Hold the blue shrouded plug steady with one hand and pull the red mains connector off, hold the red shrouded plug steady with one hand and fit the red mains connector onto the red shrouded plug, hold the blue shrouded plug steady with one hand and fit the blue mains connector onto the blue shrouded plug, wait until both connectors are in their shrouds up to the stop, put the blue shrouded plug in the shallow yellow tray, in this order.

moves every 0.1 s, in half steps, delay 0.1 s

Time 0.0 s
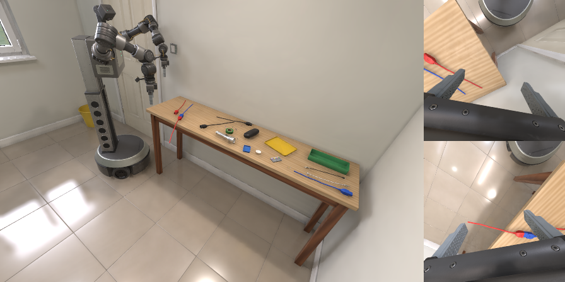C535 R405647569500600500479500598110e361544539 L403637694500600500479500598110e369541741

hold
B499500497
B496500489
B492500477
B487500464
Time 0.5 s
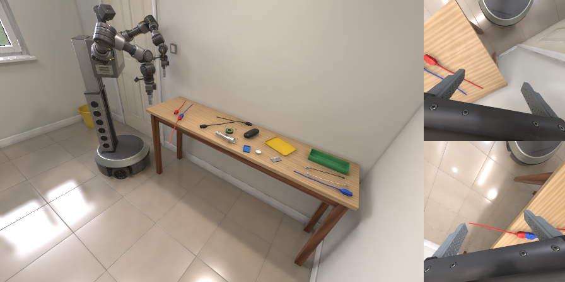C535 R403647567500600500481500598110e360544538 L403637692500600500481500598110e369541740

R494500495 B483501453
L497498495 B479501443
R495498496 L497498495 B477501436
R497498499 B474502429
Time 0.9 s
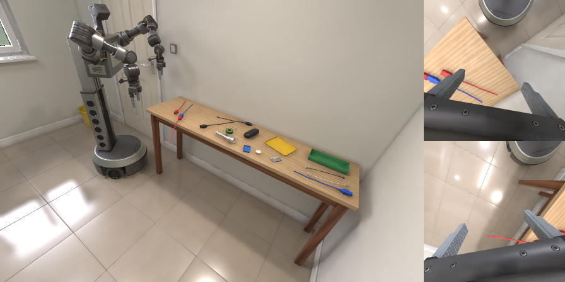C535 R384647552500600500492500600110e336544529 L399637676500600500492500600110e371541727

B472502422
B470502420
B470502418
B470502418
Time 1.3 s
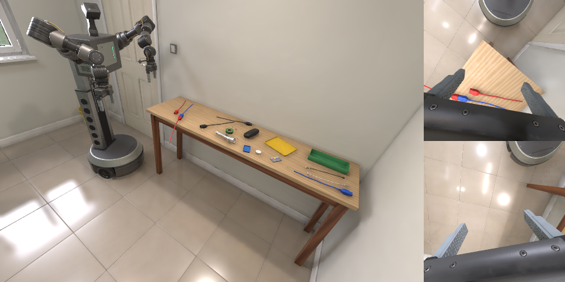C535 R345647531500600500514500599110e293544519 L387637650500600500514500599110e370541706

B470502418
B471502423
B473502427
B476502434
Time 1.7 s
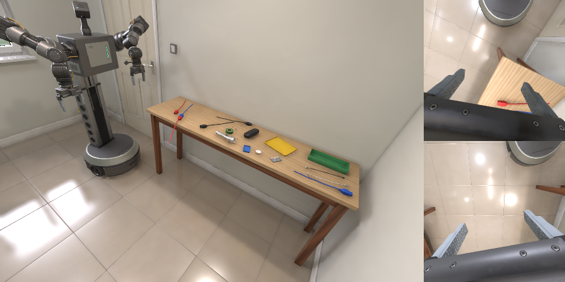C535 R294647519500600500539500592110e246544520 L364637623500600500539500592110e364541683

B479501443
B482501453
B486501462
R506498501 L504500502 B491501473
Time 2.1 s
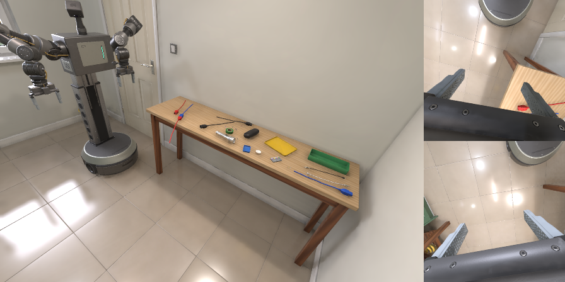C535 R261647518500600500553500585110e212545527 L348636609500600500553500585110e356541668

R506500501 L504500502 B495501486
R507500500 B500500494
B507500494
L504502502 B517500487
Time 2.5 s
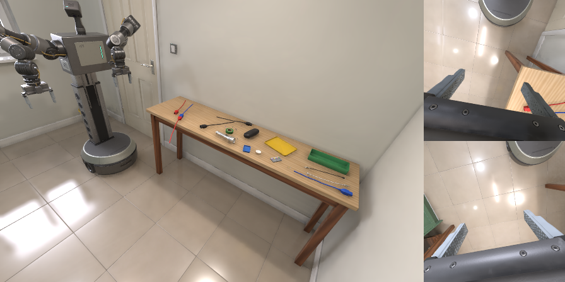C535 R254647519500600500556500583110e203544530 L344636607500600500556500583110e354541664

B526500477
L501502494 B535499469
R499504496 B543499461
B550498456
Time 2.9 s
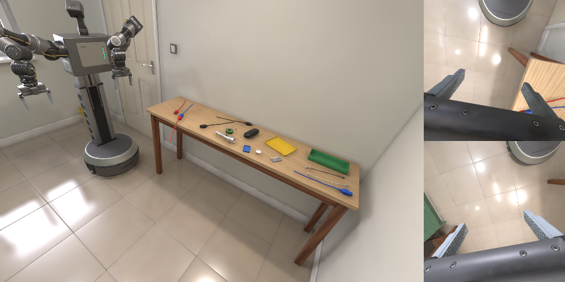C535 R253646512500600500561500579110e203544527 L348636594500600500561500579110e361541653

B556498451
B561497447
B566497444
B571496439
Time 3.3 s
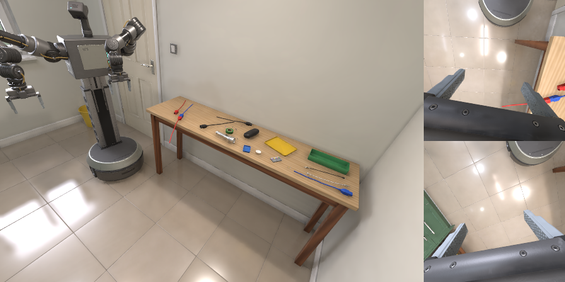C535 R249647499500600500570500571110e201544520 L354636569500600500570500571110e374541623

L499502496 B573496438
R499502498 B574496436
B574496438
B574496437
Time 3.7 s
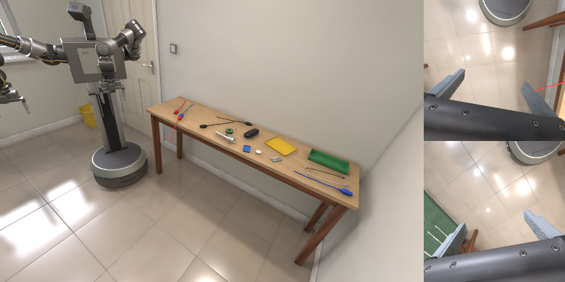C535 R240647480500600500583500556110e197544511 L356637528500600500583500556110e386541583

B571496439
B569496441
B565496445
B558497452
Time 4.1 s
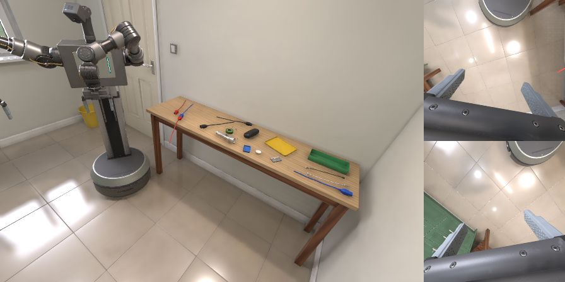C535 R229647465500600500592500540110e192544503 L351637492500600500591500540110e390541540

B552497457
L501498504 B544498463
R501496504 B538498469
B529499477
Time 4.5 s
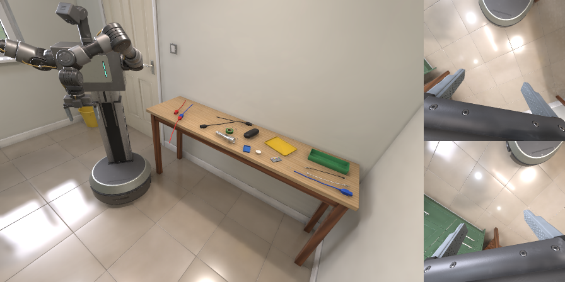C535 R219647456500600500596500529110e187544498 L344637468500600500596500529110e388541509

B521499484
R502498503 L502498503 B511499491
R502498503 B504499499
B501499506
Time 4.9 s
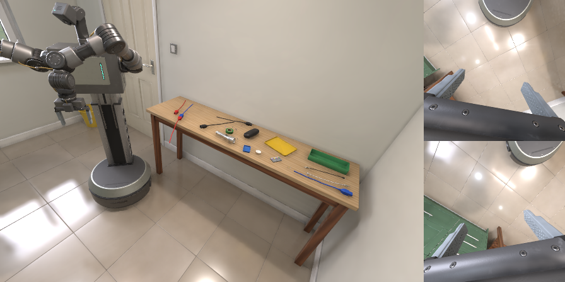C535 R216647452500600500597500525110e185544496 L341637459500600500597500525110e387541496

B502499512
B503499520
B505499527
R502500496 L503502498 B507500535
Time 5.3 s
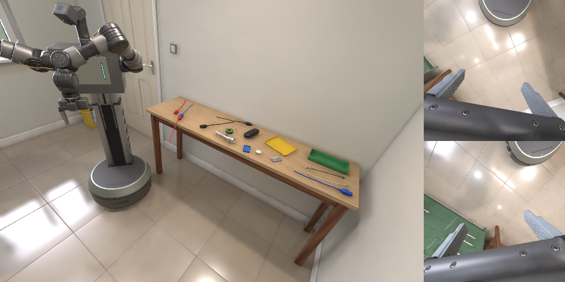C535 R221647448500600500596500529110e188544491 L346636460500600500596500529110e389541497

B508500541
R504498499 B509500548
L504500502 B511500552
B512500559
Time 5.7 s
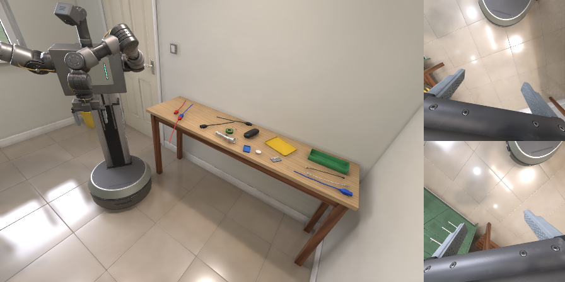C535 R236647437500600500592500538110e200544475 L359637461500600500592500538110e399541504

B513500565
B514500571
B515500574
B516501580
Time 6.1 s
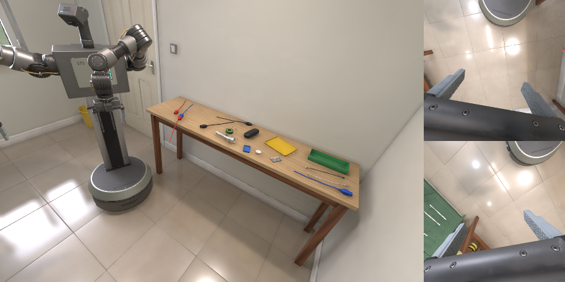C535 R264647421500600500584500553110e221544452 L381637466500600500584500554110e413541515

R503498501 B516501585
B517501587
L502500503 B517501588
B518501592
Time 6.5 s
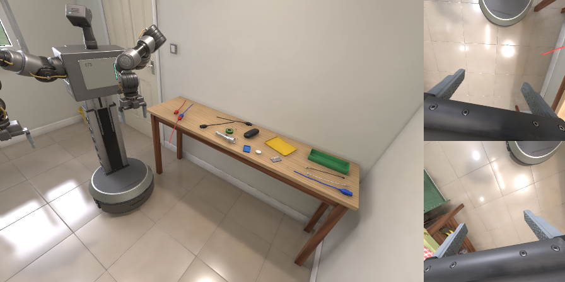C535 R308647407500600500568500573110e254544429 L410637480500600500568500573110e427541533

B518501594
B519501594
B519501596
B519501596
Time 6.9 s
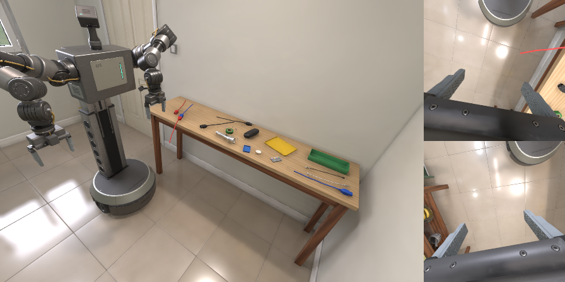C535 R354647405500600500548500588110e296544413 L434637502500600500548500588110e437541557

B519501595
B518501593
B518501591
B517501588
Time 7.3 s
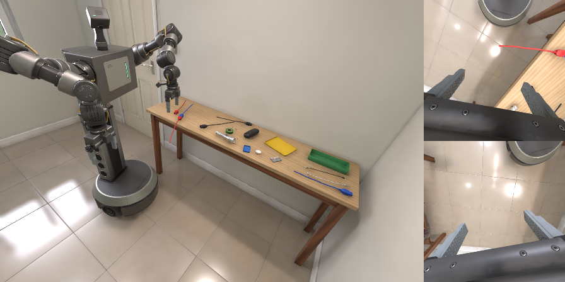C535 R400647414500600500524500597110e342544407 L452637528500600500524500597110e442541582

B517501585
B516501581
B515501576
L500498500 B514501571
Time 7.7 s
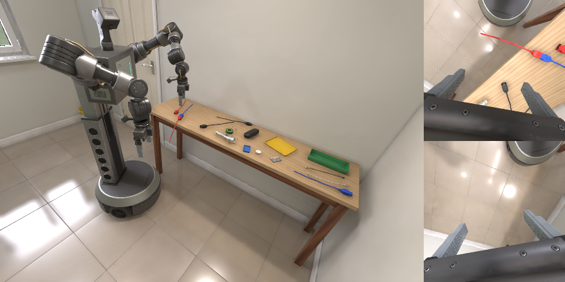C535 R437647432500600500501500600110e383544412 L462637555500600500501500600110e440541606

B513501567
R497500499 B513501561
R497500499 B511501554
L499500498 B510501548
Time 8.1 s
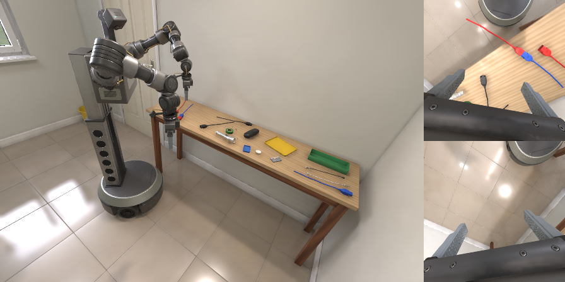C535 R463647452500600500483500599110e415544424 L466636578500600500483500599110e434541624

B508501542
B507501534
B506500527
R499500498 B504500518
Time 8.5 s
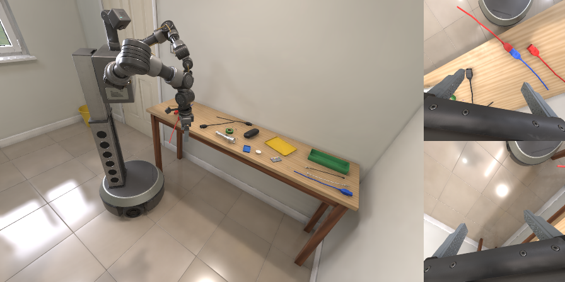C535 R476647466500600500473500596110e434544434 L466637591500600500473500596110e429541635

R498500497 B503500512
L499498496
hold
hold
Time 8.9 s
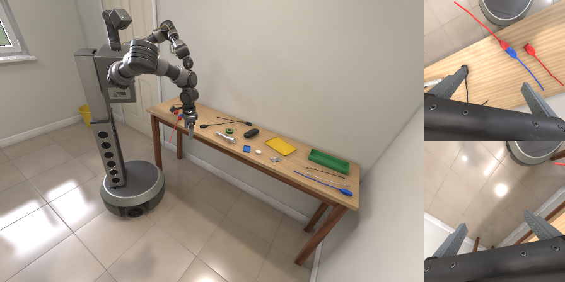C535 R480647471500600500469500595110e440544438 L466637596500600500469500595110e427541639

hold
hold
hold
R516504516515488490460 L492524510497484509460
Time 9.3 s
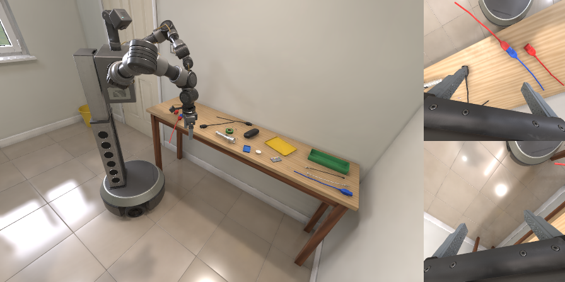C535 R480647471500600500469500595110e440544437 L466636595500600500469500595110e427541639

R532508532530476477460 L485552517493466517460
R547508547543466463460 L478580528487450526460
R555502555547464455460 L477588530483444529500
R558494562547464448460 L475594534479440529460
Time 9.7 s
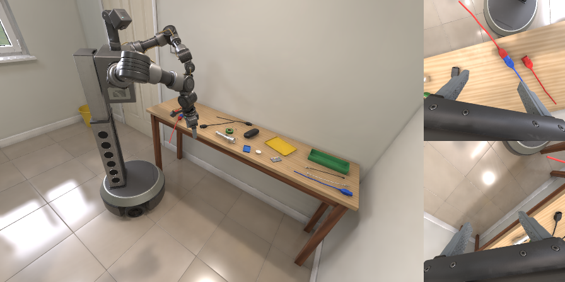C535 R486648477514597520454488588083e434552429 L463646599489599493449500586087e430548643

R560484566543466443470 L475596537477440526466
R561474567537468438500 L473594535474440523500
R560468566533472436500e460682467 L473592535473440521500
R557464565531476432500e460692484 L475592534471440518500
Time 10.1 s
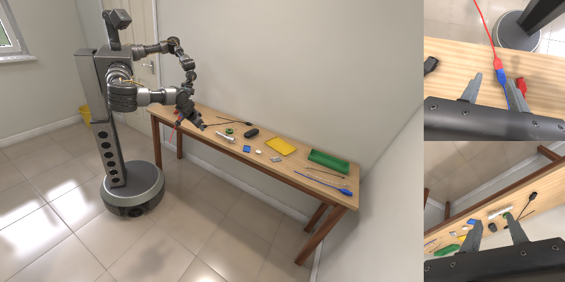C535 R498645489538577550431488571046e424576416 L459664605479594472420500560046e431568661

R556462563526480429500e468674503 L476590531470442516500
R553460570521484425500 L479580529472450512500
R547462579517486423500 L483564524476458507500
R539474595509486425500e504652555 L489538515485474503500
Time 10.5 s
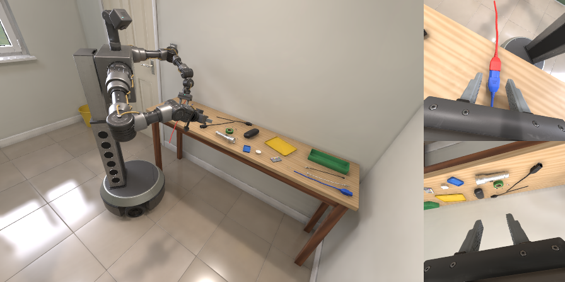C535 R508638502559545567422512561046e418607415 L454680611485584449404499528046e423589681

R529488609500486430500
R515500623491486438500
R501510628484484448500
R486516631479482459500
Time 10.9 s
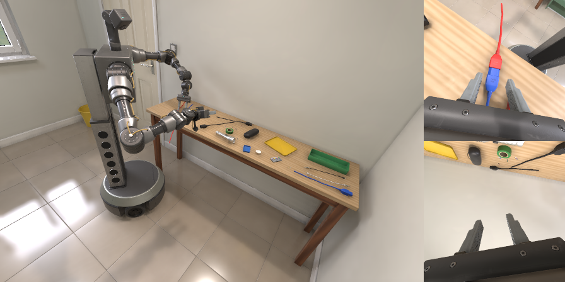C535 R513636522566518573428545553046e421634428 L453684612488582444402500520046e418596686

R476518634475478464500 L498500504
R469520631473476465500 L499500503
R463522625472474466500
R455524621470472467500
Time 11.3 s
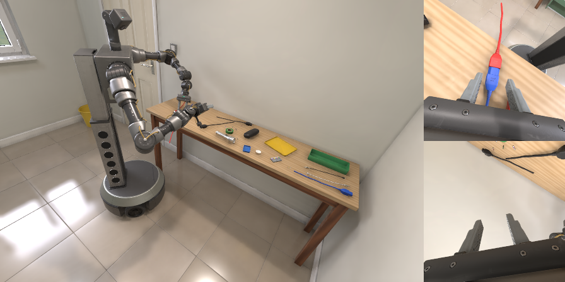C535 R509639547559514580436569535046e429647443 L453684612488582444402500520046e418595686

R447524617468470468500
R437526616466466468500
R433526614464464466500
R427528609465462463500
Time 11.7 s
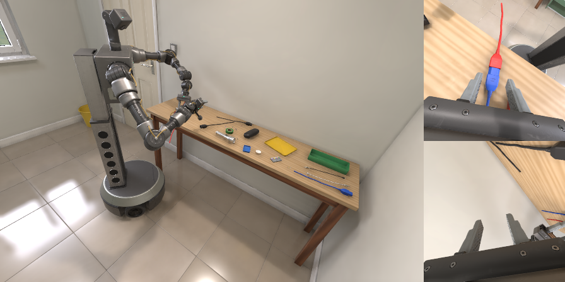C535 R498643569546520587449586507046e437652456 L453684612488582444402500520046e418595686

R421532603463460460500
R415536595460456457500
R411538589460454452500
R414542576460452452500
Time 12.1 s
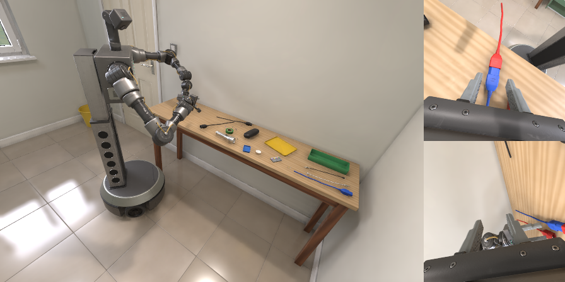C535 R484650588529532590476594475046e445653469 L453684612488582444402500520046e418595686

R416544565461452451500
R422544552461450451500
R424546541463450450500
R433546529465450449500
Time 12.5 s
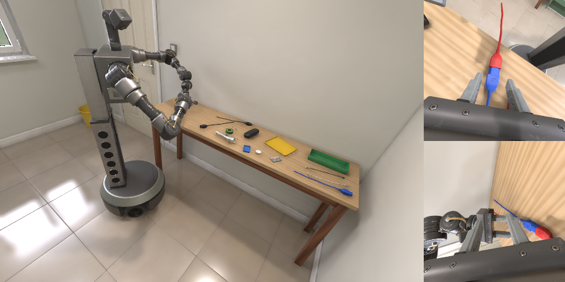C535 R470657599516545588513587453046e453650481 L453684612488582444402500520046e418595686

R437548522465450449500
R446548513465452449500
R453548506466452448500
R462550497465450446500
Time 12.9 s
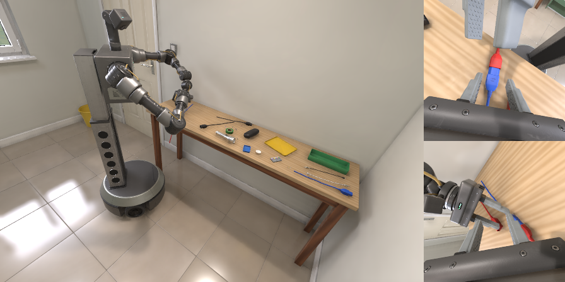C535 R457667604506563578560560447046e459646491 L453684612488582444402500520046e418595686

R470548492466450448500
R479546488468450450500
R485548486468452450500
R494548485472458456500
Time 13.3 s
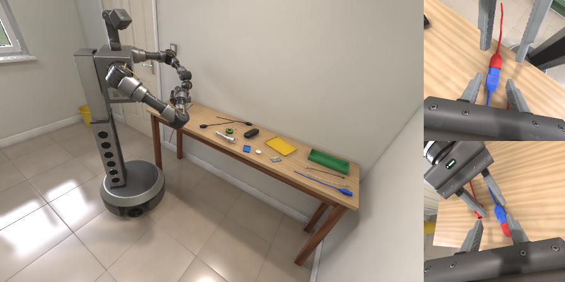C535 R451676602507576565590524463046e464641500 L453684612488582444402500520046e418595686

R497548485478466464500
R500534490485480479500
R499516496
hold
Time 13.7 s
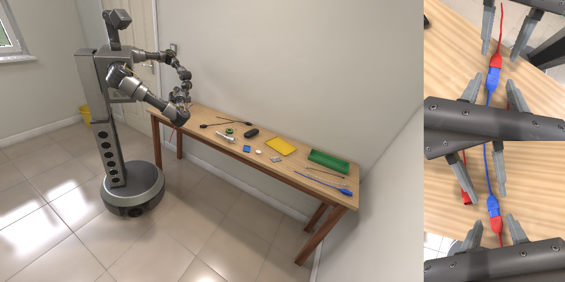C535 R451684600512582556598500480046e465639504 L453684612488582444402500520046e418596686

hold
hold
R499518503 L498518494
R502538506500498500500 L499538488
R501554504 L496554488499500498500
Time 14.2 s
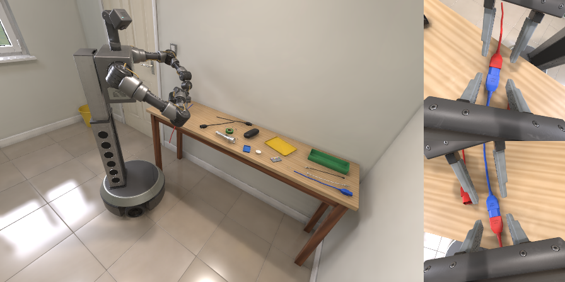C535 R451684600512582556598500480046e464639505 L453684612488582444402500520046e418596686

R502550503 L500550493
R498542501 L499542498
R498528501 L500528500
R500514500 L500514500
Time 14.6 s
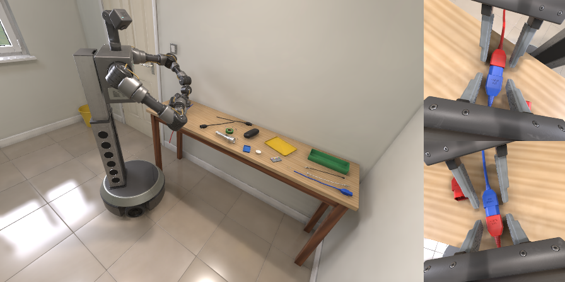C535 R451694601511582556598500481046e460646502 L453694610489582443402500520046e419603684

hold
hold
R500500500501500502460 L500500500500500500460
R498500501500500500460 L500500500500500500460
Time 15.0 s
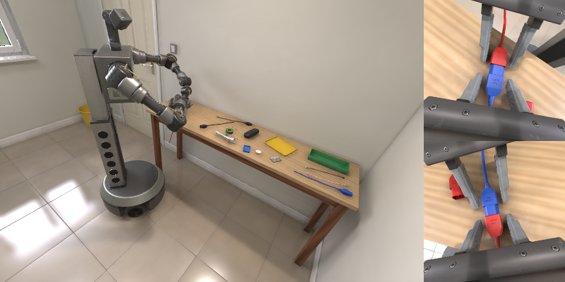C535 R451696601511582556598500481046e459647502 L453696610489582443402501520046e419604683

R500500500500500500460 L500500500500500500460
R500498500500500500465
L500500500500500500469
hold
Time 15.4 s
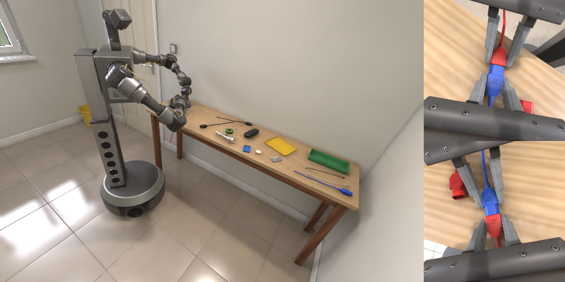C535 R451696601511582556598500481029e459647502 L453696610489582443402500520029e419604683

hold
hold
hold
hold
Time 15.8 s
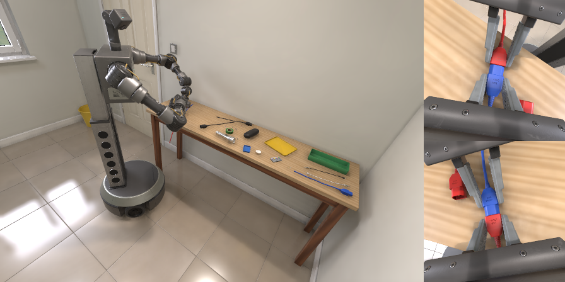C535 R451696601511582556598500481029e459647502 L453696610489582443402500520029e419604683

hold
hold
R497498499
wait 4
R498498494 L500500500502500499500
R495498486500500500500
R495498479498500501500 L500502500504500499500
R493500473
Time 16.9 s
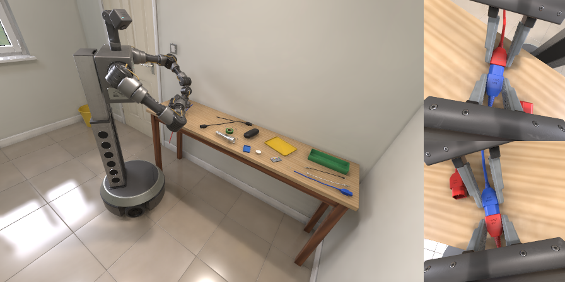C535 R451695600511582556598500480029e459647501 L453695610489581443402501521029e419604683

R493500469496498501500
R492502464 L502504513506498498500
R492500464497498499500 L505504518506498498500
R492500464 L504502519504498499500
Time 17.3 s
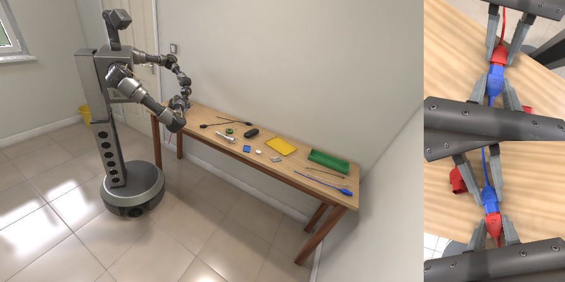C535 R450695598511582556598500480029e459647498 L452695608488581443402500521029e420604682

R495494479503500501500 L501500504
R499494488 L500500500498500501500
R499494496
hold
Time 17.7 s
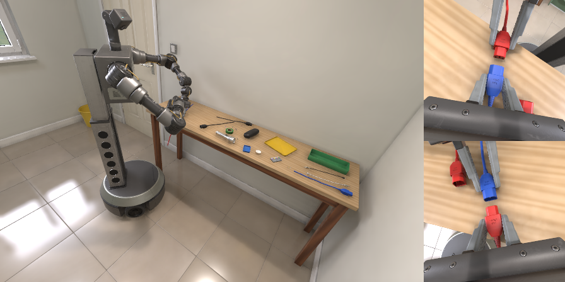C535 R449695593511582556598500481029e459647493 L453696610489582444402500520029e419603683

hold
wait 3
L500500500500500500517
hold
hold
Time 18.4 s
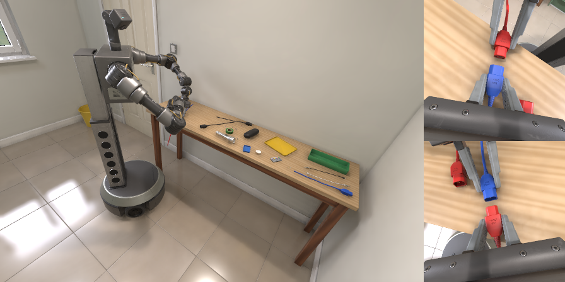C535 R449695593511582556598500481029e459647493 L453696610489582444402500520029e419604683

hold
R499494498 L499494498
R500464500 L500470500
R500428500 L497442507
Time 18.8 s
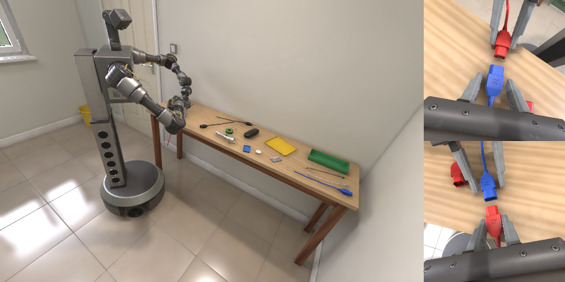C535 R449694592511582556598500481029e459646493 L453695610488582444402500520046e419604683

R502396499e568400538 L487424524
R504382492499498498500e584354534 L474424543
R521388471497492499500e579336491 L457452561
R539406444498488501500e548366440 L445484572500502500500
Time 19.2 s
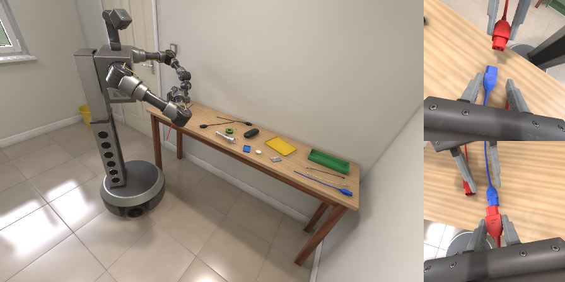C535 R449678592511581557598500481029e469631499 L451683614489582444402500520046e416595689

R556432420498484501500e517414388 L446510566
R568450405500482500500 L458516551
R572468397500480500500 L473512528
R574478396500480500500 L489506512
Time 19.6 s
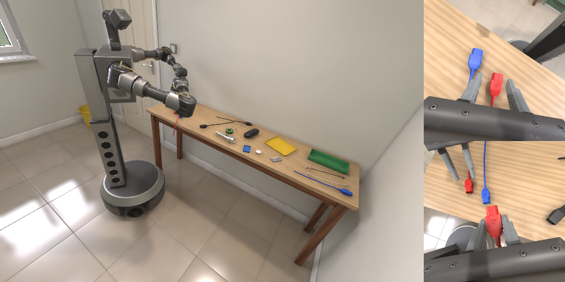C535 R458664580506582557600499490029e475612483 L442683626489582444402501521046e406593699

R574484396500478500500
R573484398500478500500 L500500500
R573484398500480500500
R571484402500484500500
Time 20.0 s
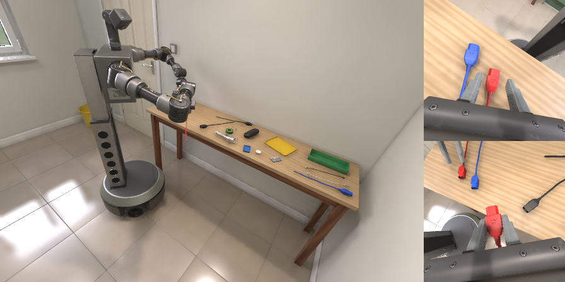C535 R472660560498582557600500504029e468607460 L440683628488582444402500521046e405593700

R563486412500488500500
R550490429500492500500
R528494459
R513498484
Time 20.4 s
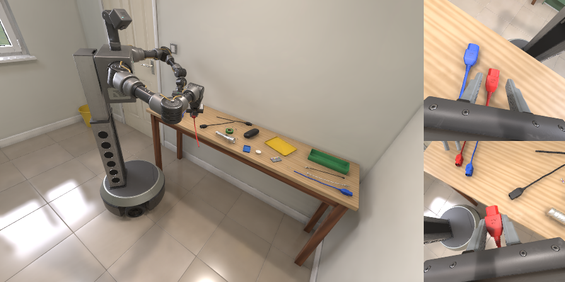C535 R484657544493582557599500513029e462602449 L440683628488582444402500521046e405593700

hold
hold
hold
hold
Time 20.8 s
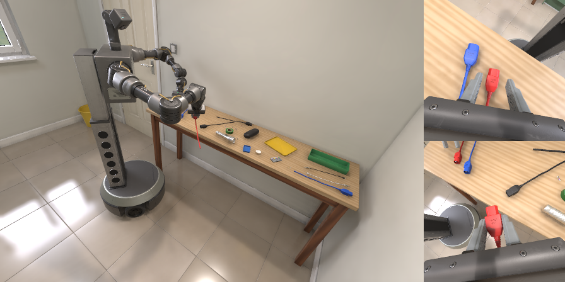C535 R486657542493582557599500513029e462602448 L440683628488582444402500521046e405593700

hold
L500500500
hold
R500500500
hold
R500500500
hold
L499510498
L499530496500502500500
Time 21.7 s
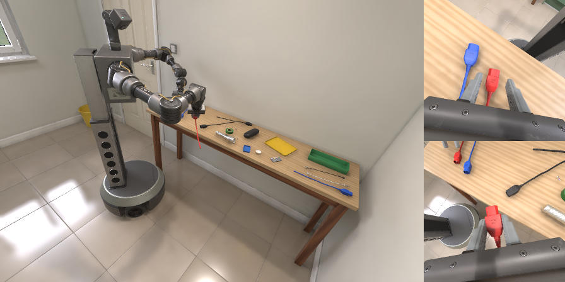C535 R486657542493582557599500513029e462602448 L440683628488582444402500521046e405593700

L498548494
L499554496
L498548497
L499536498500500500500
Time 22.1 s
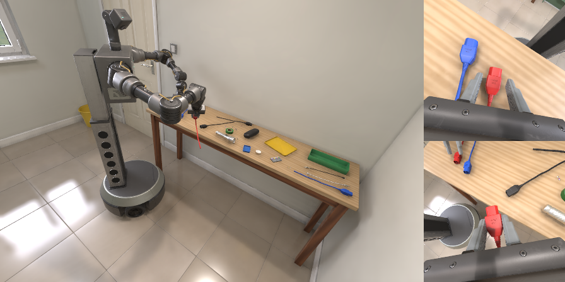C535 R486657542493582557599500513029e462602448 L440692627488582444402500522046e406598698

L500520500
hold
hold
hold
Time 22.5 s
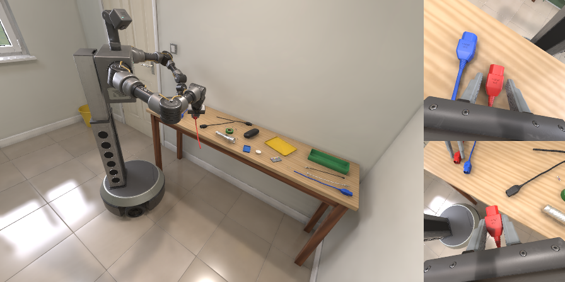C535 R486657542493582557599500513029e462602448 L440696627488582444402500522046e407601696

L500500500500500500460
L500500500500500500460
L500500500500500500460
L500500500500500500469
hold
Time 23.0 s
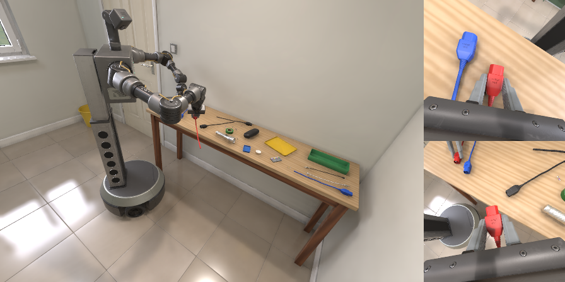C535 R486657542493582557599500513029e462602448 L440696627488582444402500522029e407601696

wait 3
R495502528500496500500 L498468501
R491506557500494500500 L500434500
R485508588498490501500 L500400500e486432519
R482508600497490499500 L503390501500496500500e486424519
R480508609500488500500 L519388492500484500500
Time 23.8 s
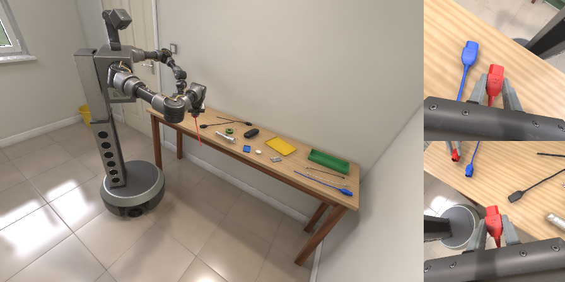C535 R485658548491582557599500516029e466603455 L440688627488582444402500521029e406595699

R480510609500488500500 L539396483498472501500
R480510609500488500500 L563422471498464501500
R482510607500490500500 L581446466500462500500
R483508599500490500500 L592472461500460500500
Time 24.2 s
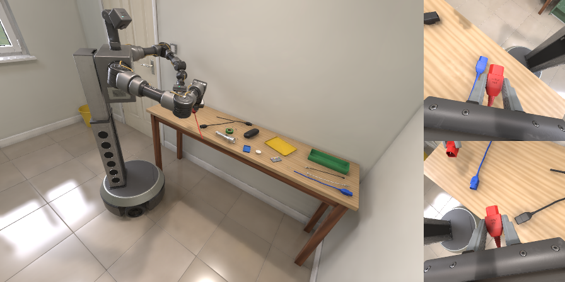C535 R480660570486582555597501525029e474606474 L446667624496582443400500507029e404584701

R485508588502492499500 L596484456500458500500
R488504571502492499500e512498567 L588492449500460500500
R489504551e509494548 L578492444502466499500
R495500528e506494530 L556494444501476497500
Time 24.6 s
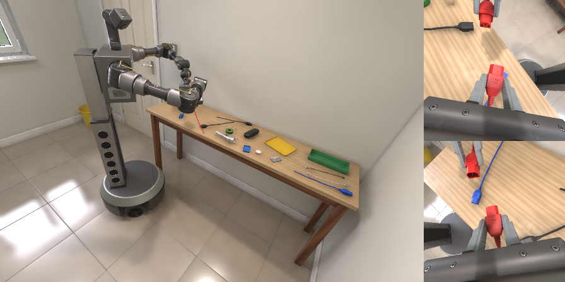C535 R478662586483582555596500530029e477607490 L462663618509582443401499484029e411585694

L537496452501486497500
L517500471
L507500485500498500500
hold
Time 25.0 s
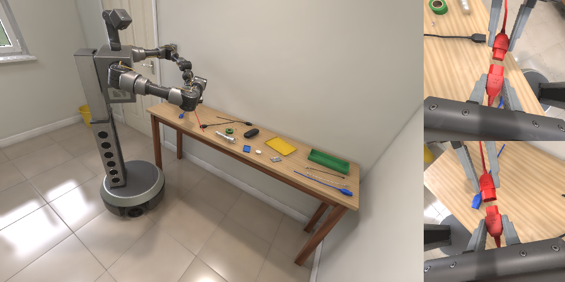C535 R477662591482582555595500531029e478606493 L472662607517582446405500470029e417586688

hold
hold
hold
R498500504497498499500
R497500509496498498500
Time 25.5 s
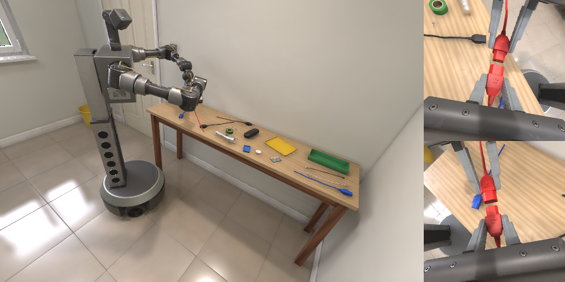C535 R477662591482582555595500531029e478606493 L472662607517582445405500470029e418587687

R496498515
R497498514
R496500512
R495500513 L500498500
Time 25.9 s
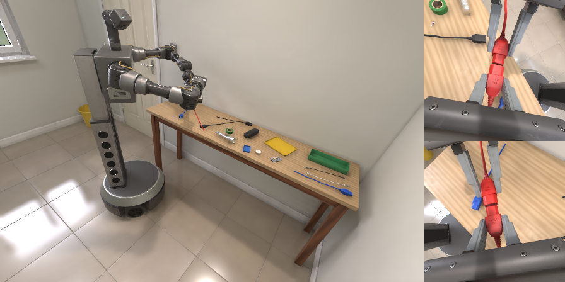C535 R476662593482583553595500532029e478606496 L472662607517582445405500470029e418587687

R493500517
R493498517
R495500513
hold
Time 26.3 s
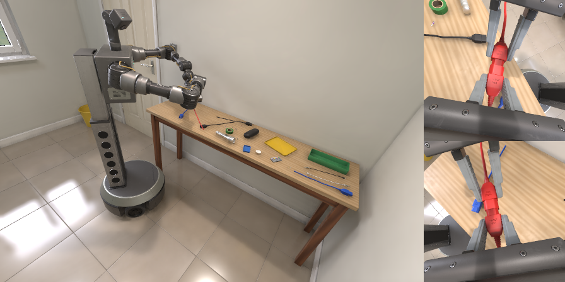C535 R476662596482583553595500532029e478606499 L472662607517582446405500470029e417586687

hold
hold
R494498512 L501498494497500499500
R490498521503500501500 L499498496496500498500
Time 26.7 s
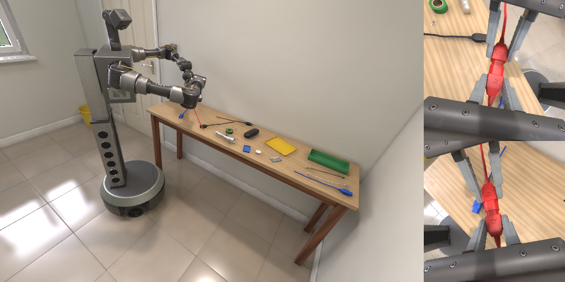C535 R476662596482583553595500532029e478606500 L472662608517582446405500470029e417586687

R489498527
R491498528506500501500 L501496494496500498500
R489498530
R489498530 L504496485493502497500
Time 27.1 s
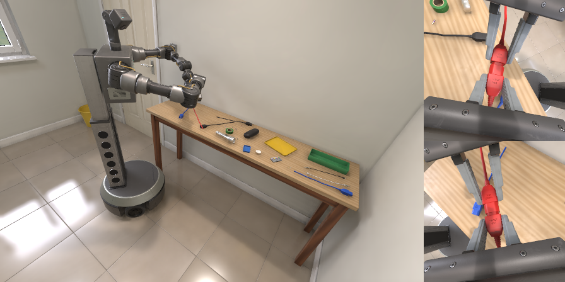C535 R475662599483583553595500531029e478606502 L471662609518582446405500469029e417586688

R487498531 L505496482493502497500
R487496534
R487496531 L504494478
R489496522
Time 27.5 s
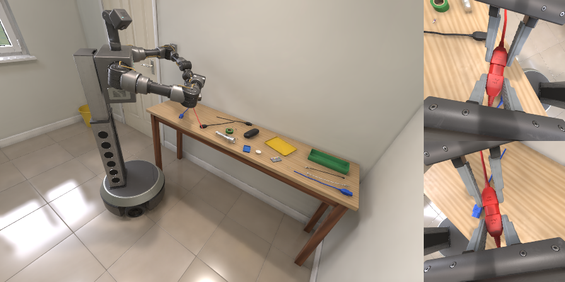C535 R474662601483583553595500531029e478606504 L471662610517582446405500469029e416587689

R494498509
R498498497506498501500 L505496475496502498500
R501498487503500501500 L506498477497502499500
R504500481500500500500 L503498483500502500500
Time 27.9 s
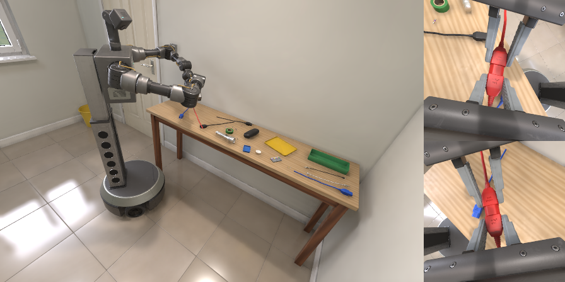C535 R474662601483583553595500531029e478606503 L471662610518582446405500469029e416586689

R505500479
R505500482
R504502485
R503502491
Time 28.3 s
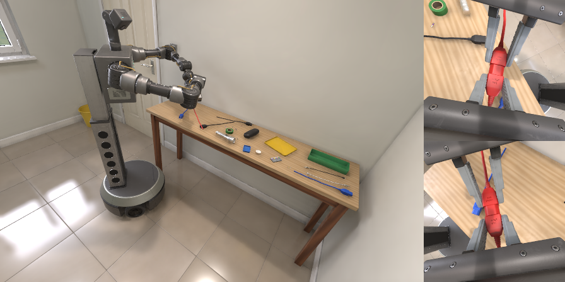C535 R475662598483583554595500531029e478606500 L472662607517582445405500470029e418587687

R501502497
R498502504
R498500504
R499500503
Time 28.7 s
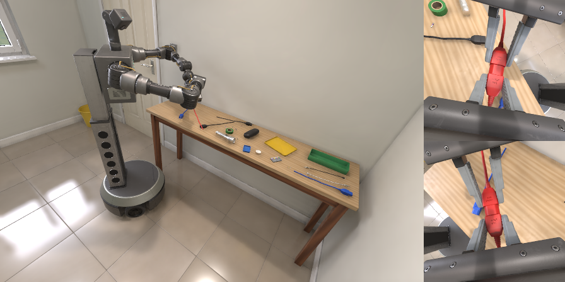C535 R475662598482582554595500531029e478606500 L472662607517582445405500470029e418587687

hold
hold
L500500500500500500517
hold
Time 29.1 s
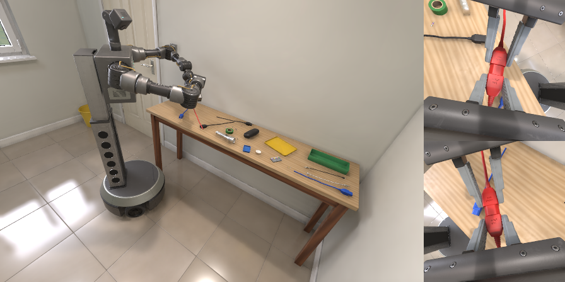C535 R475662598483583553595500531029e478606501 L472662607517582445405500470029e418587687

hold
hold
R501500497 L498494501500498500500
R502504489498508508500 L494472512500494500500
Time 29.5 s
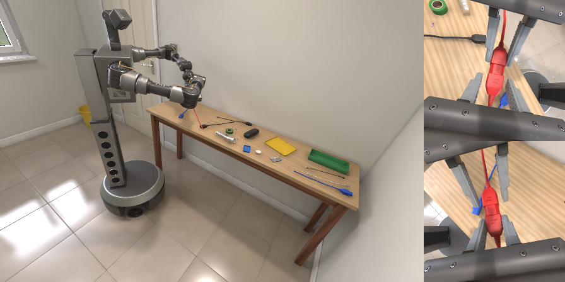C535 R475662598483583553595500531029e478606501 L472662607517582445405500470046e417587687

R504512481497516517500 L491446526503488501500
R506520477496526522500 L485440542507466503500e469450529
R504526478497530524500 L480452548511444505500
R504530481497534524500 L476474553510428508500
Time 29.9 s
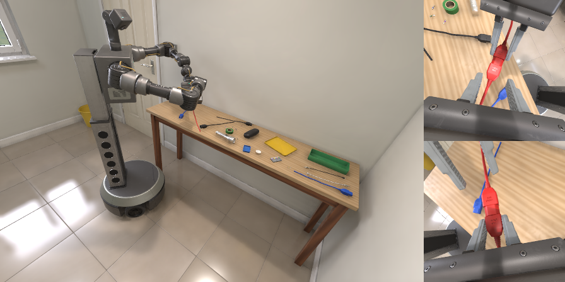C535 R476665595480582553597510520029e478608499 L470653613524584450410500457046e414581691

R504530485499536523500 L476486550510426508500
R505534489501538512500 L478496549510426510500
R506536491503540501500 L480500545510426510500
R505542489502540492500 L481504542508426512500e521464471
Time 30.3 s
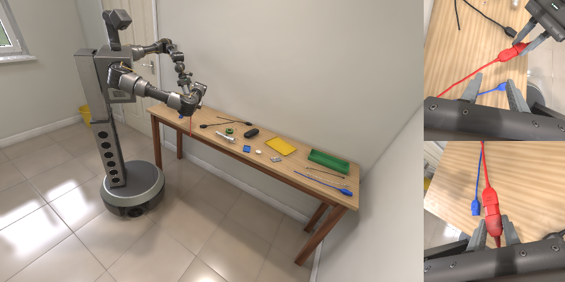C535 R477670592482581556598522500029e476614493 L466651621537587468435500424046e410575694

R505548489501538487500 L481506540506426513500e527462465
R503560491497528482500 L481506540505424514500
R501572494496516481500 L483508539503424515500
R502578496495506479500 L483508539501426516500
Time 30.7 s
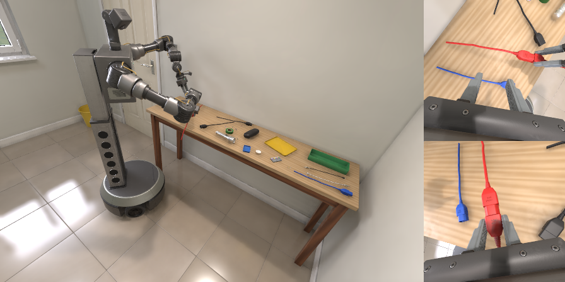C535 R478681590504581558596513476029e472622489 L462652630540592493484500401046e414569689

R501576497495502479500 L483508539500426514500e523458455
R501560497496500483500 L482506537497424514500e518454459
R499542498496500488500 L482506534497424514500e515450458
R500522500 L482506537495424513500e508468473
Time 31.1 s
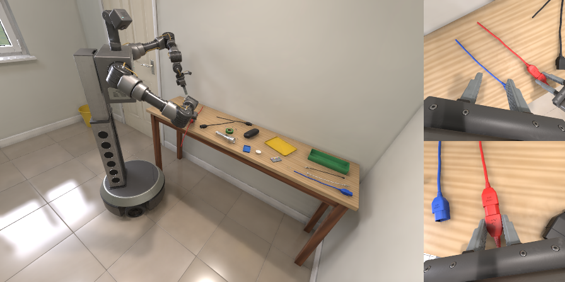C535 R478694590514582556597501474029e468631489 L459653637530595509532499405046e418563682

R498510501501500497517 L483506539494426512500
R500502500 L483506539491426511500
L482506537491426511500e496488501
L483508539490426510500e490488510
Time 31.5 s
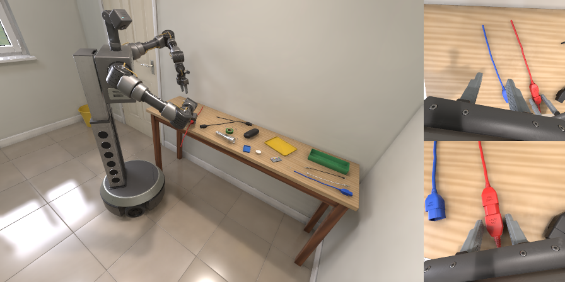C535 R478696590516582556597499474043e467633489 L456654643518597516568499427046e419559679

L483506539490426507500e485494517
L481506540487426506500e478512535
L481506542486426505500e472516541
L480508545487426502500
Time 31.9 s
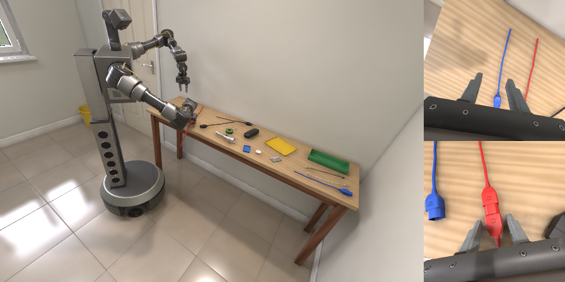C535 R478696590516582556597499474046e467633488 L453656651504599513596500473046e416559682

L479508546487428502500
L475508549487428499500
L475508551487430499500
L475510551489438498500
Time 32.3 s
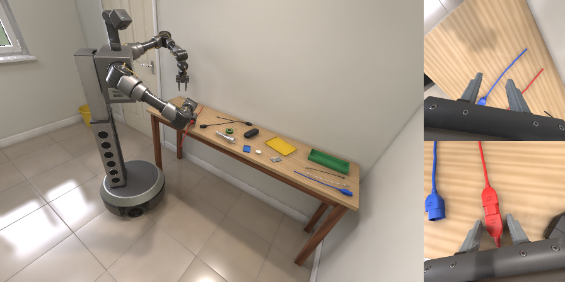C535 R478696590516582556597499474046e467633489 L448657660499600505598500520046e409563692

L479508546491450497500
L486504529496470498500
hold
L500500500
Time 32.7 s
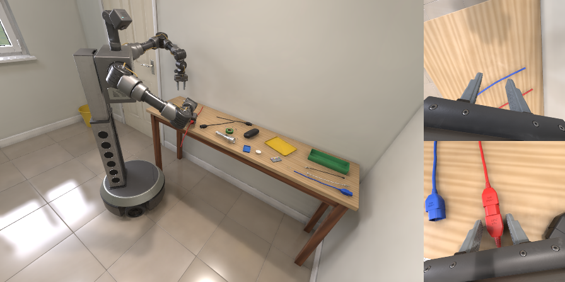C535 R478696590516582556597499474046e467633489 L445659667500600500588500547046e400566701

hold
hold
hold
hold
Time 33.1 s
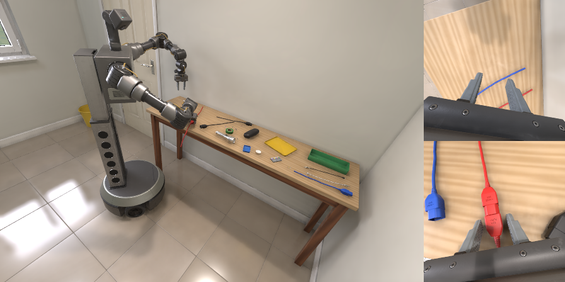C535 R478696590516582556597499474046e467633488 L445659667500600500588500547046e400566701

R499498503 L497500502
R498498501 L498498501
hold
hold
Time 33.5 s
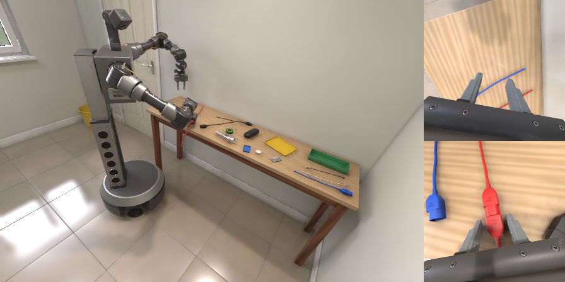C535 R478696590516582556597499474046e468633489 L445658667500600500588500547046e399566701

hold
R501470497 L505508472500510500500e516498489
R500438493500498500500 L509518443500518500500e538500471
R502410479500494500500 L513526413500528500500e557506456
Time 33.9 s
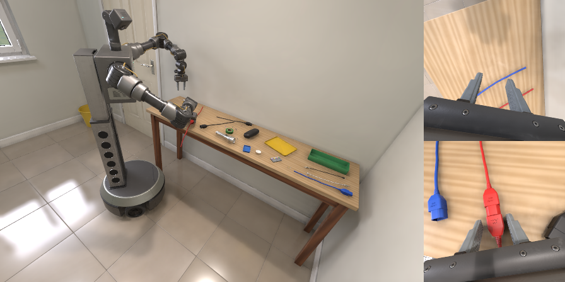C535 R477695590515582555597499474046e468632489 L445659667500600500589500546046e400566700

R504404461498488501500 L514530398500532500500e566512444
R510410437498482501500 L515530392499534498500
R514420422498478501500 L515530392499534498500
R517436408499474503500 L515530395500534500500
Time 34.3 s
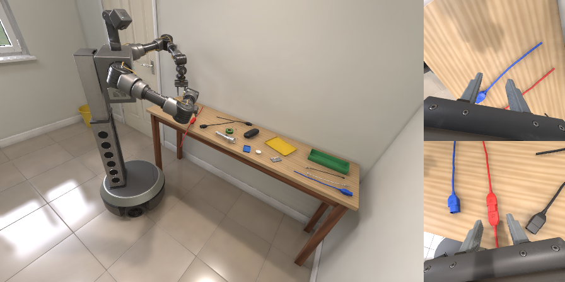C535 R479676582511582556598499482046e472621483 L448665647500600500597500525046e412568691

R518444403501472502500 L515532395500534500500
R519450397501472502500 L516532394500534500500e561520419
R519454394500474500500 L516534394500534500500e558520411
R519456394498476501500 L513544403500534500500
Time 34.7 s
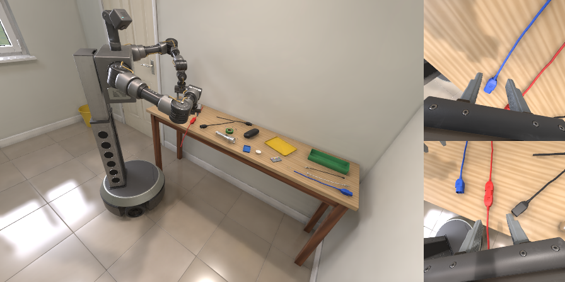C535 R482666564501582557600500499046e470611466 L451671627500600500600500503046e424573676

R517460398498478501500 L512558419499532498500
R516464414498482501500 L507564447499528498500
R512472433500488500500 L503560473499522498500
R507482461 L500540493
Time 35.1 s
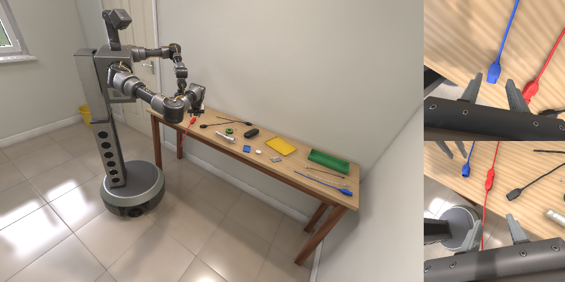C535 R485658546493582557599500512046e464603452 L453681613500600500599500483046e433580662

R503492483
hold
L500500500
hold
hold
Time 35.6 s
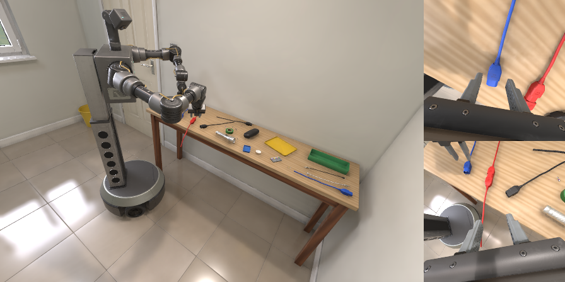C535 R486657542492582557599500514046e462601449 L453685612501600500598499480046e433584661

hold
R500502500 L502500499
R502502499
hold
hold
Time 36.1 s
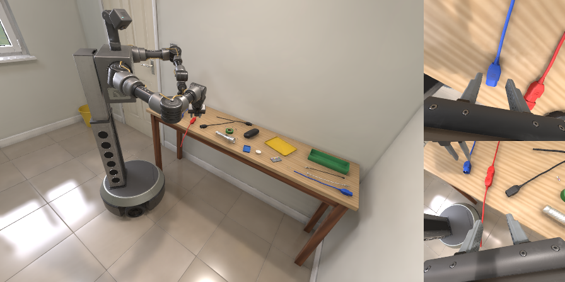C535 R486657542492582557599500514046e462602449 L454685612501600500598499480046e434584660

R498498501500498500500 L498498501
hold
L497510499
L498530497
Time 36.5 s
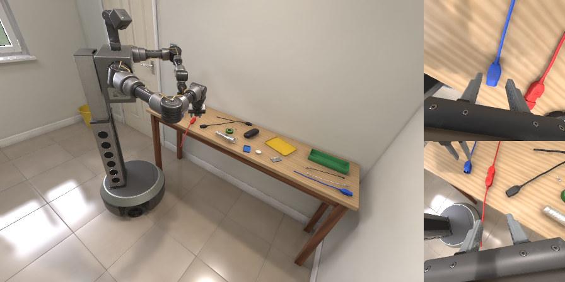C535 R486657542492582557599500514046e463601449 L453685612501600500598499480046e433584661

L497546492499500503500
L498552494
R500500500 L499546496e504530488
L500536500
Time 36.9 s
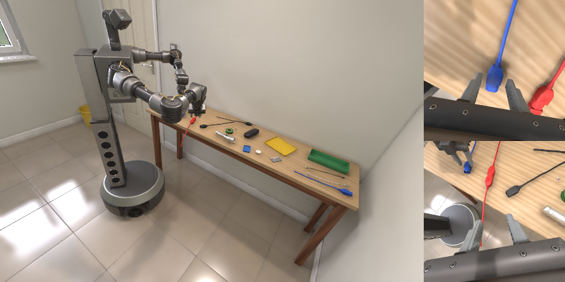C535 R486657542492582557599500514046e463601449 L453692611499600500598501480046e434589659

L500520500
L498508501
hold
hold
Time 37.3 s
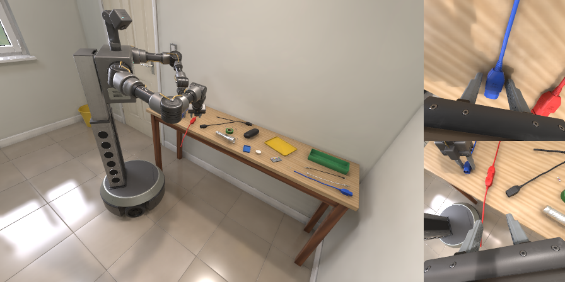C535 R486657542492582557599500514046e463602449 L453697611499600500598500480046e434592658

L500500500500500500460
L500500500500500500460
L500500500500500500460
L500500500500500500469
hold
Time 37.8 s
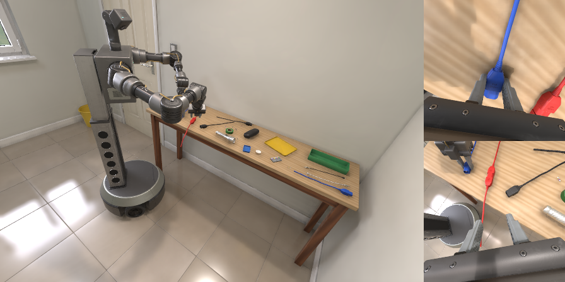C535 R486657542492582557599500514046e463602449 L453697611499600500598500480029e434592658

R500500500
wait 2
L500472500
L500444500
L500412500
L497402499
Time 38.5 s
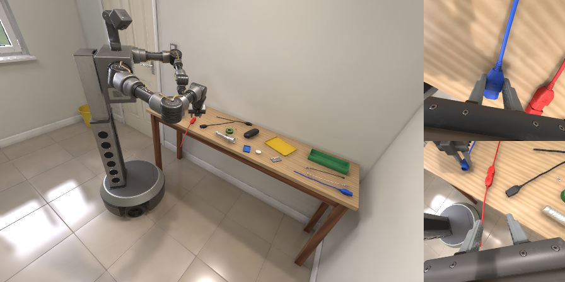C535 R486657542492582557599500514046e463602449 L453691611500600500598500480030e434589659

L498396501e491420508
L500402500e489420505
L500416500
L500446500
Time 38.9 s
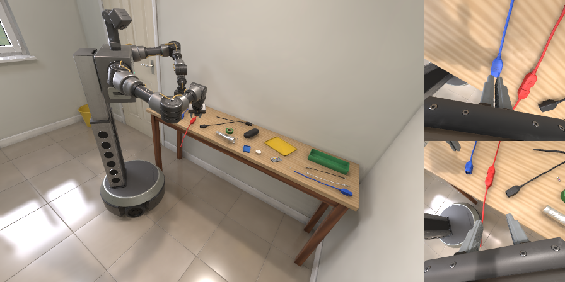C535 R486657542492582557599500514046e463601449 L453674611500600500598500480005e433575661

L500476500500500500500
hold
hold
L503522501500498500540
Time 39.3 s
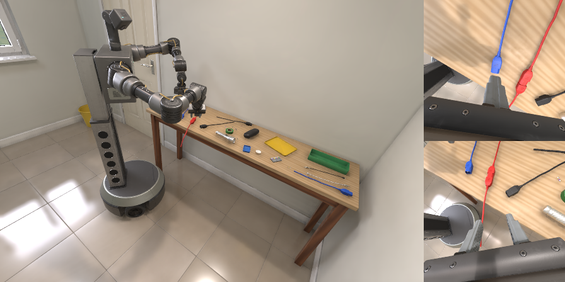C535 R486657542492582557599500514046e463601449 L453667611500600500598500480000e431570661

L506546501500498500540
L507568503500496500540
L508576504500496500540
L508570504500496500527
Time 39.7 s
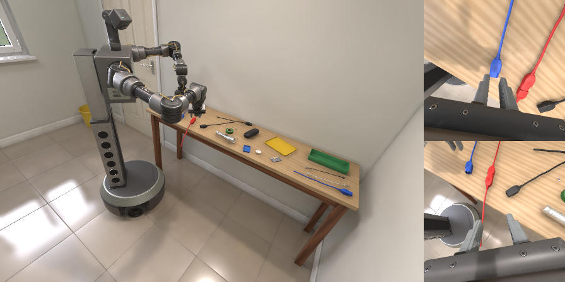C535 R486657542492582557599500514046e463601449 L454675611500600500598500482026e433575661

L507556503
L503532501
L500514500
hold
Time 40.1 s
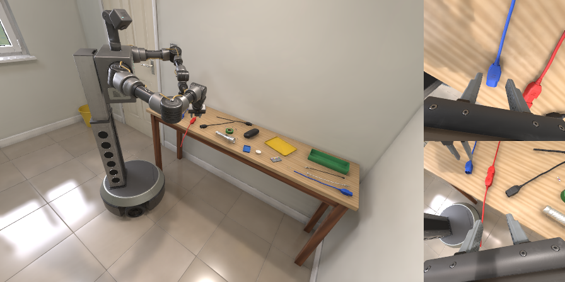C535 R486657542492582557599500514046e463601449 L455685612500600500599500483046e434584660

hold
L499518496
L499538491
L498552490502498499500e506536481
L500550493e503532486
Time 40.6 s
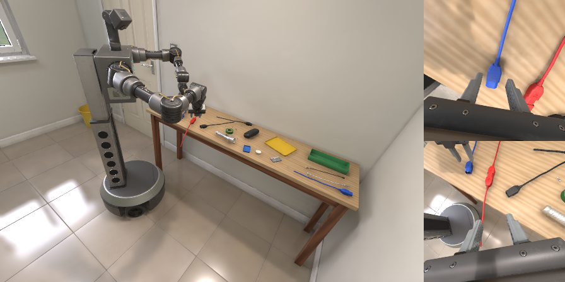C535 R486657542492582557599500514046e463601449 L455687612500600500599500483046e434587659

L499540498e502526492
L500528500e501520494
L498514501
L500504500
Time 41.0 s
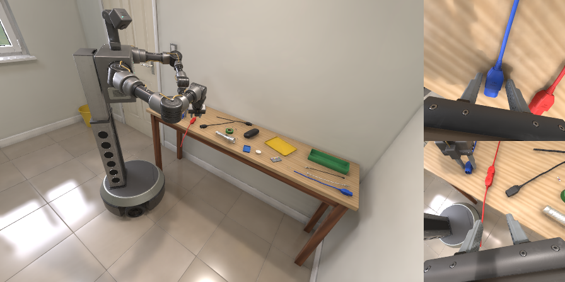C535 R486657542492582556599500514046e463602449 L455696610500600500599500484046e435592656

hold
L500500500500500500460
L500498500500500500460
L500500500500500500460
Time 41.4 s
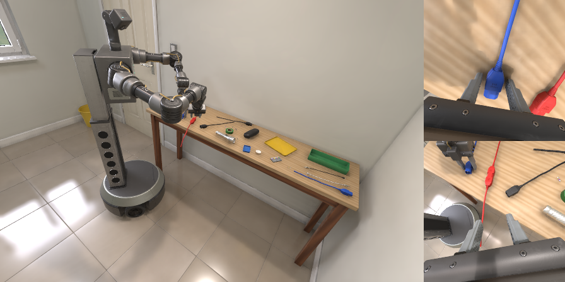C535 R486657542492582557599500514046e463602449 L455697610500600501599500484041e435593656

L500500500500500500467
hold
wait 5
L498472501
L498444501
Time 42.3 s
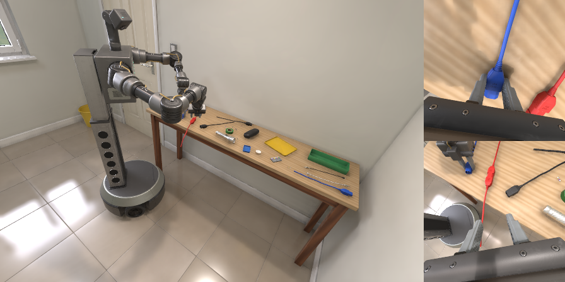C535 R486657542492582557599500514046e463602449 L455697610500600501599500484029e435593656

L501412502
L499402498
L500396500e491418511
L500400500e488418508
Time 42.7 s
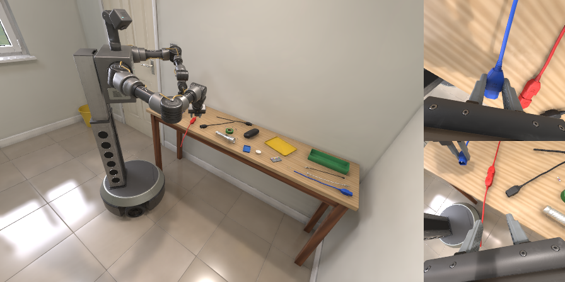C535 R486657542492582557599500514046e463602449 L455681610501600500599499484029e434583659

L501414502
L500432500
L498458501
hold
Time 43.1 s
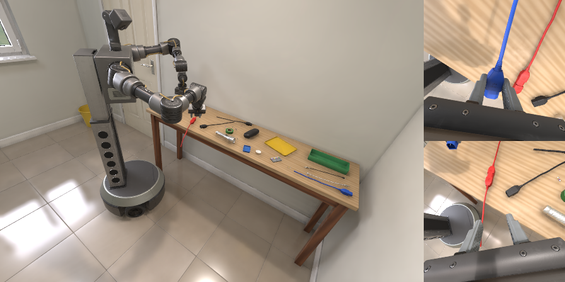C535 R486657542492582557599500514046e463602449 L455666611500600500599500484029e432570660

hold
hold
hold
hold
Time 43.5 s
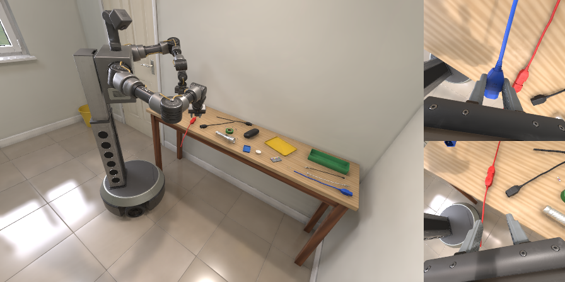C535 R486657542492582557599500514046e463602449 L455665611500600500599500484029e432568660

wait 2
B500500499
B498500493
B493500482
B488500467
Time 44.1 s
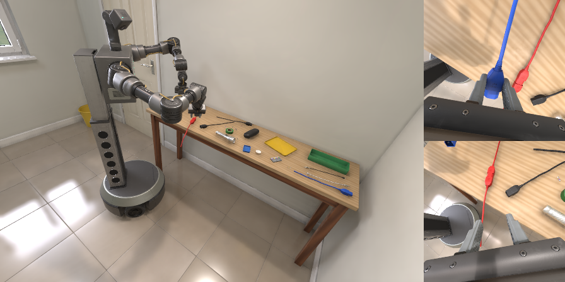C535 R486657541492582557599500514046e462602448 L455665610500600500599500483029e432568660

R495498493 L497496495 B483501453
L498496494 B479501441
L498498494500502500500 B476501433
B474502427
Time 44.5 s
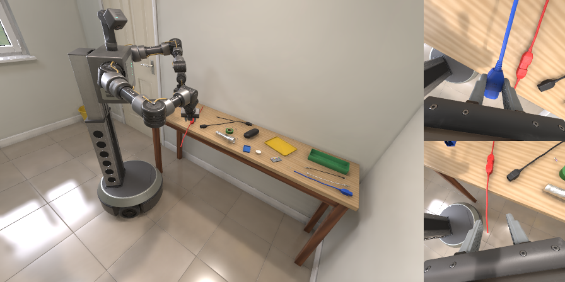C535 R477657523499582557600500502046e441602434 L454665595500600500596500472029e437569647

R498498501 B472502420
R497498499 B471502420
L499498498 B471502422
B472502424
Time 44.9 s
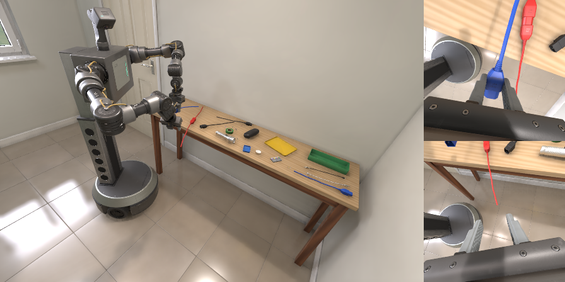C535 R455657494511582556598500480046e401602414 L449665569500600500587500451029e443569623

B475502430
B478502438
L502500503 B481501449
B485501463
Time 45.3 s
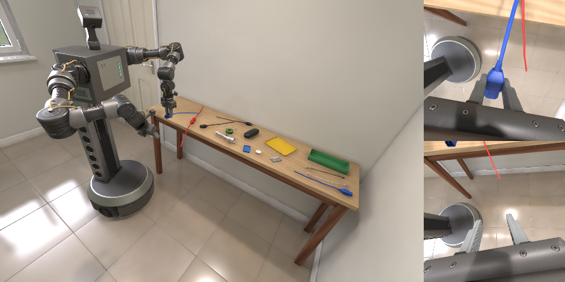C535 R432657473522582553593500463046e360602404 L439665548500600500577500436029e444569600

R502500503 B491501476
R505500504 L503502505 B496500488
R508502504 L503502505 B503500494
R507502503 B512500491
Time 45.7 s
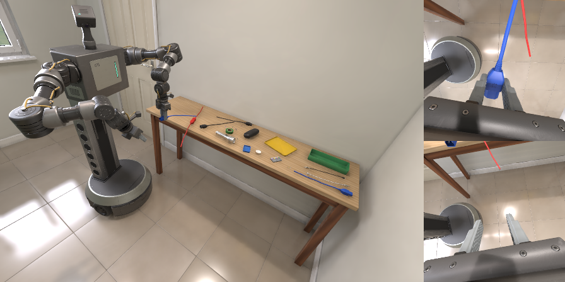C535 R417657464527582551589500453046e344602403 L432664538500600500570500428029e443569592

B522500482
B531500474
R501502494 L503502493 B540499466
B548499459
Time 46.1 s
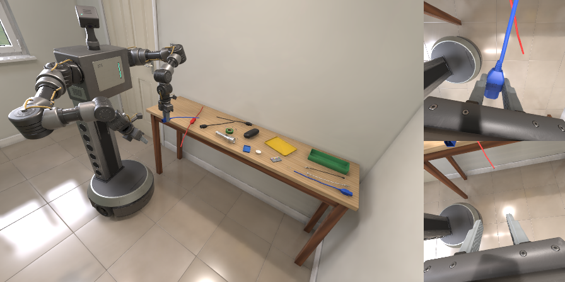C535 R421657458529582549586500450046e345602399 L439664531500600500567500425029e452569584

B556498453
R502502499 B561497449
B567497443
B570496442
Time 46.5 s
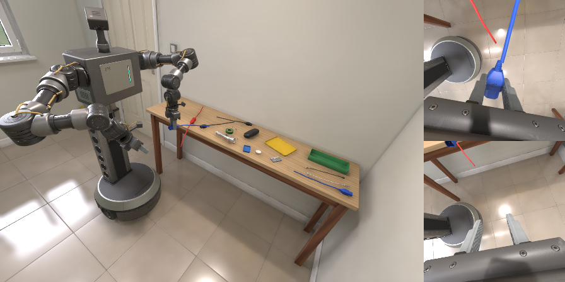C535 R427657440534582546581500441046e345602389 L453665511500600500558500419029e475569558

B573496440
B573496439
R497500499 B574496440
B572496440
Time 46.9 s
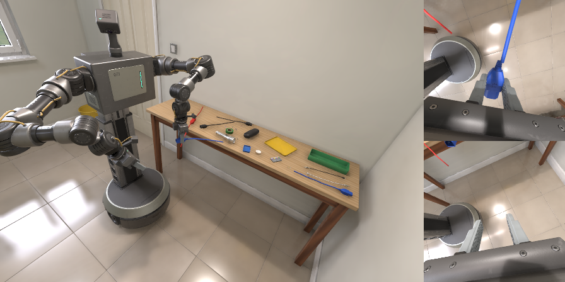C535 R433657408542582539568500427046e343602375 L472665473500600500542500409029e499569520

B569496444
B565497447
B559497452
B553498457
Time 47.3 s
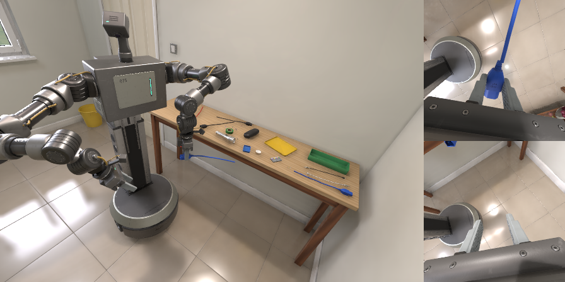C535 R433657379548582531555500416046e338602362 L482665437500600500526500403029e517569479

B545498463
B537498470
B528499476
R498496504 B519499486
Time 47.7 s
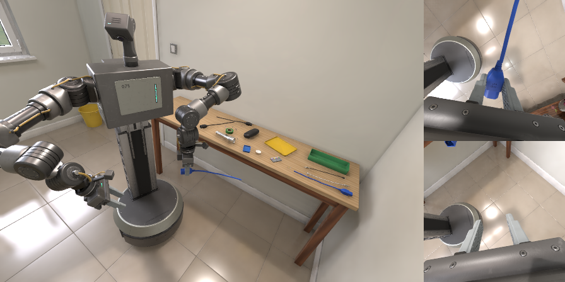C535 R430657362551582526546500411046e334602354 L485665414500600500516500401029e524569450

R502496506 L502496506 B509499494
L502498506 B505499502
B509500511
B517500520
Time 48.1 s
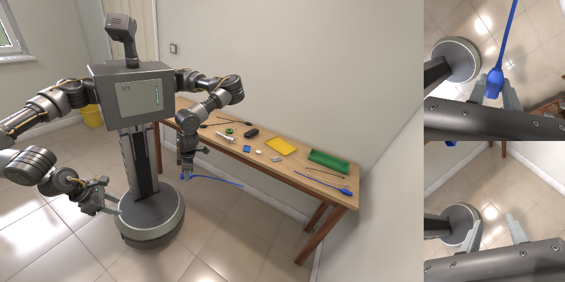C535 R430657356552582524543500410046e334602351 L486665406500600500513500401029e527569443

L502502496500498500500 B525500530
R507506493 L507504495 B533501539
B540501550
R507500503 B547502557
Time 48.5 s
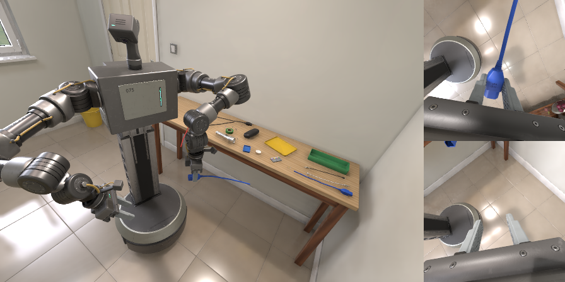C535 R441657352550582527548500412046e350602339 L495665405500600500519500402029e536569444

B553503563
B558504570
L504502499 B563504575
R504500499 B567505578
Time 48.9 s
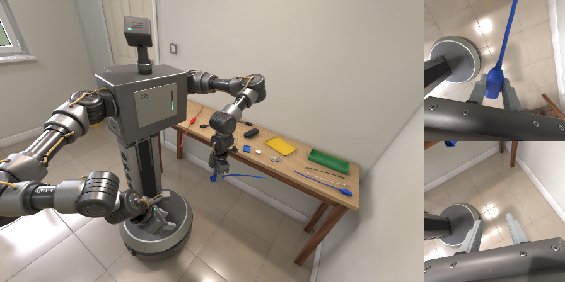C535 R483657344544582536564500423046e392602315 L525664406501600500537500407029e556569452

B572505584
B573506586
B576506588
L502500503 B575506587
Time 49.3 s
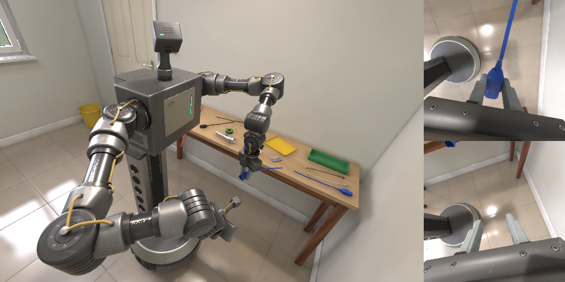C535 R534657344535582546580500440046e452602295 L561665414501600500558500418029e580569466

B576506587
B572506584
R498498504 B571506582
R498498504 B568506578
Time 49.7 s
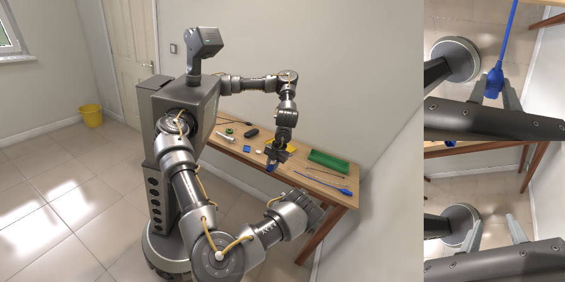C535 R588657357522582553592500461046e519602290 L596665432500600500576500435029e602569487

B565505574
B560505567
L497498499 B555504561
B548503553
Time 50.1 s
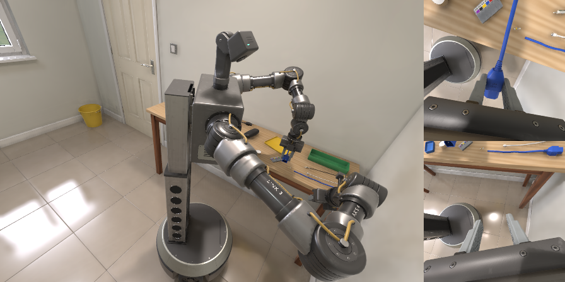C535 R631657380510582556598500482046e578602300 L622665455500600500588500453029e616569510

R494496499 B541503545
B534502539
R496498498 B527502530
B519501519
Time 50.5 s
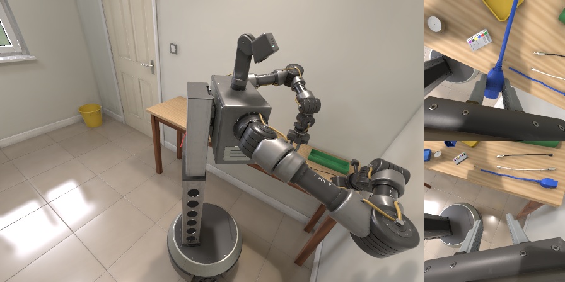C535 R655657400502582557600500497046e615602312 L636665473500600500594500466029e622569526

L498498497 B511501511
R494498495 L497498495
hold
hold
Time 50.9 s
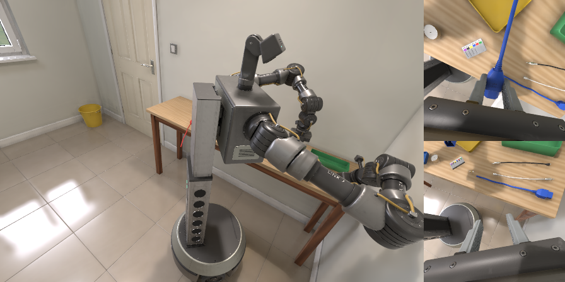C535 R662657405500582557600500500046e625602316 L641665477500600500595500470029e625569530

hold
hold
hold
hold
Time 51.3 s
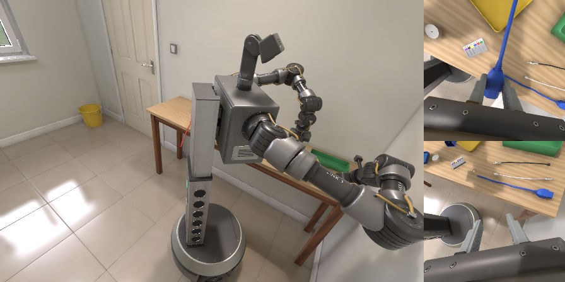C535 R661657405500582557600500500046e624602316 L640665477500600500595500470029e624569530

hold
hold
hold
R521490510500520500500
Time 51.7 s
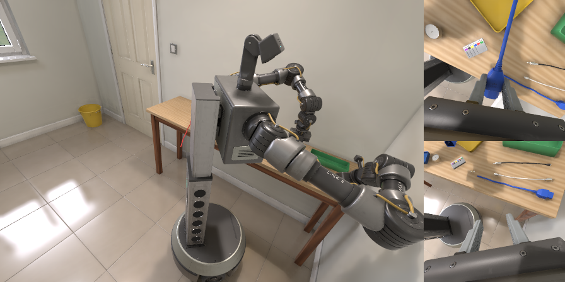C535 R661657405500582557600500500046e625602316 L640665477500600500595500470029e624569530

R541480518500544500500
R561474528500564500500
R570474532500572500500
R577480534500576500500
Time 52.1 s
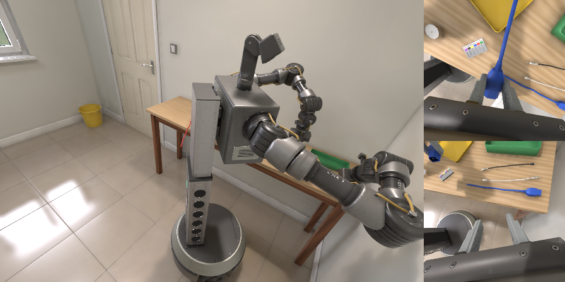C535 R667654408513582556597500478046e626602318 L640665477500600500595500470029e624569530

R580488535500578500500
R580502535499580498500
R580514535499580498500
R574530534499578498500e555494593
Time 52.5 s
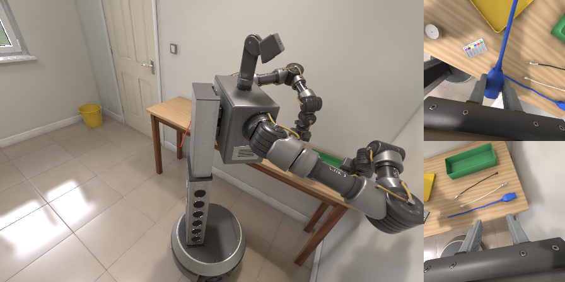C535 R682652414537582543575501434046e634602329 L640665477500600500595500470029e624569530

R570542532499580498500e555484608
R563556527499580498500e552472617
R556562525499580498500e548468630
R551568521499580498500e540472642
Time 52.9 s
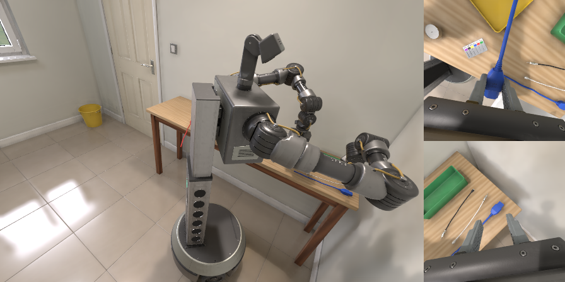C535 R695659420553582519533501406046e644600348 L640665477500600500595500470029e624569530

R547570519499578498500e530482652
R540574516497578499500e518498660
R534574513497576499500e504518660
R520566508499568498500e492534639
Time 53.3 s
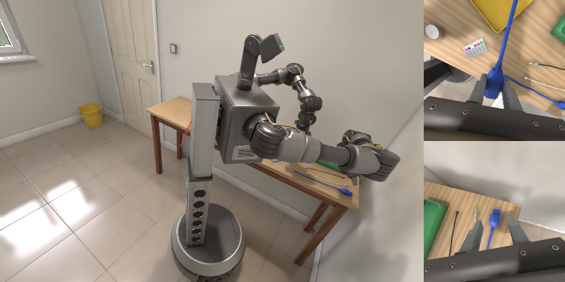C535 R704673424556582491483501401046e650596375 L640665477500600500595500470029e624569530

R511554505499554498500
R502536499500532500500
R499516498500514500500
hold
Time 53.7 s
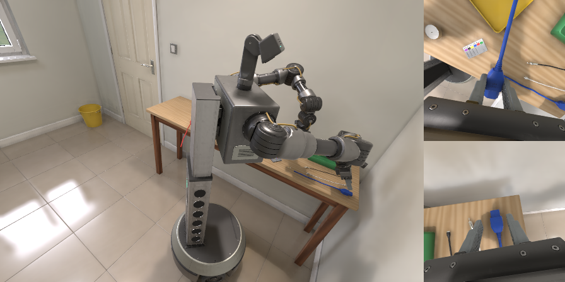C535 R707683425549582471449500414046e648602396 L640665478500600500595500470029e624569530

hold
hold
R504518499
R508538497
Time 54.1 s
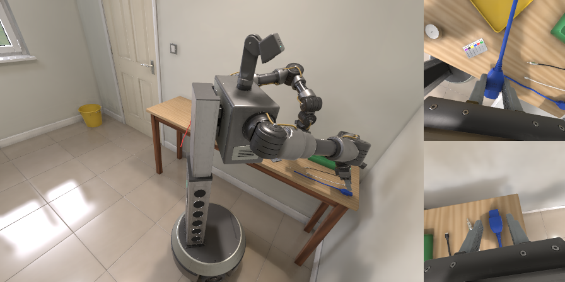C535 R707684425549582471448500414046e648603396 L640665477500600500595500470029e624569530

R508552497497500499500
R503550498
R501540502
R500528500
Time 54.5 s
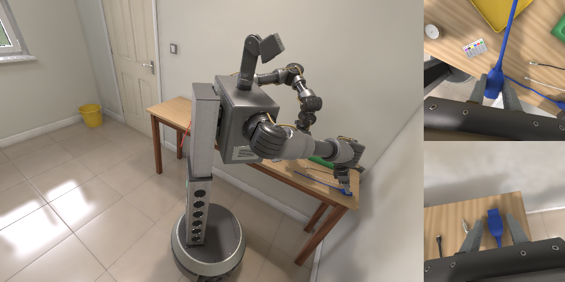C535 R709692425549582470448499414046e646608399 L640665477500600500595500470029e624569530

R500514500
hold
hold
R500500500500500500460
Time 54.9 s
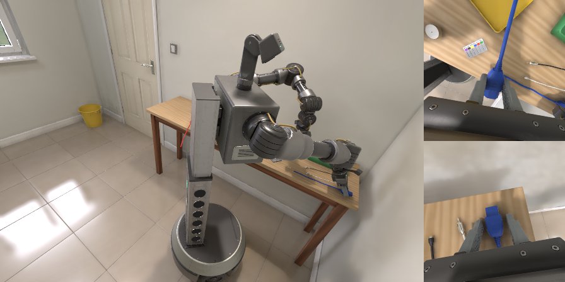C535 R708695425549582470448499414046e645610400 L640665477500600500595500470029e624569530

R500500500500500500460
R500500500500500500460
hold
R500498500500500500468
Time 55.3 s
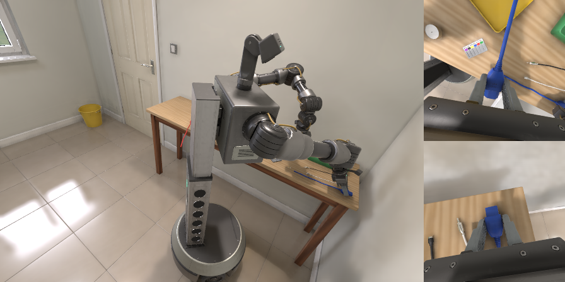C535 R709696425549582470448499414032e645610400 L640665477500600500595500470029e624569530

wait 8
R499500498
hold
hold
hold
R498464501 L530486498495508486500
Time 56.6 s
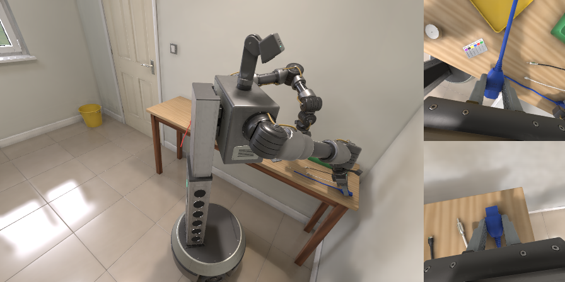C535 R709695424549582470448499414029e645610400 L640665477500600500595500470029e624569530

R498428501502500499500 L563472496491516472500
R499390503506498498500 L586462494484524460500
R497382502511494495500e521412446 L586462494481528455500
R489382515525484487500e520414406 L583462494476532451500
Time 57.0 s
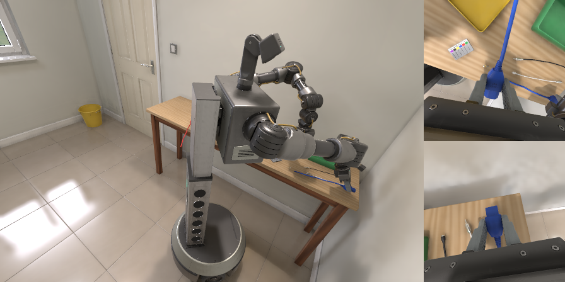C535 R708685425550582471449501414029e648604396 L649661477514599495591485462029e623567533

R477396526538476481500e513436372 L579464494471532452500
R467414537548470479500 L571466494470532453500
R464428542554468480500 L569468494468532454500
R461440546555466481500 L566468493465532456500e458562594
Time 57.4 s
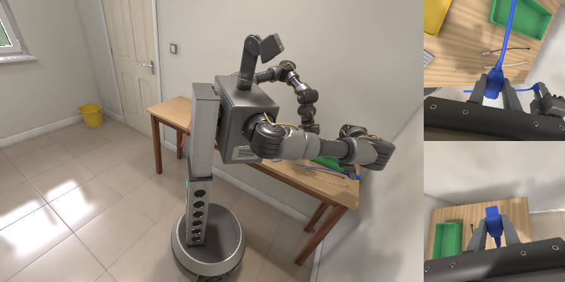C535 R706667428559580490459520411029e650591376 L663655476536590476576457451029e618570548

R458448548557466485500 L567470495462532458500e457570586
R458452548559466486500 L567468495459532458500
R458456548561468490500 L567468495457532459500
R460458547560468492500 L567466495455530463500
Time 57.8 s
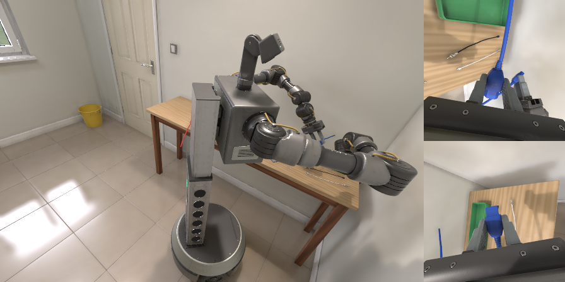C535 R697655438565567535484557420029e646595351 L677649474551567446546425452029e611582563

R458458548561466494500 L570464495453532464500
R458456548561466497500e457562442 L573462496453532467500
R456456550560466500500e465556461 L575462496452532470500
R456452552561468504500 L578458493453530474500
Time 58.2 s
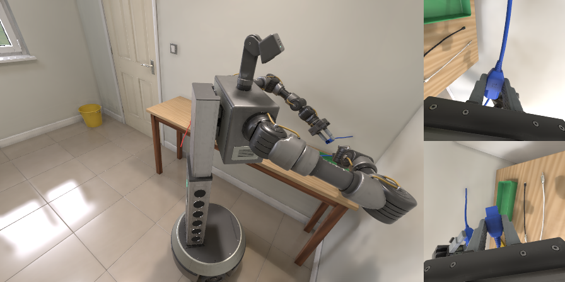C535 R691649446558549565498581441029e638607336 L688643473551540424522408467029e608597566

R454452556561468507500 L571460490455528477500
R458450563559468508500 L533468484465520485500
R465448568553470510500 L493482483476512490500
R489460558540478509500 L476490487
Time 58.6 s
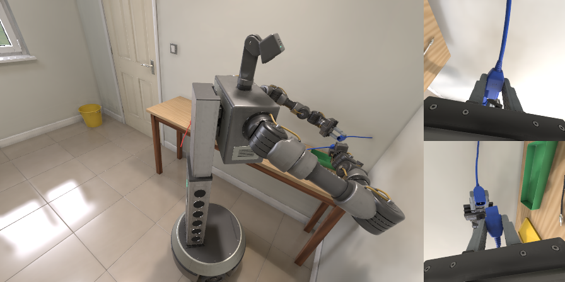C535 R681639457539517591504598480029e634617335 L702635472537506407502400495029e614611554

R514474544526486506500
R519492524 L494498499499502498500
R513496508506496501500 L501502497500502500500
R503500498501500502500
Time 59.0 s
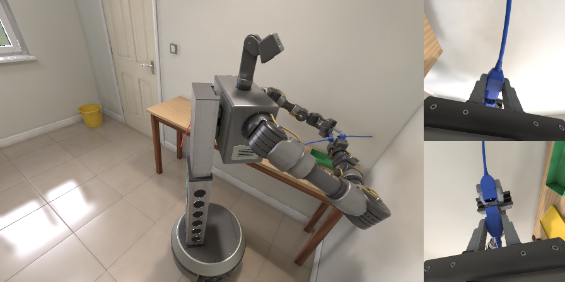C535 R682633466527500596500600500029e636623343 L699634471535500406500400500029e613613554

hold
hold
hold
hold
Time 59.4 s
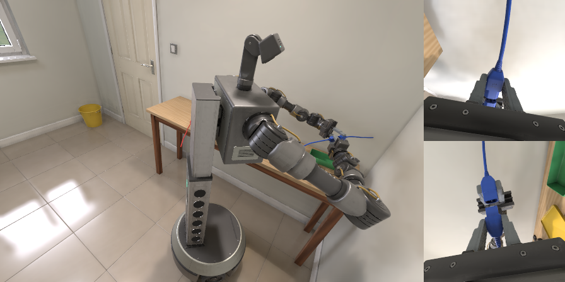C535 R682633466527499596500600501029e636623343 L699634470534500406500400500029e613613554

hold
R500502500
hold
R501500502
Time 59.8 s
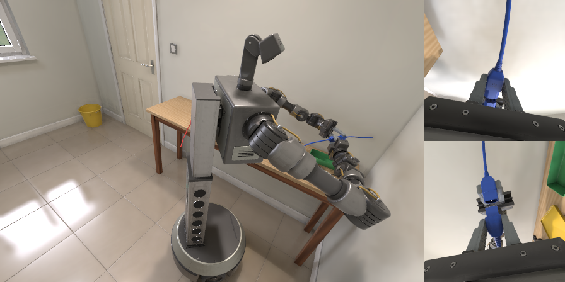C535 R682634466527500596500600501029e636623343 L699634470534500406500400500029e613613554

hold
hold
hold
R501500502502498499500
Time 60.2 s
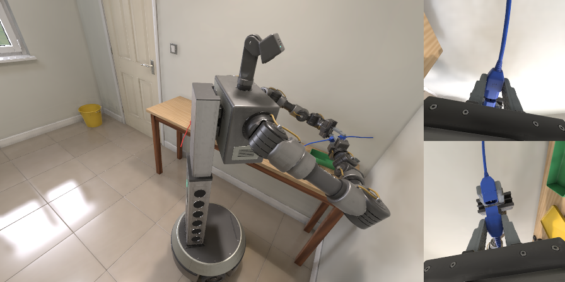C535 R682634466527500596500600501029e636623343 L699634470534500406500400500029e613613554

R505502504502496499500
R509502506
R511502505
R513500505
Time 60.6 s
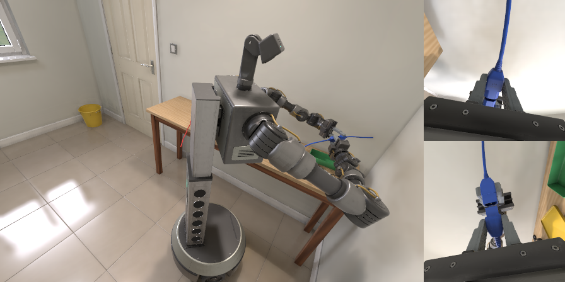C535 R684634467526499597500600501029e636623344 L699634470534500406500400500029e613613554

R515500504
R518498505
R516498506
R512498504
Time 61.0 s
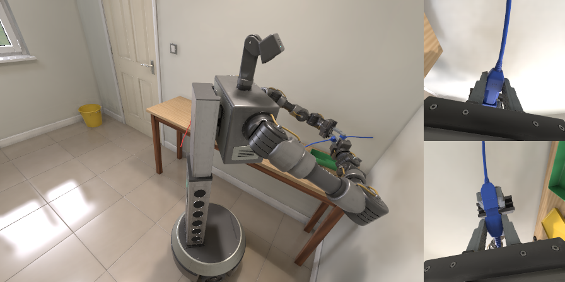C535 R686634468526499597500600501029e637623346 L699634470534500406500400500029e613613554

R507498503
hold
hold
R512500504500502500500
R522500507500504500500 L496500498500504500500
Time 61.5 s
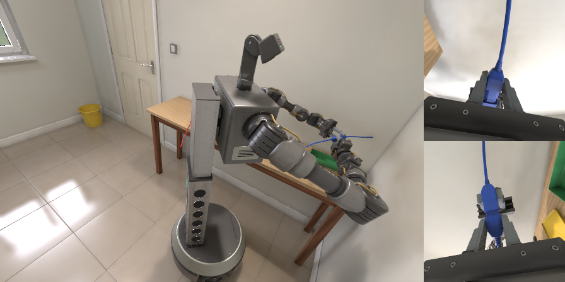C535 R687634468525499597500600501029e637623347 L700634470535500406500400500029e613613554

R527500508
R529498507499506498500
R531498506 L490498492498506501500
R532498504
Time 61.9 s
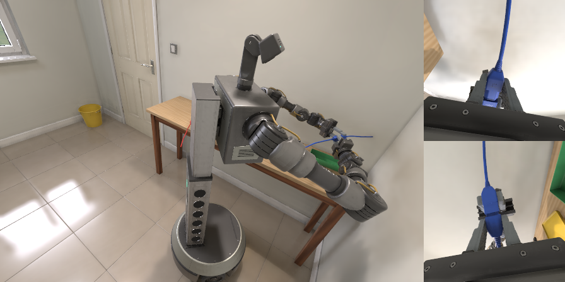C535 R690634470525499597500600501029e638623349 L701634471536500407500400499029e613613554

R532500504498508501500
R534500503
L482500488
hold
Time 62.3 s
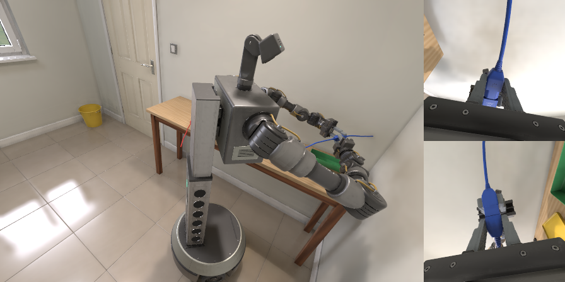C535 R691634471524499597500600501029e639622351 L702634472536500407500400499029e613613554

R512498496e502496499
R500498493500508500500e499496491 L480500485498508501500
R488498489500504500500 L480500485
R480498489 L485500489500502500500
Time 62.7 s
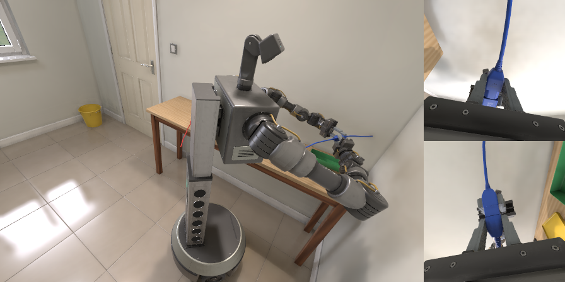C535 R691634470525499597500600501029e639622350 L701634471536500407500400500029e613613554

R478498493 L491500494
R479500495502498499500
L504500502500498500500
hold
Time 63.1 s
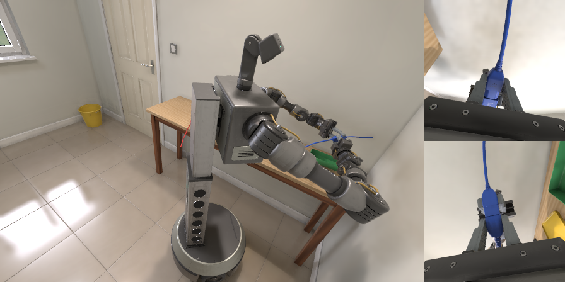C535 R688634468527499596500600501029e638622347 L698634469534500406500400500029e613613554

R495498503
R501498504 L506500505500498500500
R501498504
R499500503500498500500
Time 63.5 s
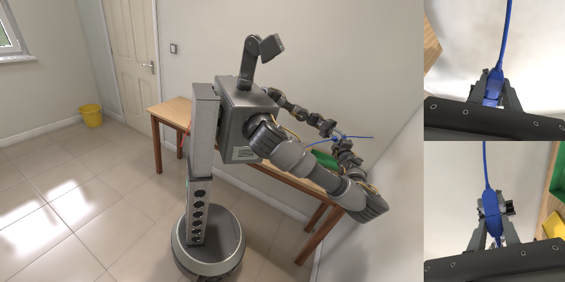C535 R689634469526499596500600501029e638622348 L699634470534500406500400500029e613613554

hold
hold
hold
R496498501500498500517
hold
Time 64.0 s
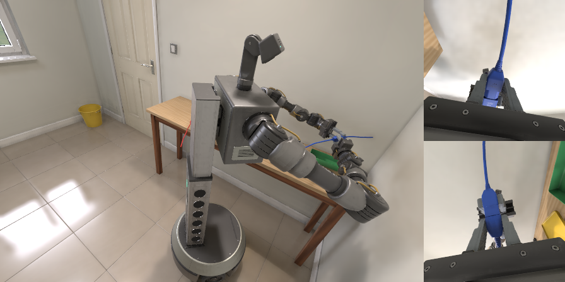C535 R689634469526499596500600501029e638622348 L699634470534500406500400500029e613613554

hold
L500498500
R499500481 L487500506506506501500
R497500451 L465508517515518504500
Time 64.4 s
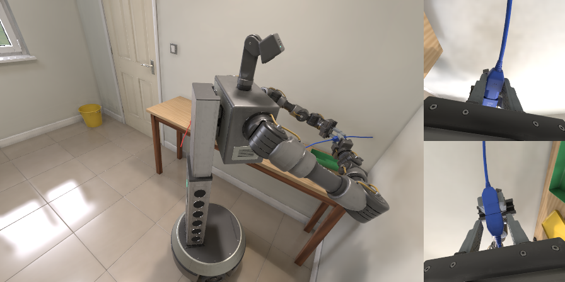C535 R688634469525499597500600501046e638622348 L699634470534500406500400500029e613613554

R498498416 L439514528529530507500
R499494393 L421518533537540508500
R503490381502500499500 L412520539543544506500
R507486381e461470420 L413524543544546504500
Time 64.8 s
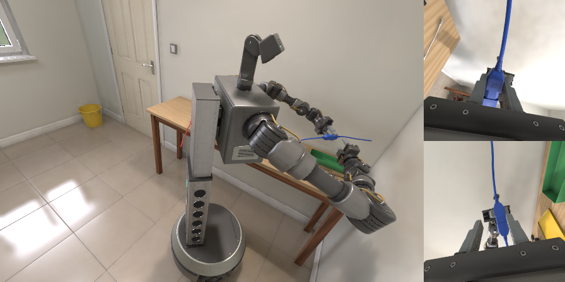C535 R689634453526500597500600501046e634620338 L688637475516519403502402481029e612604559

R512484380 L414524548544548501500
R514482386 L416526551545548498500
R512486394 L417528552545546495500
R511488410 L422532556545546491500
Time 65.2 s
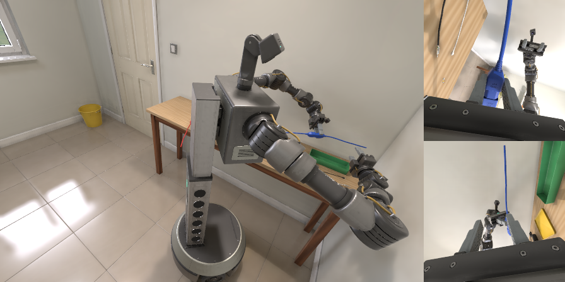C535 R691631431526499597500600501046e626615323 L672642484488545412493411455029e613587560

R507490437 L429536559543546488500
L436540566543548485500
R502498492 L445544572541546482500e511426449
L459548577541546479500e512444448
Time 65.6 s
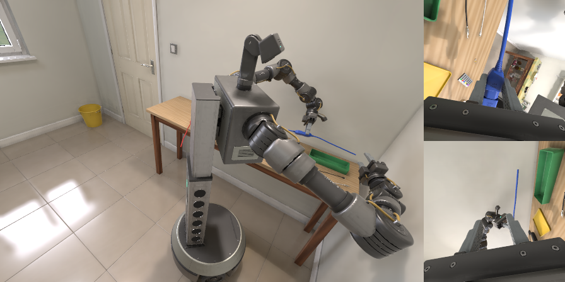C535 R692629420526499597500600501046e622612316 L659649495471569433470427438029e615569554

L473552580539546475500e513466455
L488556581538548474500e515482455
L497560580536548471500e513496466
L504564575533546470500e510504479
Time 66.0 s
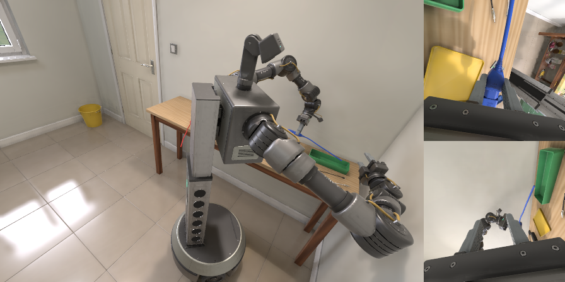C535 R692629420526499597500600501046e622612317 L655659510468586461442449436029e617562546

L503562561527542469500e507510493
L502558542521536474500e504516502
L502544523515526480500e503518505
L501524509e501510502
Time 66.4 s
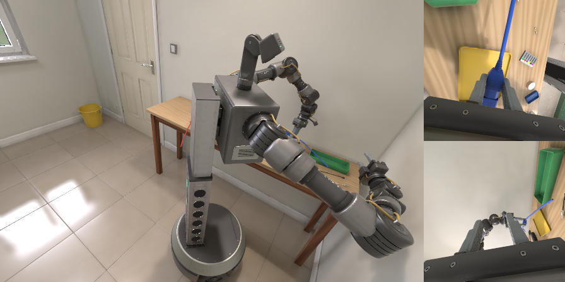C535 R692629420526499597500600501046e622612317 L655670520478596483419472448029e618563544

hold
L500500500
hold
hold
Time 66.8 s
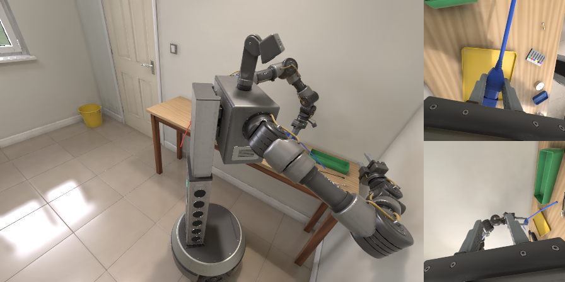C535 R692629420526499597500600501046e622612317 L656672521480597486417475450029e618565544

hold
hold
R498498501
hold
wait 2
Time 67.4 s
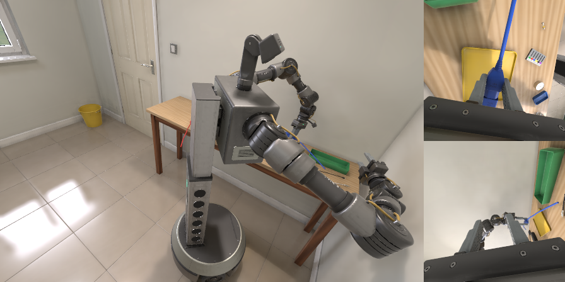C535 R692629421526499597500600501046e622612316 L656672521480597486417475450029e618565544

L500520517504500492500e495514521
L498542533508500487500e490534541
L498564536510500483500e490556548
L500574524511500480500e493566539
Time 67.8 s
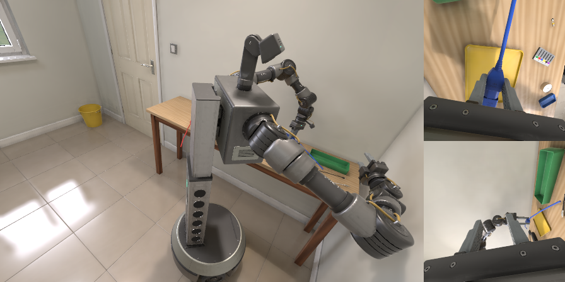C535 R692629420526499597500600501046e622612316 L656677524485598489416481449029e618568548

L501580512512502479500e494574533
L501576502512502479500e495574525
L502562499510500483500e495566521
L500546500506498488500e496552515
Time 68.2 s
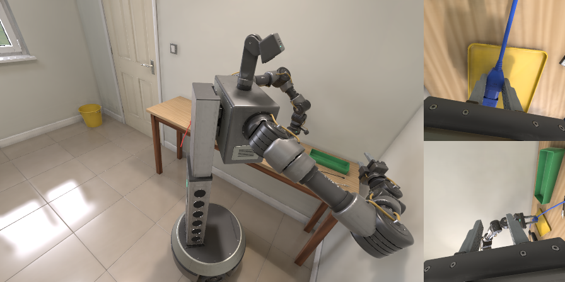C535 R692629421526499597500600501046e622612317 L656691526497600496414496449029e617581554

L498526501e495534511
R500498500 L500510500501500497517
hold
hold
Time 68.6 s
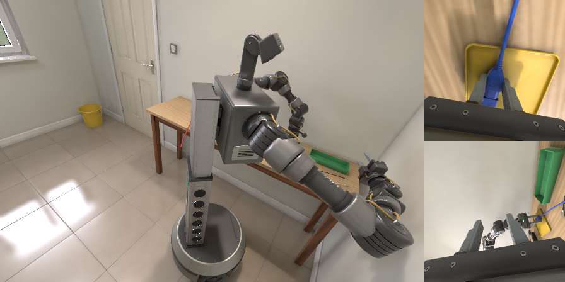C535 R692629421526499597500600501046e622612317 L656696526501600499414500448029e616588556

hold
hold
hold
hold
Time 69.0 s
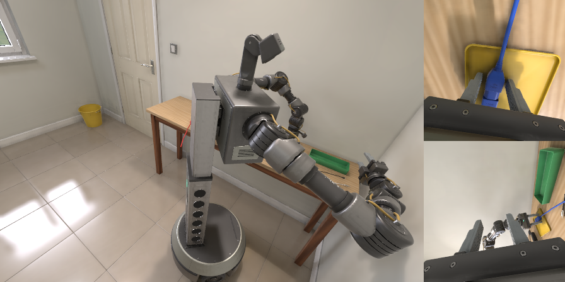C535 R692629421526499597500600501046e622612317 L656696526501600498414500449046e616588556

hold
hold
L500468500500500500514
L500434500
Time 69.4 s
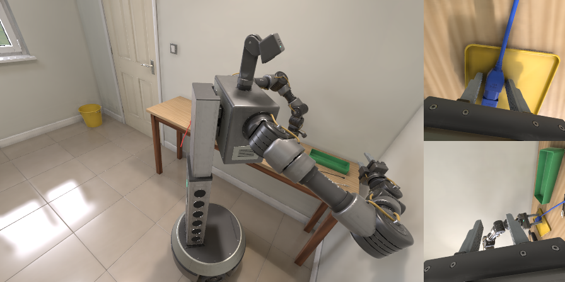C535 R692629421526499597500600501046e622612317 L656696526501600498414500449046e616588556

L497402495
L490392490
L485388481
L480392478
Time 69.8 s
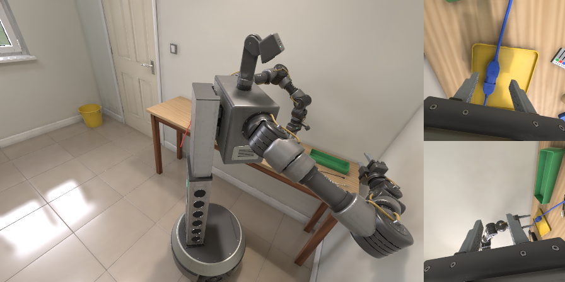C535 R692629421526499597500600501046e622612317 L655678525502600498414500449060e613578559

L479408476
L481426479
L488458486
hold
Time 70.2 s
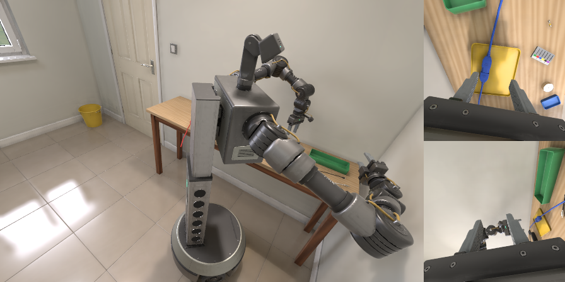C535 R692629421526499597500600501046e622612317 L651662521502600498414500449060e610566560

L500498500
hold
hold
hold
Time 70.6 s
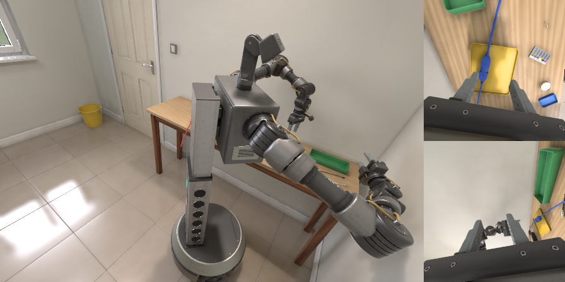C535 R692629421526499597500600501046e622612317 L651661521501600498414500449060e610565560

hold
hold
hold
hold
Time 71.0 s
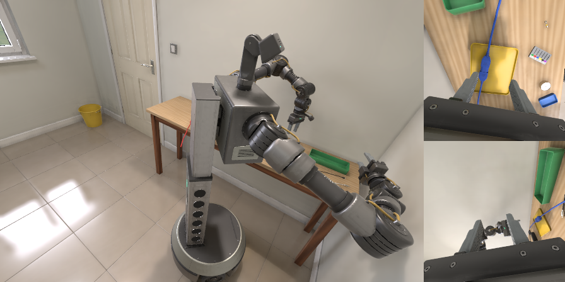C535 R692629421526499597500600501046e622612317 L651661521501600498414500449060e610565560

hold
hold
hold
hold
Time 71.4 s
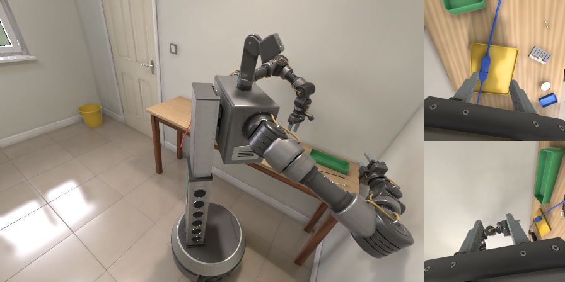C535 R692629421526499597500600501046e622612317 L651661521501600498414500449060e610565560

done
